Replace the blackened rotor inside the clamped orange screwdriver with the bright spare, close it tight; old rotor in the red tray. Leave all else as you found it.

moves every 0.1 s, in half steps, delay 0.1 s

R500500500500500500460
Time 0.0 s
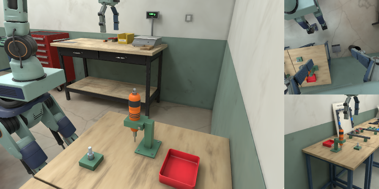C525 R462522480500600501526499596138e377450458

R502502490500506500460
R510504477500518500460
R518510455500544500460
R526516430500572500460
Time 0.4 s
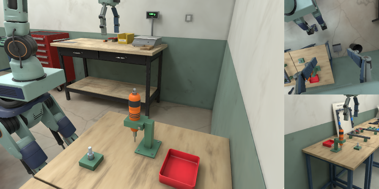C525 R463523476500600501537499593110e377450457

R530520416500590500460
R535524410500598500500
R536524407500602500500
R532524410499600498500
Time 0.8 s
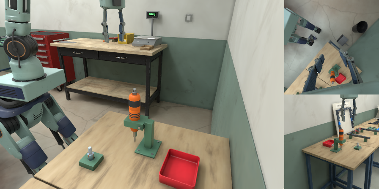C525 R470527458500600501588500548063e382450456

R534522408497602500500
R534524408498602501500
R535524410499600498500
R532524410499600498500
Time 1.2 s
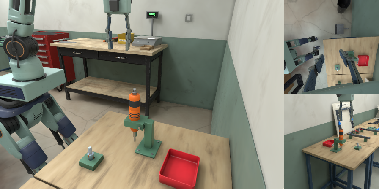C525 R478533437499600501596501472063e392453454

R532522410497600500500
R535524410497600500500
R535526410499602498500
R534526411499600498500
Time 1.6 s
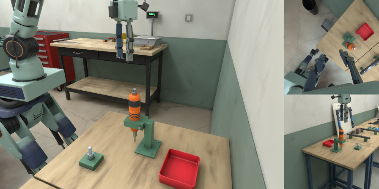C525 R486538417500600501550501413063e404458451

R532530410497602500500
R534534411497602500500
R530538422499588498500
R524540434499568498500
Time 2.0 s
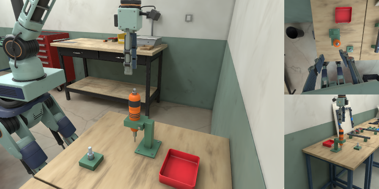C525 R493545398499600501476500403063e418468445

R516536456497542500500
R508528478497516500500
R504516492
R500506497499500498500
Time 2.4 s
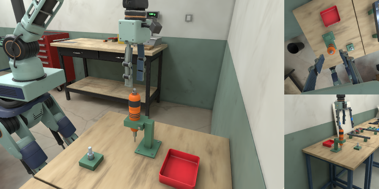C525 R496552390499600500452500413063e426475441

hold
hold
R498528504500500500497
R499558506
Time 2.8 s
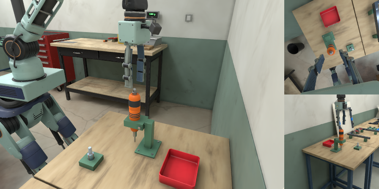C525 R496553390500600500451500413063e426475441

R499576506
R500578503
R500562503
R498544501
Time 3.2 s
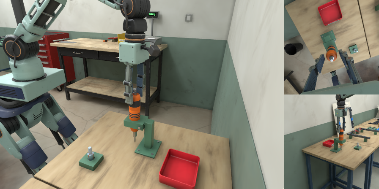C525 R496569391499600500451500413060e428477442

R500520500
R500504500
hold
R500500500500498500466
hold
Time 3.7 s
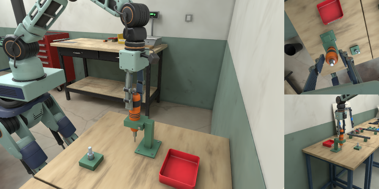C525 R496573391500600500451500413060e430478442

hold
hold
hold
hold
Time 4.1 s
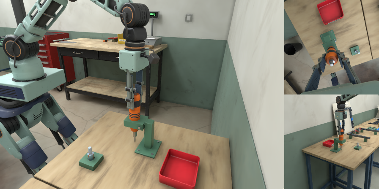C525 R496573391500600500452500412042e430479442

hold
hold
R500500500500456500500
R500500500500412500500
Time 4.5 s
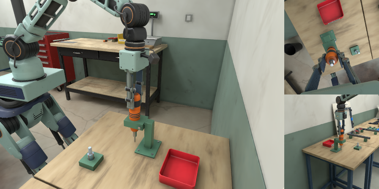C525 R496573391500600500455500411041e430479442

R500500500502394499500
R500500500502394499500
R501500502503394500500
R501500502503394500500
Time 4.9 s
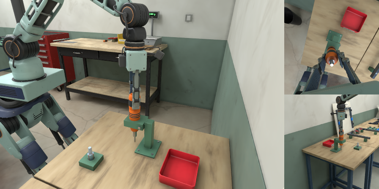C525 R496573391500600499532499405041e427477438

R501500502503396500500
R501500502503396500500
R501500502501396502500
R501500502503394503500
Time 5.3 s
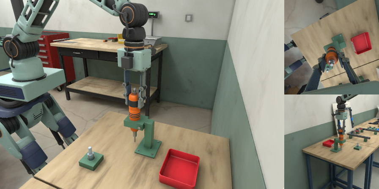C525 R496573390501600499590499456041e424475433

R501500502503394503500
R501500502503396503500
R501500502501394502500
R501500502501396502500
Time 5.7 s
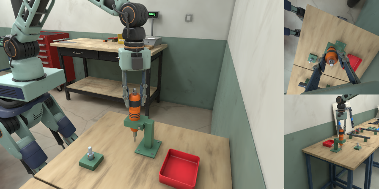C525 R496573390501600500594499534041e422475428

R501500502501394502500
R501500502501396502500
R501500502501396502500
R501500502500396500500
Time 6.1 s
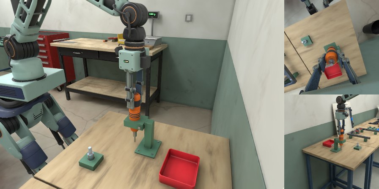C525 R496573390500600500541500591041e420475424

R501500502500394500500
R501500502500396500500
R501500502500394500500
R501500502500396500500
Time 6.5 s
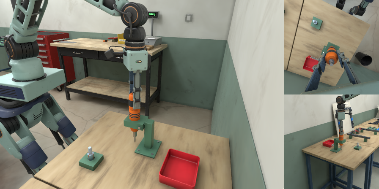C525 R496573390500600500463500593041e418476419

R501500502500394500500
R501500502503396500500
R501500502503396500500
R501500502501396502500
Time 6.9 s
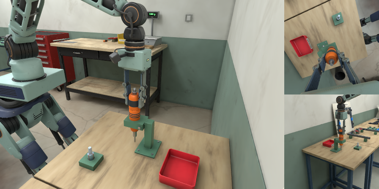C525 R496573391500600500408500539041e416477414

R501500502501394502500
R501500502501396502500
R501500502501394502500
R503500500501394502500
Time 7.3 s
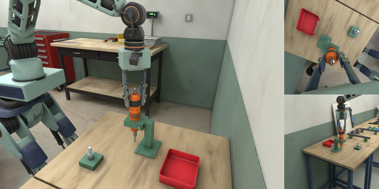C525 R496573391500600500408500461041e413478410

R503500500501396502500e493518472
R503500500500404500500
R504500502500440500500
hold
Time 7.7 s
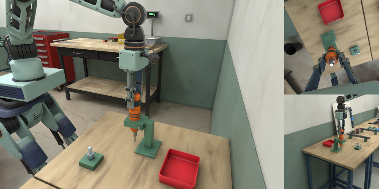C525 R496573390500600500458500409041e412481404

hold
hold
R504500502500500500513
hold
R501500502
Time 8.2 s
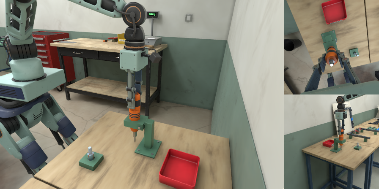C525 R496573390500600500461500408043e412482403

hold
R499500498500524500500
R500500500499566498500
R500500500499594498500
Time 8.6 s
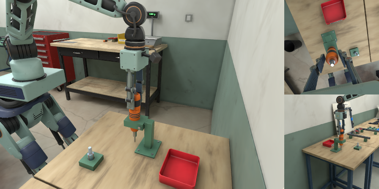C525 R496573391500600500455500411055e412482404

R498500501500604500500
R500500500500606500500
R500500500500604500500
R500500500500604500500
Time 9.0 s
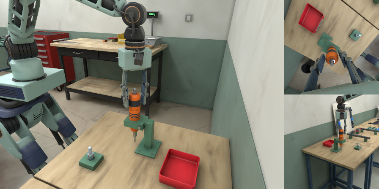C525 R496573391500600500406500466055e413479409

R500500500500604500500
R500500500498604501500
R500500500498604501500
R500500500500604500500
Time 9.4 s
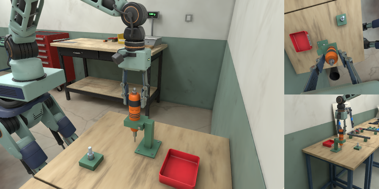C525 R496573391500600500410500543055e416477414

R500500500500604500500
R500500500500604500500e507496515
R500500500498606501500
R499500498498606501500
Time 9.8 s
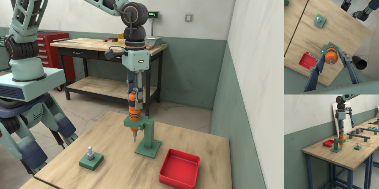C525 R496572391500600500467500594055e418476419

R500500500499604498500
R500500500499604498500
R500500500500604500500
R500500500500604500500
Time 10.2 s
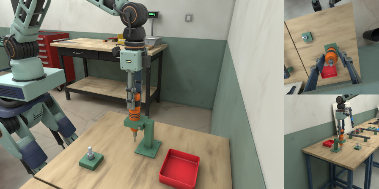C525 R496573391500600500544500590055e420475424

R500500500498606501500
R500498500498606501500
R500500500500602500500
R499502498499602498500
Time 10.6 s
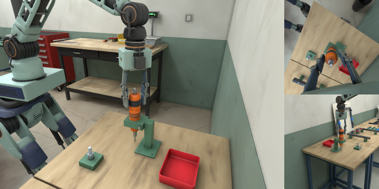C525 R496572391500600500595500530055e422475429

R499500498497606500500
R501500502500604500500
R500500500500602500500
R499500498500604500500
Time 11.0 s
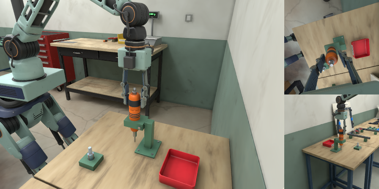C525 R496572391500600500589500454055e425476433

R500500500498604501500
R500500500498604501500
R500500500499604498500
R498500501499602498500
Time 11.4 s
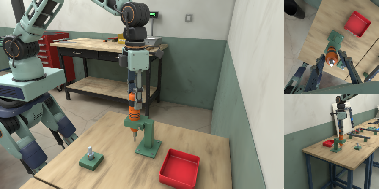C525 R496572391500600500529500404055e427477438

R498500501498604501500
R500502500498580501500e508506509
R502500499500540500500
hold
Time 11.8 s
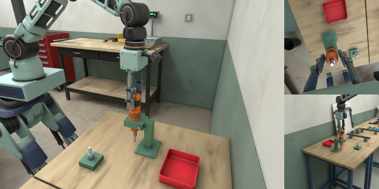C525 R496573391500600500459500409055e429478442

hold
R501502502500498500471
hold
hold
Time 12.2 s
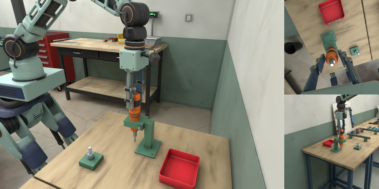C525 R496572391500600500455500411052e429478442

hold
hold
hold
hold
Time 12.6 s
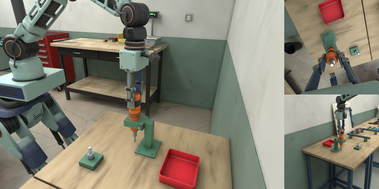C525 R496573391500600500455500411041e429478442

hold
R498500501500456500500
R498500501500412500500
R500500500500398500500
R500500500501394502500
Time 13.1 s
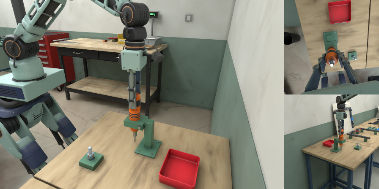C525 R496573391500600500485500401041e428477440

R500500500501394502500
R500500500503396500500
R500500500503398500500
R500500500503396500500
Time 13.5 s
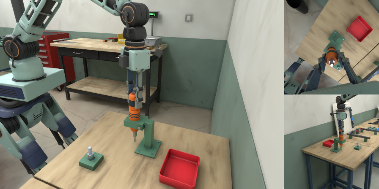C525 R496572391500600499561499420041e426476436

R500500500503396500500
R500500500501396502500
R500500500503398503500
R500500500503396503500
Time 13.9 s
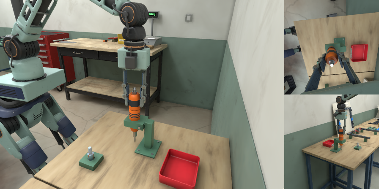C525 R496572391501600499599499488041e423475431

R501500502501396502500
R501500502501398502500
R501500502501398502500
R501500502501396502500
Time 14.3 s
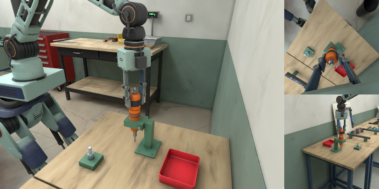C525 R496572391501600500578499562041e420474426

R501500502501394502500
R501500502501396502500
R501500502500396500500
R501500502500394500500
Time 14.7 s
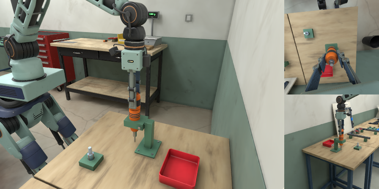C525 R496572390500600500511500599041e419475421

R501500502500396500500
R501500502500396500500
R501500502500396500500
R501500502501396502500
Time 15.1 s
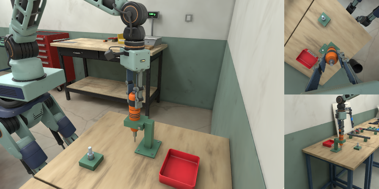C525 R496572390500600500437500577041e416476417

R501500502501394502500
R501500502501396502500
R503500503501396502500
R503500503501394502500
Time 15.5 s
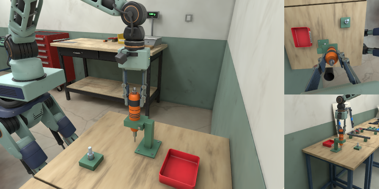C525 R496572390500600499400500509041e414477412

R501500502501396502500e492516471
R501500502501396502500
R501500502501398502500
R503500503501402502500
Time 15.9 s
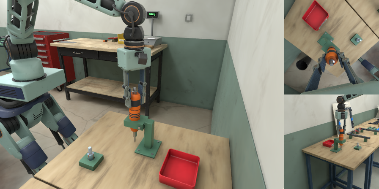C525 R496572390501600500424500436041e412480406

R503500503501440502500
hold
R501500502500498500500
hold
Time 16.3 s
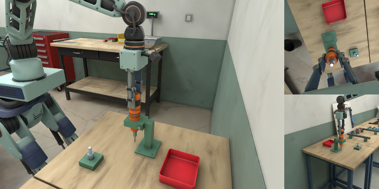C525 R496572390500600500461500408041e411482403

R501500502500500500513
hold
hold
R500500500
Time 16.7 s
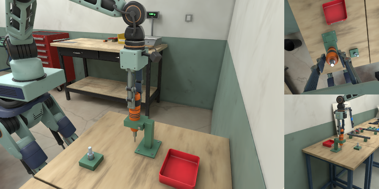C525 R496572391500600500462500408054e412482403

R500500500500508500500
R500500500500546500500
R500500500500584500500
R500500500500600500500
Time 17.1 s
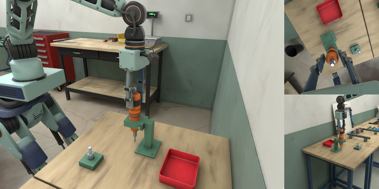C525 R496572391500600500441500419054e412481405

R500502500500604500500
R499500498498606501500
R499500498498604501500
R500500500500606500500
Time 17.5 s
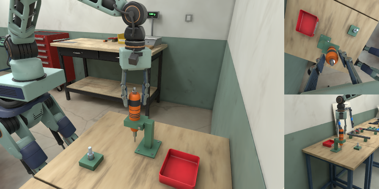C525 R496572391500600500401500485054e414479410

R500500500500604500500
R498500501498604501500
R500500500498602501500
R500500500499604498500
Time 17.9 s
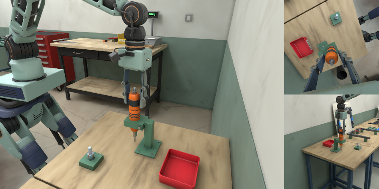C525 R496572391500600500420500560054e416477415

R500500500499604498500
R498500501500604500500
R500500500500604500500
R502500499500604500500e507498515
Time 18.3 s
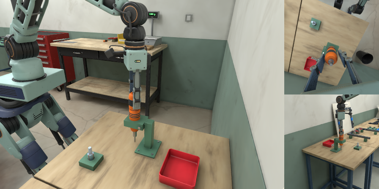C525 R496572391500600500487500599054e418475420

R500498500498604501500
R499500498498602501500
R500500500500606500500
R500500500500606500500
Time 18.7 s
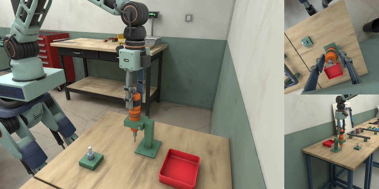C525 R496572391500600500562500579054e420475424

R500500500500602500500
R498500501499604498500
R498500501497604500500
R500500500498604501500
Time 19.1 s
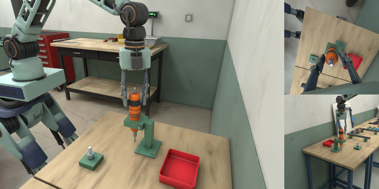C525 R496572391500600500599500512054e422475429

R502500499500606500500
R500500500500602500500
R498500501500604500500
R500502500497606500500
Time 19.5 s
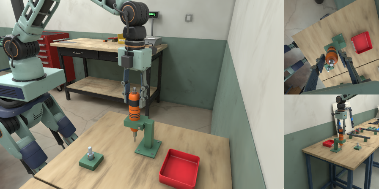C525 R496572391500600500578500437054e425476434

R500502500497604500500
R500500500500602500500
R500498500500604500500
R500500500500604500500
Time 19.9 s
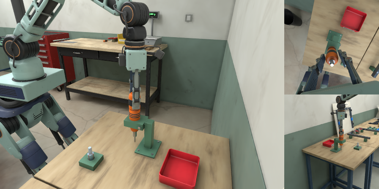C525 R496572391500600500509500400054e427477439

R500500500498596501500
R500500500498558501500
R500500500499520498500
hold
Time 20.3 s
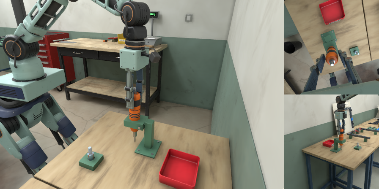C525 R496572391500600500455500411054e430479443

R502500499500500500471
hold
R500500500
hold
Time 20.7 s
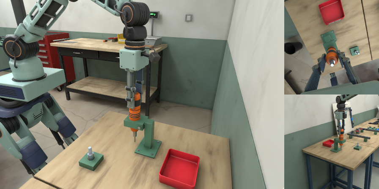C525 R496572390500600500454500411042e430479443

hold
hold
hold
hold
R498500501500456500500
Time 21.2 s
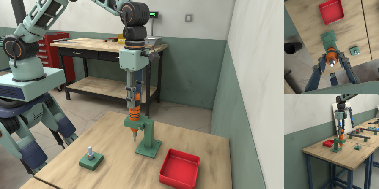C525 R496572390500600500454500411041e430479443

R498500501500410500500
R498500501501396502500
R498500501501396502500
R498500501501394502500
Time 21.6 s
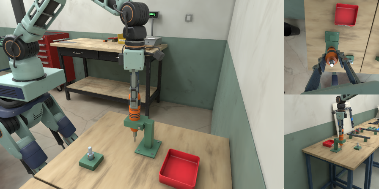C525 R496572391500600500505500400041e428477440

R498500501503396500500
R500500500503396500500
R500500500503394500500e486496470
R500500500501396502500
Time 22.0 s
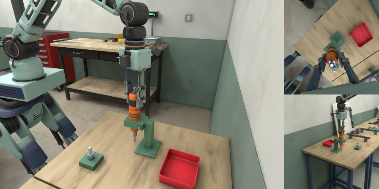C525 R496572391500600499575499434041e425476435

R500500500501398502500
R500500500503394503500
R500500500503394503500
R500500500501396502500
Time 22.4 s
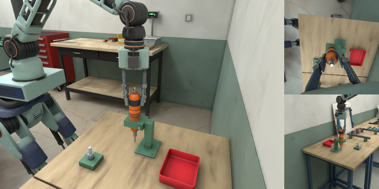C525 R496572391501600499600499507041e422474430

R500500500501396502500
R503500500501396502500
R503500500501396502500
R501500502500394500500
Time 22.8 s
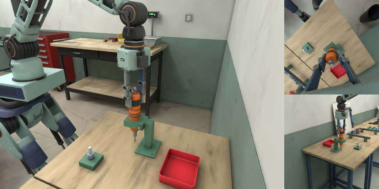C525 R496572391500600500565499576041e420475425

R501500502500394500500
R501500502500396500500
R501500502500396500500
R501500502500396500500
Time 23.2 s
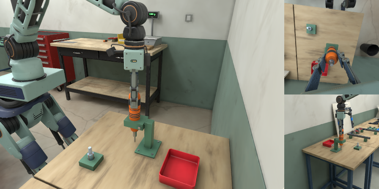C525 R496572390500600500491500600041e418475421

R503500503500394500500
R503500503500396500500
R503498503502396499500
R503498503503396500500e489510470
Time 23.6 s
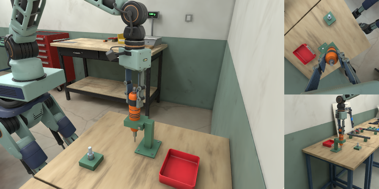C525 R496572390500600499423500564041e416476416

R503496503503394500500
R503496503503396500500
R503496503501396502500
R503494503501396502500
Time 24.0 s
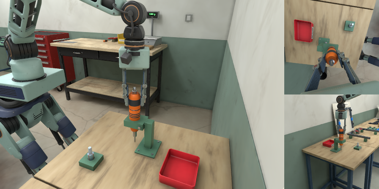C525 R496572390500600500401500490041e414478410

R503494503501396502500
R503494503501396502500
R503492503500402500500
R503492503500438500500
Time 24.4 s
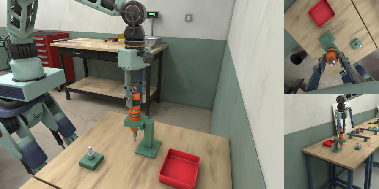C525 R496572390500600500438500422041e412480406

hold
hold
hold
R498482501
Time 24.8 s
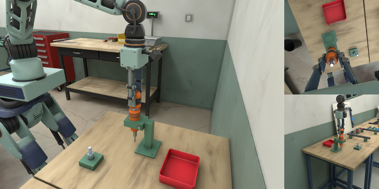C525 R496571391500600500461500408041e412481404

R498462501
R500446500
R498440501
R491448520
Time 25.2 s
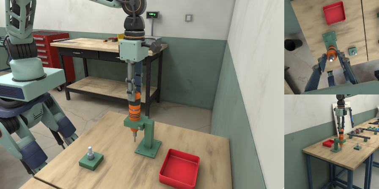C525 R496564391500600500461500408044e411479406

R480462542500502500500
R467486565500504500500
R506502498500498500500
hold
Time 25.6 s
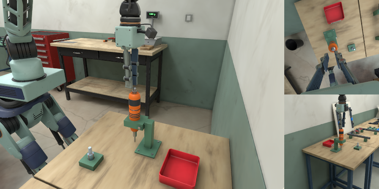C525 R492556398501600500460501409025e405472410

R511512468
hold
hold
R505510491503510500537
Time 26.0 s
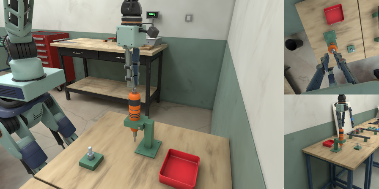C525 R494555394501600499461499408024e408475408

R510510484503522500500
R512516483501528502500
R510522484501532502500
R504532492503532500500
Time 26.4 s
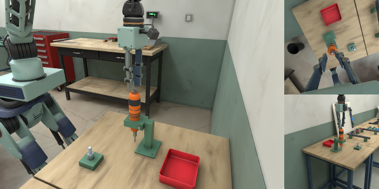C525 R496557391500600500449500414045e410477408

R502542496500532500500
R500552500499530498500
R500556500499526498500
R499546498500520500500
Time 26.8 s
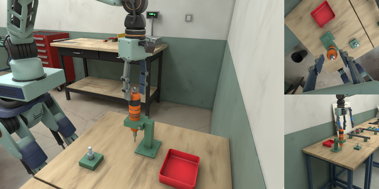C525 R496566391500600501430500429062e412479407

R500532500500514500500
R501516502
hold
hold
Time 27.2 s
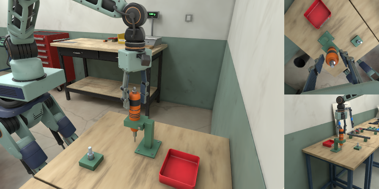C525 R496573391500600501422500437062e413480407

R500498500500500500463
hold
R500500500
hold
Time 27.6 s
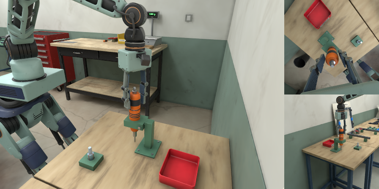C525 R496573391500600501422500437050e413480407

hold
hold
hold
hold
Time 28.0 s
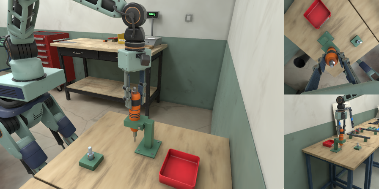C525 R496573390500600500422500437041e413480407

R501500502500482500500
R501500502500466500500
R501498502500462500500
R501496502502462499500
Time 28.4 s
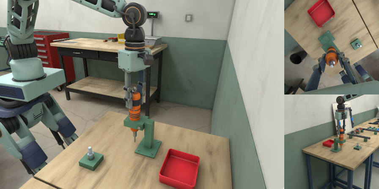C525 R496573390500600500433500426041e413480406

R501496502502460499500
R503494500500460500500
R503494500500474500500
hold
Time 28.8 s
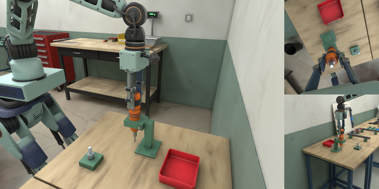C525 R496572390499600500455500411042e412481405

hold
R500500500500500500500
R500498500
R499482498
R497462500499500498500
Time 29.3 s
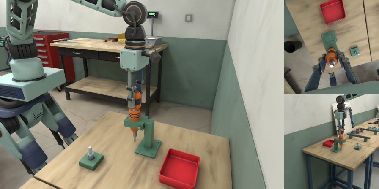C525 R496572391500600501457500410041e412481404

R497446500
R497440503
R491448518
R480464539
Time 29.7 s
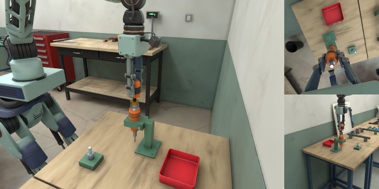C525 R495560391501600500457500410041e410478407

R467484568500502500500
R458506585500504500500
R458530588501504502500
R460550581501504502500
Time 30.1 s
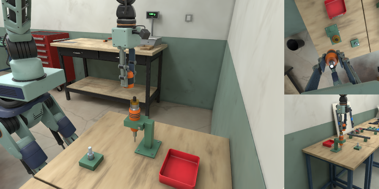C525 R488558406501600500455500411041e403469413

R469572566
R476586550501502502500
R484598534501504502500
R489602524
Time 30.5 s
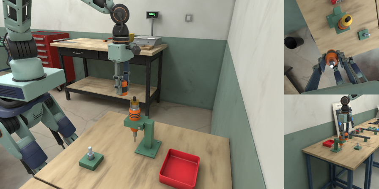C525 R481575420499600500453500412041e402466417

R493602516502502499500
R495602509500504497500
R497592505
R498578504
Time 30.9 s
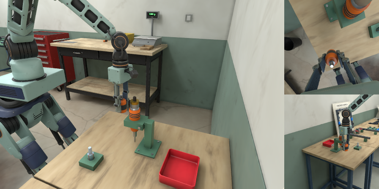C525 R480598423500600500450500413041e410473414

R498556501
R500536500
R500514500
R500504500
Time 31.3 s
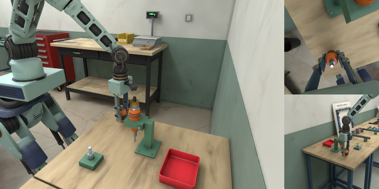C525 R480609423500600500450500413041e417479412

hold
hold
R500512500
R500526500
R500528500
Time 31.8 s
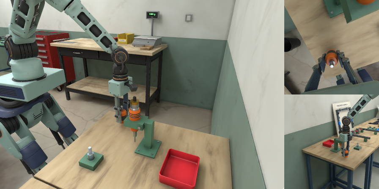C525 R480611423500600500450500413041e417480412

R500520500
R500512500
R500508500
hold
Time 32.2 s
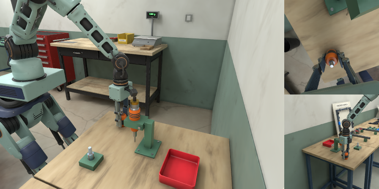C525 R480615423500600500450500413041e420482412

hold
R500504500500500500521
R500502500
R500500500
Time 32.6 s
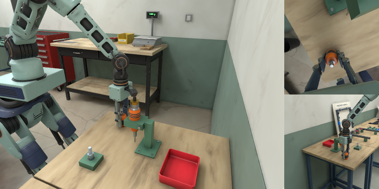C525 R480616423500600500450500413043e420482412

hold
hold
hold
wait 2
R500468500
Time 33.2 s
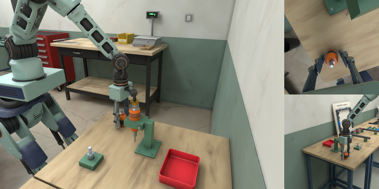C525 R480616423500600500450500413063e420482412

R500434500
R500410500
R500404500501502502485
R503398497501506502500
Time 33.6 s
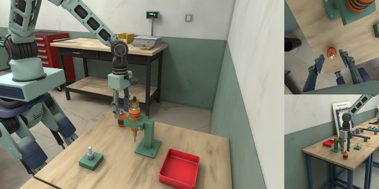C525 R480601423501600500450500413063e414476413

R502396496500512500500
R504396492500514500500
R506398485501514502500
R514404473501516502500
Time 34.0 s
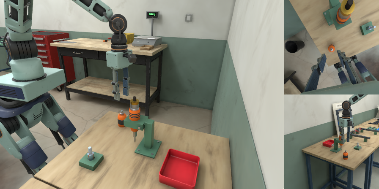C525 R480578422501600500443500418048e404467418

R521410460501516502500
R529432441498516501500
R538452423498516501500
R544472411501516502500
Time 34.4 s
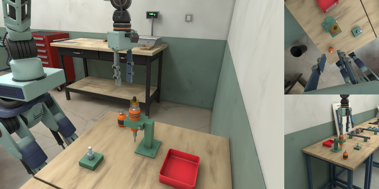C525 R485560412500600500434500425048e401464419

R544486408500514500500
R538500420500512500500
R529512441500508500500
R517520463497504500500
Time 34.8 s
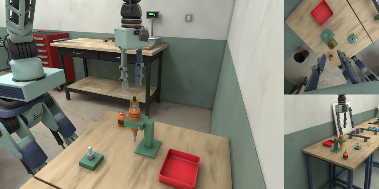C525 R494557394500600501427501432048e408473412

R507522484
R503512497
hold
hold
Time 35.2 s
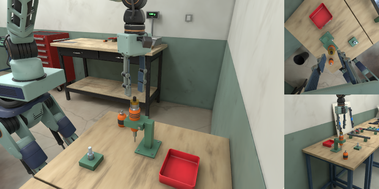C525 R496561390500600500426500433048e411477409

hold
R498524501e498508488
R500546503e502512486
R501546502
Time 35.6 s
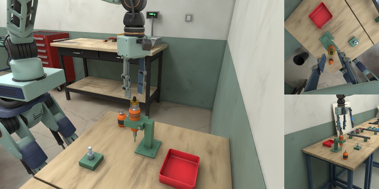C525 R496564391500600500426500433048e411477408

R500532500
R500516500
hold
R500500500
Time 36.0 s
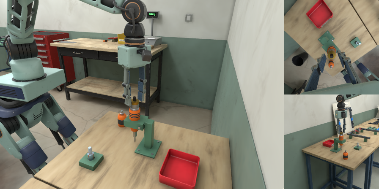C525 R496570391500600500426500433048e412479407

R500500500500500500473
hold
hold
hold
hold
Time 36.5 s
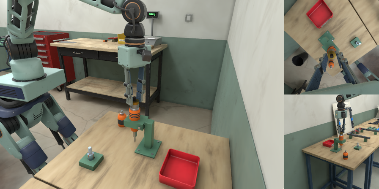C525 R496570391500600500426500433032e412479407

hold
hold
hold
R500486500
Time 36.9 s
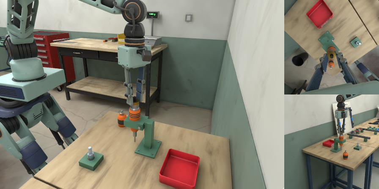C525 R496570391500600500426500433031e412479407

R500472500
R500460500
R496456498
R481452489500502500500
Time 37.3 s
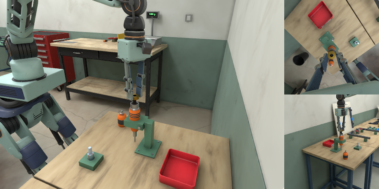C525 R496564391500600500426500433031e412478408

R461458477500504500500
R439474462502508499500
R423494452503510500500
R415518448501508502500
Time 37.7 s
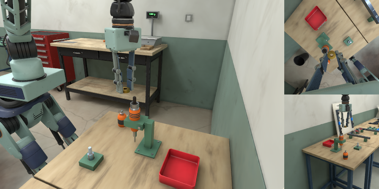C525 R486557385501600500423501436031e404472409

R418536453500508503500
R428552458498510501500
R432564460500510500500
R439574462500510500500
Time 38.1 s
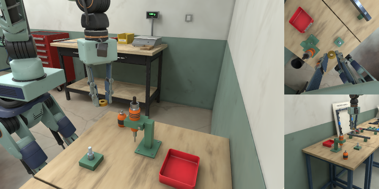C525 R469566374500600500419500441031e393468407

R449580469500508500500
R462574479500506500500
R477562488500504500500
R488544494
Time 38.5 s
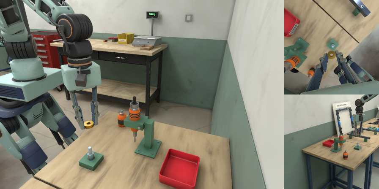C525 R459582368500600501416501446031e389469402

R496528498
R498512501
R500504500
hold
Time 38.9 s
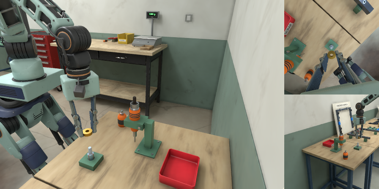C525 R458588368500600500416500446031e390472400

hold
R504518492
R507538484
R506548485
R501544494
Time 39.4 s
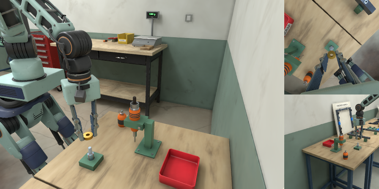C525 R458592366500600500416500446031e392474397

R500532500
R500520500
R500518500
R500518500
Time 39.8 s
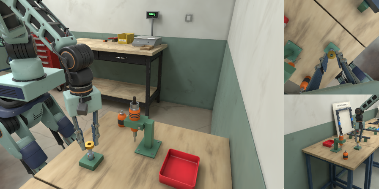C525 R459599365500600500416500446031e394478395

R500522500
R500528500
R500524500
R500516500
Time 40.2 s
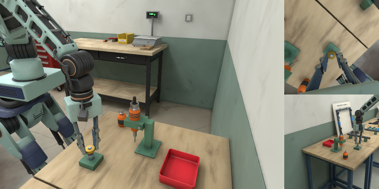C525 R459605365500600500416500446031e396480393

R498508501
hold
hold
hold
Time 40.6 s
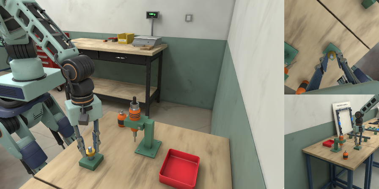C525 R459607365500600500416500446031e396481393

R500500500500500500515
hold
hold
hold
hold
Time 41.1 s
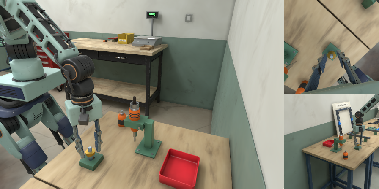C525 R459607365500600500416500446046e396481393

hold
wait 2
R500466500
R500430500500500500484
R501410502500498500500
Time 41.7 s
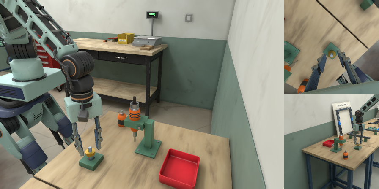C525 R459602365500600500416500446046e395480394

R508408504500496500500
R516406507501494502500
R523410515501492502500
R534414524500492500500
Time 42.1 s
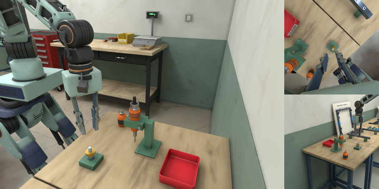C525 R461581366500600500418500443030e391472400

R542420530500492500500
R554428536501492502500
R561440541501494502500
R570452546500494500500
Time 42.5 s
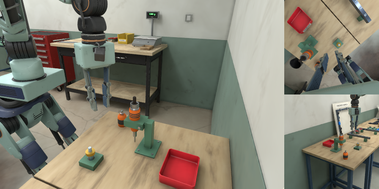C525 R471564374500600500421500439030e393468405

R573462549500492500500
R575476552500492500500
R577488551500492500500
R562506542
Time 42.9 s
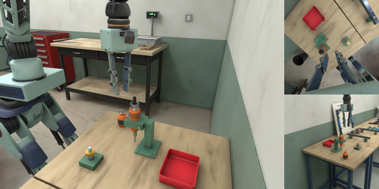C525 R487557385500600500425500434030e402471408

R545520530499498498500
R527524517
R511520507
hold
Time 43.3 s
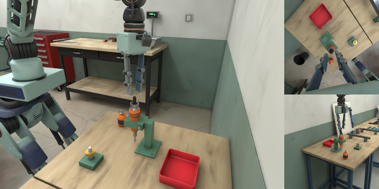C525 R496560391500600500426500433030e411476409

R500504500
hold
hold
R500516500
R500532500
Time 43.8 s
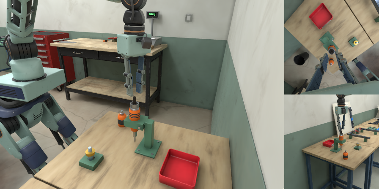C525 R496561391500600500426500433030e411477409

R500534500
R500524500
R500512500
hold
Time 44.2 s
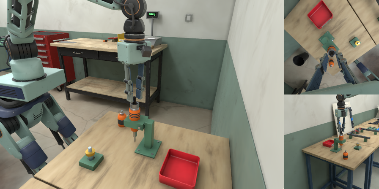C525 R496568391500600500426500433030e412478408

hold
R500500500500500500470
hold
hold
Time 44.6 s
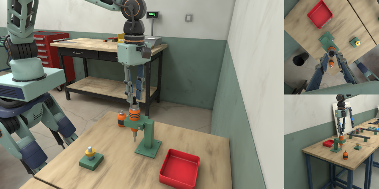C525 R496568391500600500426500433029e412478408

hold
hold
hold
hold
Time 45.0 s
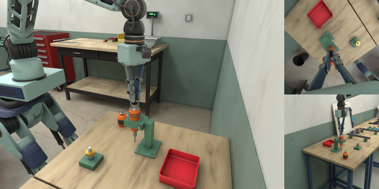C525 R496568391500600500426500433011e412478408

hold
R500484500
R500466500
R500452500
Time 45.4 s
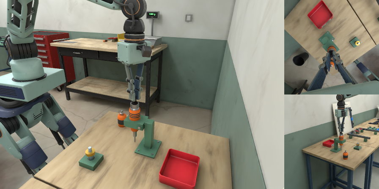C525 R496566391500600500426500433011e412478408

R503448497
R514456489499502498500
R528468475497508497500
R550490457498514494500
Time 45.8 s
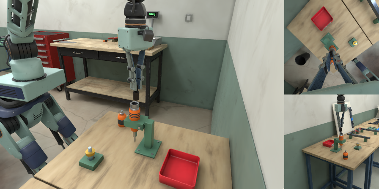C525 R498556389501600499425500434011e411476410

R567510443495516491500
R572530437494518489500
R570542441496518488500
R564554446494518487500
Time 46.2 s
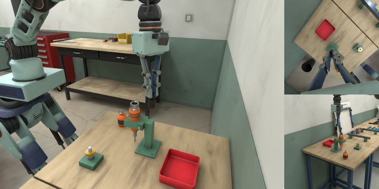C525 R512559377507600496417504444011e422488408

R559564450494518487500
R550574457494520487500
R542584463496518488500
R528584475496516488500
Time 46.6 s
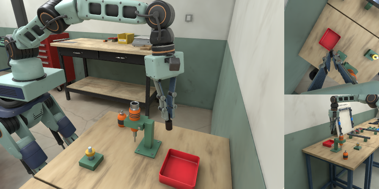C525 R524574367515599492411510456011e432504406

R519580485497514490500
R509562492499508493500
R505540496
R499520498
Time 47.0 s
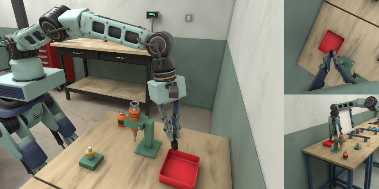C525 R528589364519598490408514463011e433511404

hold
hold
hold
R494528489499500498500
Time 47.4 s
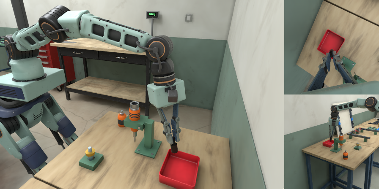C525 R528591363520597490408515463011e433511403

R491558479497500497500
R492566481e492522481
R494554489e496522485
R497534497e499516493
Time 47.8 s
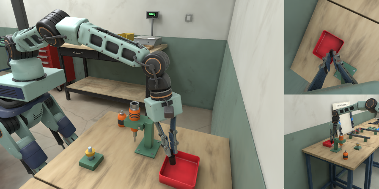C525 R526603360521597489408515463011e432514401

R500518500
R500508500
hold
hold
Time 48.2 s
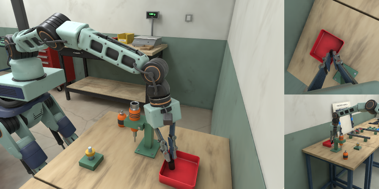C525 R526606360521597489408515463011e432517400

R500502500498500501521
hold
R500500500
hold
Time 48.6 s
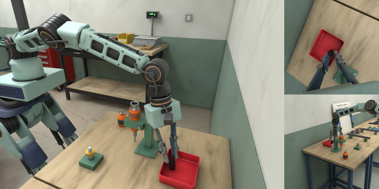C525 R526607360520597488408515463029e433517400

hold
hold
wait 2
R493468503
R484440505500500500497
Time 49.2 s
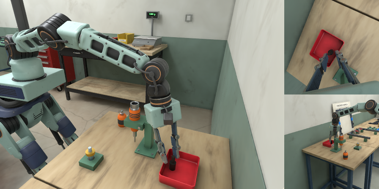C525 R526606360521597488408515463032e433517400

R470438498500498500500
R457460488503496503500
R436474477503494507500
R413482475506494511500
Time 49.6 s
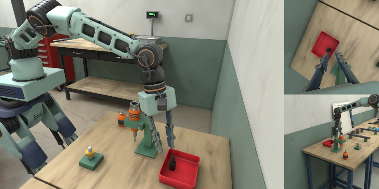C525 R520595359520597488409514461029e426505398

R404488480506492511500
R402492484504492512500
R398492492504492512500
R397494503506492511500
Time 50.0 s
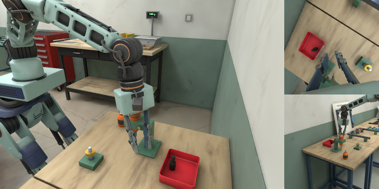C525 R500592355513599492410509457029e414495393

R398494513506490511500
R401496523506490511500
R404500531506492511500
R410504534506492511500
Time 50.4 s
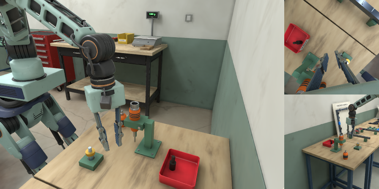C525 R477591357507600496413504451029e400483393

R425514535505494509500
R447522527505496506500
R470524517
R486522508
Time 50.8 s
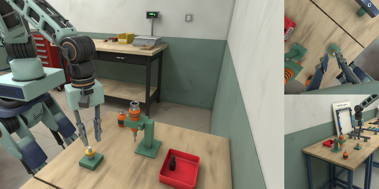C525 R461594364501600499415501447029e392477395

hold
R500504500
hold
hold
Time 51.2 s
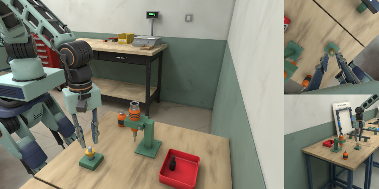C525 R459597365501600500415501447029e392477394

R500518500
R500536500
R500536500
R501524502
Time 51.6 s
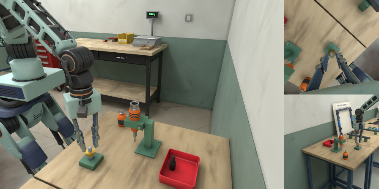C525 R459602365500600500415501447029e393479393

R501512502
R500504500
hold
R499500498500500500471
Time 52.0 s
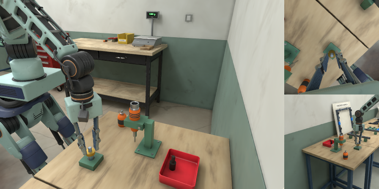C525 R459604365500600500415501447029e395481392

R500500500
hold
hold
hold
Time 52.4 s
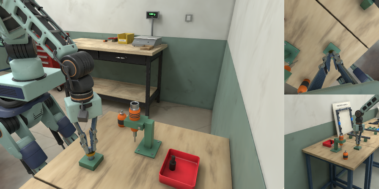C525 R459604365500600500415500447012e395481392

hold
hold
hold
R500478500
R500454500
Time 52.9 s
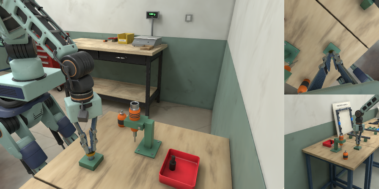C525 R459604365500600500415500447011e395481392

R500430500498498501500
R503416500500494500500
R508404504500492500500
R513404510501494502500
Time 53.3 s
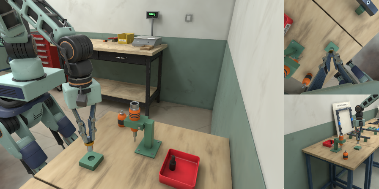C525 R459590365501600500417500445011e391474397

R529410520501494502500e495482522
R544418529500492500500
R556432537500492500500
R566442544500492500500
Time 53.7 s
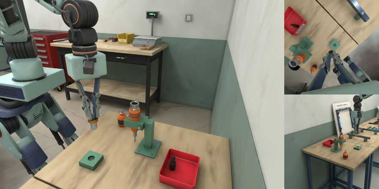C525 R465570369500600500420500440011e389470402

R570450546500492500500
R572452548500494500500
R573458549500494500500
R574464551500492500500
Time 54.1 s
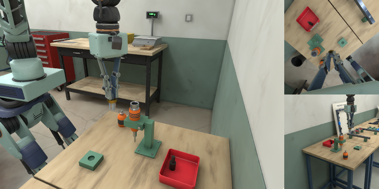C525 R480558379500600500423500436011e398471406

R564476544499494498500
R550490534
R531502519
R516512510
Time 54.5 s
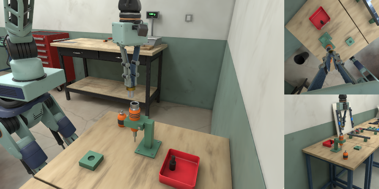C525 R494553389500600500426500433011e408475409

R507508505
R501502502500498500500
hold
hold
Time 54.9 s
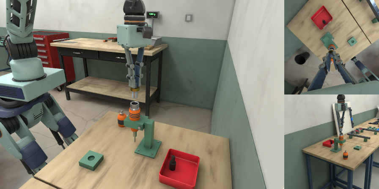C525 R496555391500600500426500433011e410476409

R500512500
R498522501
R497524500
R499516498
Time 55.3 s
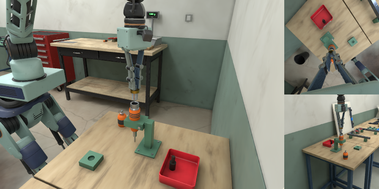C525 R496557391500600500426500432011e410477408

R500516500
R500520500
R500526500
R500530500
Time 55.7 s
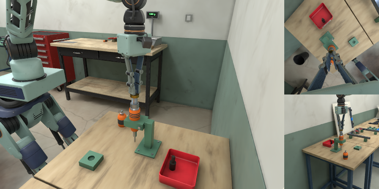C525 R496562391500600500426500432011e411478407

R500526500
R500518500
R500508500
hold
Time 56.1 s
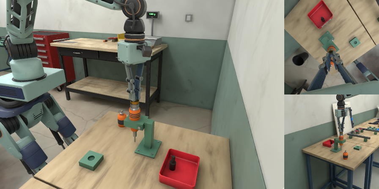C525 R496567391500600500426500432011e411479407

hold
R500500500500500500519
hold
hold
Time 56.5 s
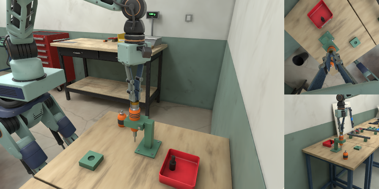C525 R496568391500600500426500432014e412479406

hold
hold
hold
R500478500
R498454504500500500532
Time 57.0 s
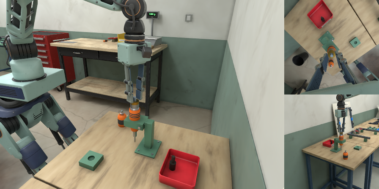C525 R496568391500600500426500432030e412479406

R489448522500496500500
R480460542500492500500
R467476565500488500500
R460494584500486500500
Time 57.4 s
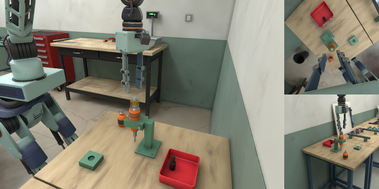C525 R494558395500600500428500430049e408474410

R458520588500484500500
R462544580501484502500
R467566565501484502500
R475584551501484502500
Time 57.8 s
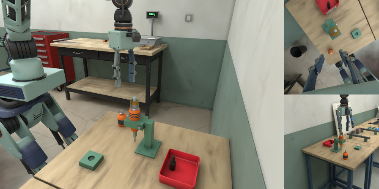C525 R485562413500600499437500422062e401466417

R483594537503484500500e519520482
R489596524503484500500e526528474
R491584515500488500500
R496568508500492500500
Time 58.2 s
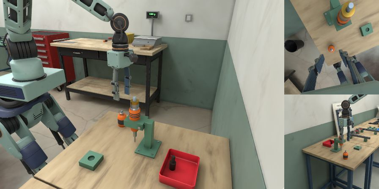C525 R480582422500600500447500415062e404469414

R498548504
R500528500
R498514501
hold
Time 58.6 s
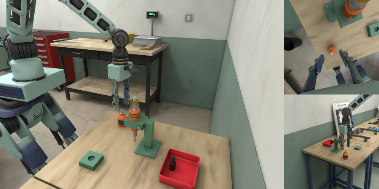C525 R480594423500600500450500413062e409473412

hold
hold
hold
R501526502
R501556502
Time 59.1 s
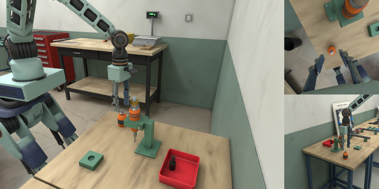C525 R480594423500600500450500413062e409473412

R500576500
R500576500
R500560500
R500542500
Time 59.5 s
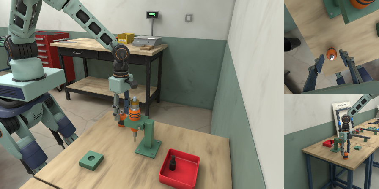C525 R480609423499600500450500413062e416480410

R500520500
R500506500
hold
R500500500500500500463
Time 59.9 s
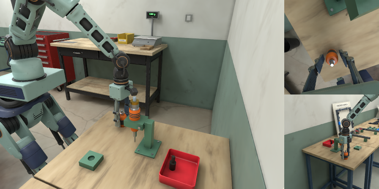C525 R480614423500600500450500413062e419483409

hold
hold
hold
hold
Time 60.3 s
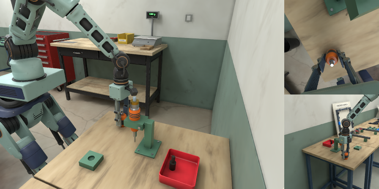C525 R480614423500600500450500413042e419483409

hold
hold
hold
R500474500500498500500
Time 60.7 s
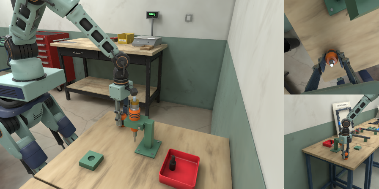C525 R480614423500600500450500413041e419483409

R500448500
R500422497500498500500
R502406496500496500500
R502398493500494500500
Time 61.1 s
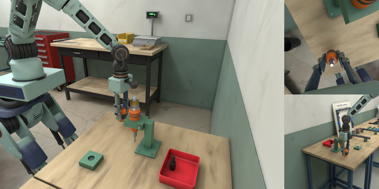C525 R480604423500600500451500413041e414478410

R504396492
R507398487501496502500
R509400482501494502500
R513404472
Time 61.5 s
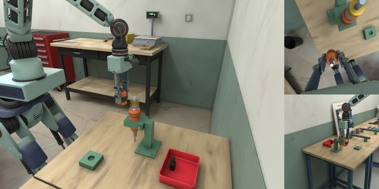C525 R481581421501600500454500411041e404469413

R520408461500496500500
R527424445500496500500
R535442428498496501500
R540454416498496501500
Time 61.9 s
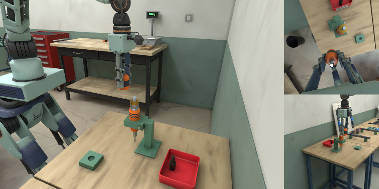C525 R485562413501600500458500409041e400467414

R541466413500496500500
R537482424500496500500
R530498442
R520512464
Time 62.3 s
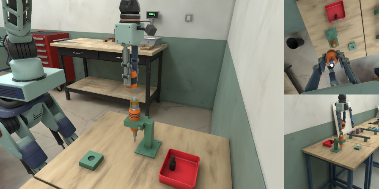C525 R493554395500600501461501408041e407475408

R507518484
R502512496
hold
hold
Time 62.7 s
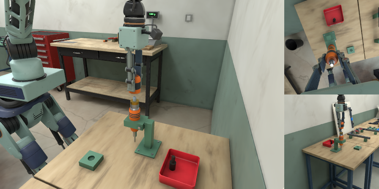C525 R496556390500600500461500408041e410478406

hold
R500520500
R500540500
R500540500
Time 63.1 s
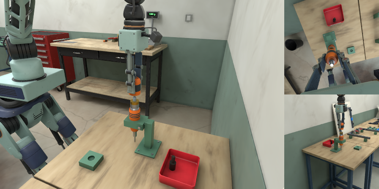C525 R496559390500600500461500408041e410478405

R500528500
R500522500
R500524500
R498528501
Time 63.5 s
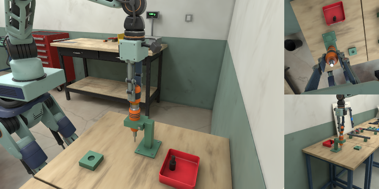C525 R496566390500600500461500408041e410480404

R500530500
R500526500
R501518502
R500508500
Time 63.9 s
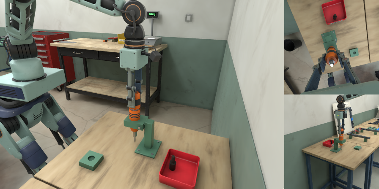C525 R496572390500600500461500408041e411482403

hold
hold
R500504500500544500500
R500504500500588500500
R500504500500602500500e505490516
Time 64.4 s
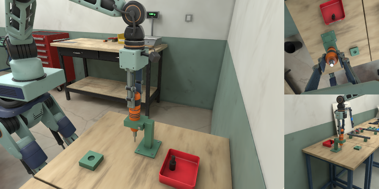C525 R496572390500600500449500414041e412481404

R500504500500606500500
R500504500500608500500
R501504502500606500500
R501504502498606501500
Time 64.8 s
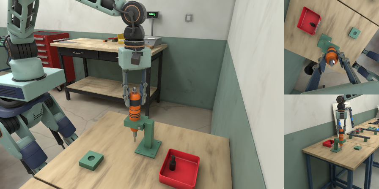C525 R496572390500600500403500475041e413479408

R501504502498604501500
R501504502500604500500
R501504502500608500500
R501504502500606500500
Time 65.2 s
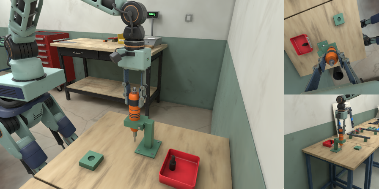C525 R496572390500600500415500552041e415477413

R501504502500606500500
R501504502498606501500
R501504502498608501500
R501504502500606500500
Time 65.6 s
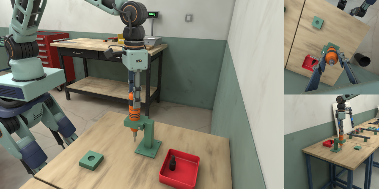C525 R496572390500600500478500597041e417475419

R500504500500606500500
R500504500498606501500
R500504500498608501500e509500518
R500502500498606501500
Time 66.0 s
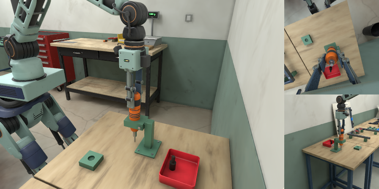C525 R496572391500600501555499584041e420475424

R500502500498608501500
R500502500498606501500
R500502500498604501500
R500502500498606501500
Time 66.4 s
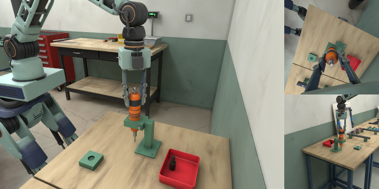C525 R496572391501600501598499520041e421475428

R500502500498606501500
R500502500498604501500
R500502500498606501500
R500502500498606501500
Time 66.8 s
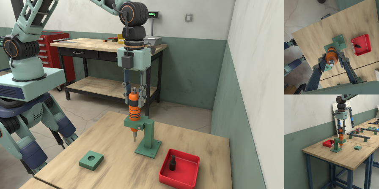C525 R496572391501600500582499443041e424475433

R500502500498606501500
R500502500500606500500
R500502500500604500500
R500502500500606500500
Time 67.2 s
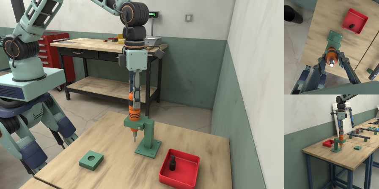C525 R496572391501600500517500401041e427476438

R500502500500598500500
R500500500498562501500
hold
hold
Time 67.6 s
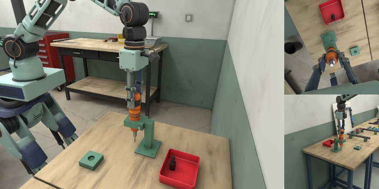C525 R496572390500600500453500412041e429478442

hold
R500500500500500500513
hold
hold
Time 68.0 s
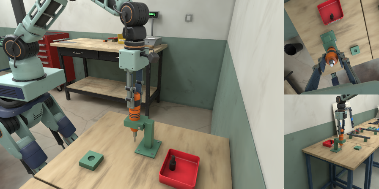C525 R496572390501600500452501412045e429478442

hold
R500500500498476501500
R500500500500434500500
R500500500500404500500
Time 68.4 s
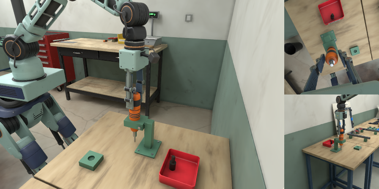C525 R496572391500600500458500409055e429478442

R499500498501396502500
R500500500501396502500
R500500500502396499500
R498500501502394499500
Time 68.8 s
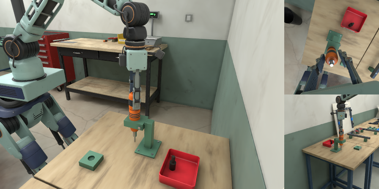C525 R496572390500600500531500405055e427477437

R500500500500396500500e486494473
R500500500500396500500
R499500498501398502500
R500500500501396502500
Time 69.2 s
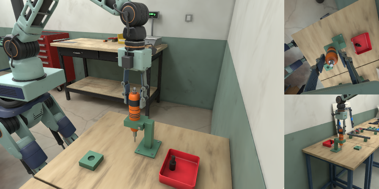C525 R496572391500600500590500456055e423475432

R502500499502396499500
R500500500502396499500
R498500501500396500500
R501500502500396500500
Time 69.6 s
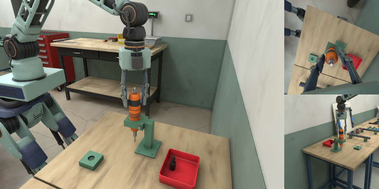C525 R496572390500600500594500534055e421475427

R500500500501396502500
R499500498501398502500
R500500500500398500500
R500500500502394499500
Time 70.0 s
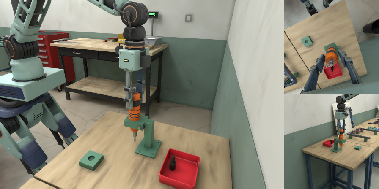C525 R496572390500600500542500591055e419475423

R500500500502394499500
R500500500500396500500
R500500500500396500500
R500500500501398502500
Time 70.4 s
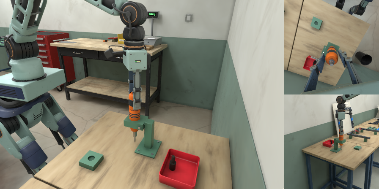C525 R496572390501600500463500593055e417475418

R500502500501396502500
R500500500500396500500
R500500500500396500500
R500500500500396500500e487510472
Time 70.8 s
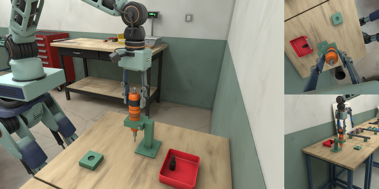C525 R496572390500600500408500539055e415477413

R502500499500396500500
R499500498502396499500
R501500502502396499500
R500500500500394500500
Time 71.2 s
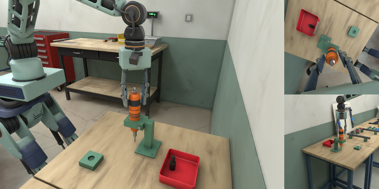C525 R496572390500600500407500463055e413479407

R500500500500396500500
R500500500500420500500
R500500500500462500500
R500500500
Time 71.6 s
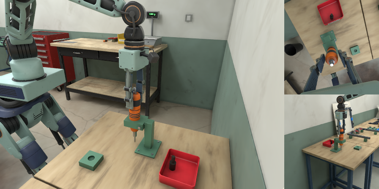C525 R496572390500600500456500410055e411482403

hold
R500500500500500500471
hold
hold
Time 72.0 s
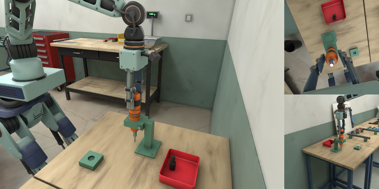C525 R496572390500600500460500408053e411482403

R500500500
hold
hold
hold
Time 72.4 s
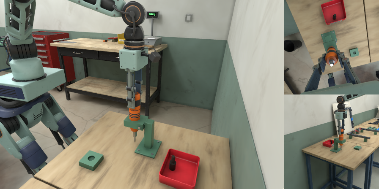C525 R496572390500600500460500408041e411482403

hold
R500500500500544500500
R500500500500588500500
R500500500500604500500
R500500500500604500500
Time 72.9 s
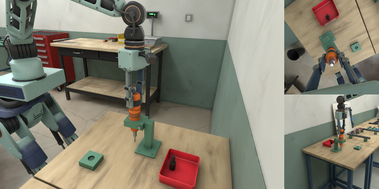C525 R496572390500600500432500426041e412480405

R500502500500606500500
R500502500500604500500
R500502500500604500500
R500502500500604500500
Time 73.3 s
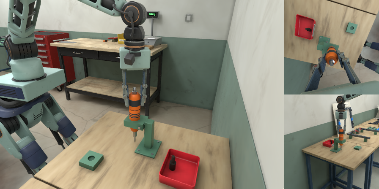C525 R496572390500600500400500497041e414478410

R500502500500604500500
R501502502498606501500e507496518
R501502502498606501500
R500502500500604500500
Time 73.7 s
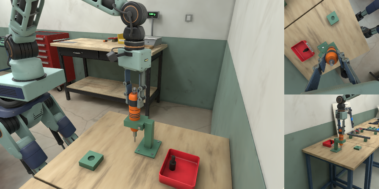C525 R496572390500600500428500570041e416476415

R500502500500604500500
R500502500498604501500
R500502500498604501500
R500502500498606501500
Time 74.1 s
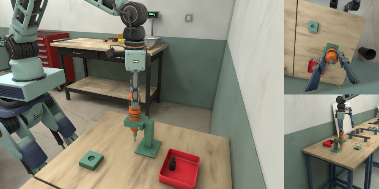C525 R496572390500600500499500600041e418475419

R500502500498604501500
R500502500498602501500
R500502500498604501500
R500502500498606501500
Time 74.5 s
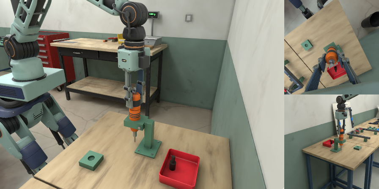C525 R496572390500600501570499571041e420475424

R500502500498606501500
R500502500498602501500
R500502500498604501500
R500502500498606501500
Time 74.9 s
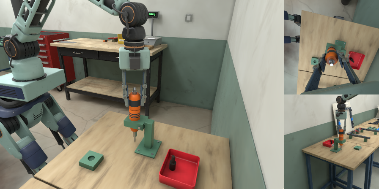C525 R496572391501600501600499499041e422475429

R500502500498602501500
R500502500500602503500
R500502500500604503500
R500502500500604503500
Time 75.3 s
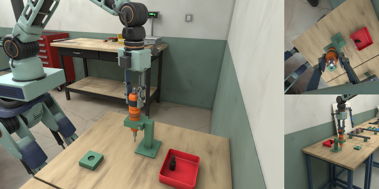C525 R496572391501600500569499428041e425475434

R500502500498606501500
R500502500498606501500
R500502500498604501500e511508514
R500502500498598501500
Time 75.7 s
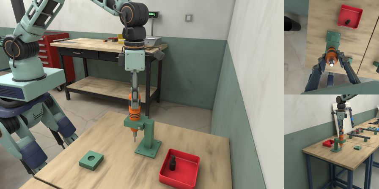C525 R496572391501600500497500400041e428477439

R500502500500562500500
hold
hold
hold
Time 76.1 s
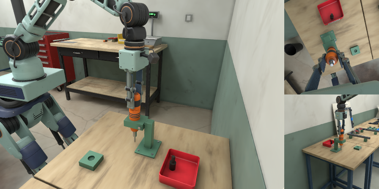C525 R496573390501600500452500412041e429478441

R500500500500500500513
hold
hold
hold
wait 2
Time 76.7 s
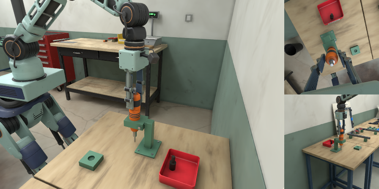C525 R496573391501600500452500412054e429478441

R500500500500476500500
R500500500500434500500
R500500500500406500500
R500500500501398502500
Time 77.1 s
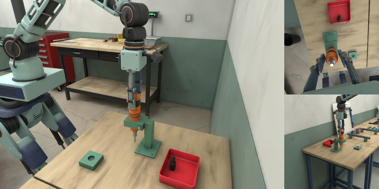C525 R496573391500600500483500402054e428477440

R500500500501396502500
R500498500500396500500
R500498500502396499500
R500500500502396499500
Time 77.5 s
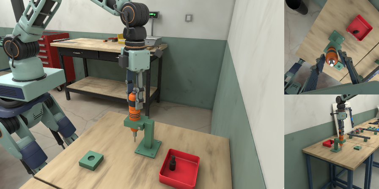C525 R496572391500600500558500419054e426476435

R500502500500396500500
R500500500500396500500
R500500500501398502500
R499500498501398502500
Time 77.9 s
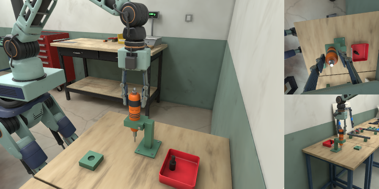C525 R496572391500600500599500485054e423475431

R500500500500396500500
R500500500502396499500
R500500500503396500500
R500500500501396502500
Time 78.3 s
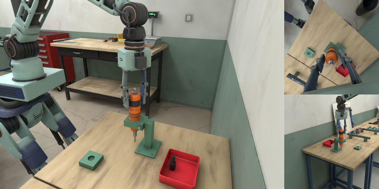C525 R496573391500600500580500560054e421475426

R500500500500396500500
R500500500500398500500
R500500500500398500500
R500500500502396499500
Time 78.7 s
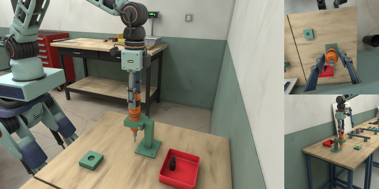C525 R496572390500600500513500599054e419475422

R500500500503394500500
R500502500501394502500
R500502500500396500500
R500500500500396500500
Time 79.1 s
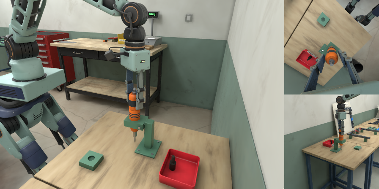C525 R496573391500600500438500579054e417476417

R500498500500394500500e487508472
R502500499500396500500
R499502498500398500500
R500500500502396499500
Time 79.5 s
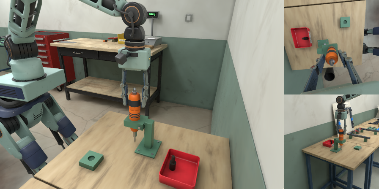C525 R496573390500600500401500511054e414478411

R501500502502396499500
R500500500500396500500
R500500500500398500500
R500500500500396500500
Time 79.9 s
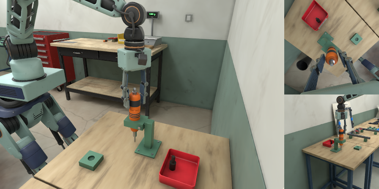C525 R496573390500600500423500436054e412480406

R500500500500420500500
R500502500500460500500
R500500500
hold
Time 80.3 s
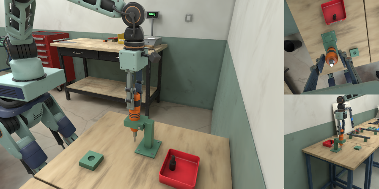C525 R496573390500600500460500408054e411482403

R500500500500502500471
R500500500
hold
hold
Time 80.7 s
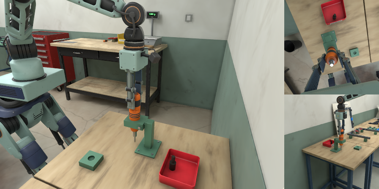C525 R496573390500600500459500409042e411482403

hold
hold
hold
hold
R500500500500544500500
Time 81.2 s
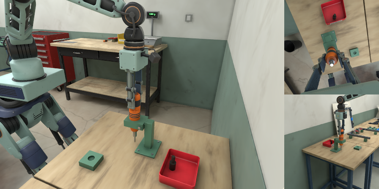C525 R496573390500600500459500409041e411482403

R500500500500588500500
R500500500500604500500
R500500500500606500500
R500500500500604500500
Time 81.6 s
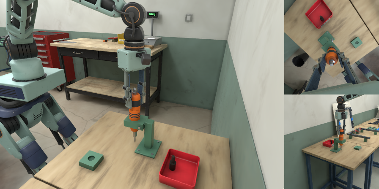C525 R496573390500600500419500441041e412480406

R500500500500604500500
R500500500500602500500
R500500500500604500500e507494518
R500500500500604500500
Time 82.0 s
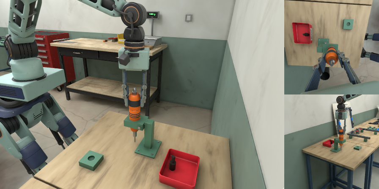C525 R496573390500600500401500517041e414477411

R501500502500606500500
R501500502498606501500
R500500500498604501500
R500502500500604500500
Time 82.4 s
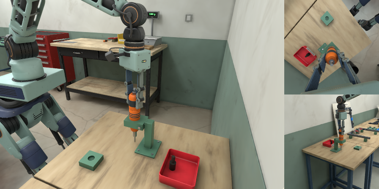C525 R496573390500600500443500582041e416476416

R500502500500604500500
R500502500498604501500
R500502500498606501500
R500502500498604501500
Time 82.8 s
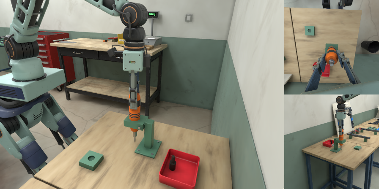C525 R496573390500600500519500598041e419475421

R500502500497604500500
R500502500497606500500
R500502500498604501500
R500502500498604501500
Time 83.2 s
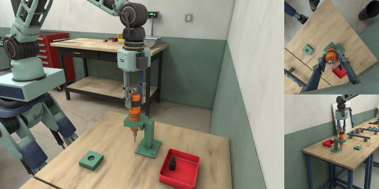C525 R496573391501600500583499555041e421475426

R500502500498604501500
R500502500498604501500e510502515
R500502500498602501500
R500502500498604501500
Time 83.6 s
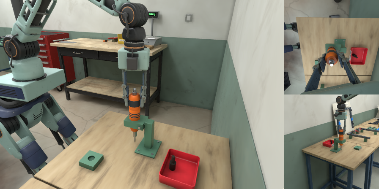C525 R496573391501600500598499479041e423475430

R500502500498606501500
R500502500498606501500
R500502500500606500500
R500502500500606500500
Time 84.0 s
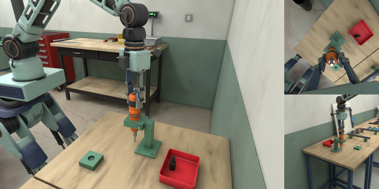C525 R496573391501600500554500416041e425476435

R500502500498604501500
R500502500498604501500
R500502500500598500500
R500502500500564500500
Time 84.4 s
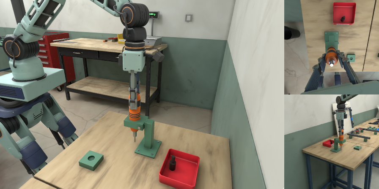C525 R496573391500600500478500402041e428478440

hold
hold
hold
R500500500500504500519
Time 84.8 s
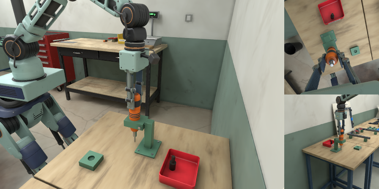C525 R496573390500600500454500411042e429478441

hold
R500498500
hold
R500482500
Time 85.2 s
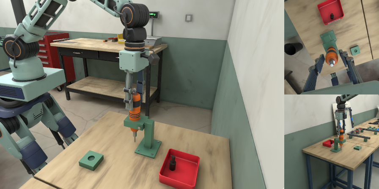C525 R496573391500600500452500412061e429478441

R500454500
R500424500
R500404500
R495400497500498500530
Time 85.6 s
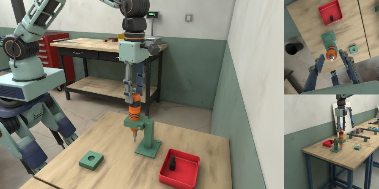C525 R496564391500600500452500412061e427476442

R484410490500492500500
R467424481500482500500
R448442470501472502500
R438464465501468502500
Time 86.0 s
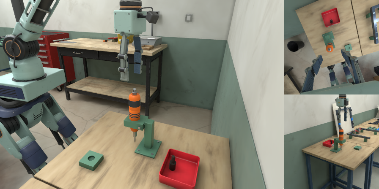C525 R492543388501600500458500409083e421471441

R438480465501466502500
R450492473500472500500
R468498482500482500500
R484500493
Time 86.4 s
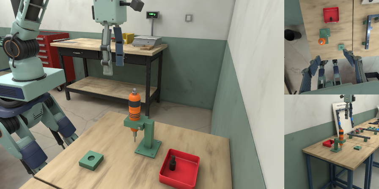C525 R480538381501600500481500402091e413465439

R495500497498498501500
hold
hold
hold
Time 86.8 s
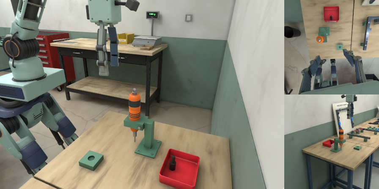C525 R477538380501600500485500401091e412464439

hold
hold
hold
hold
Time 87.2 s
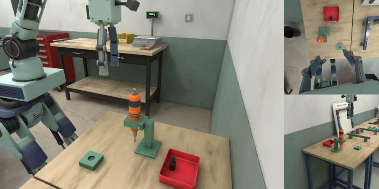C525 R477538380500600500484500401091e412464439

hold
hold
hold
hold
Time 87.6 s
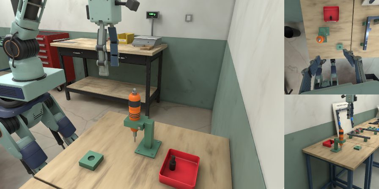C525 R477538380500600500484500401091e412464439

done
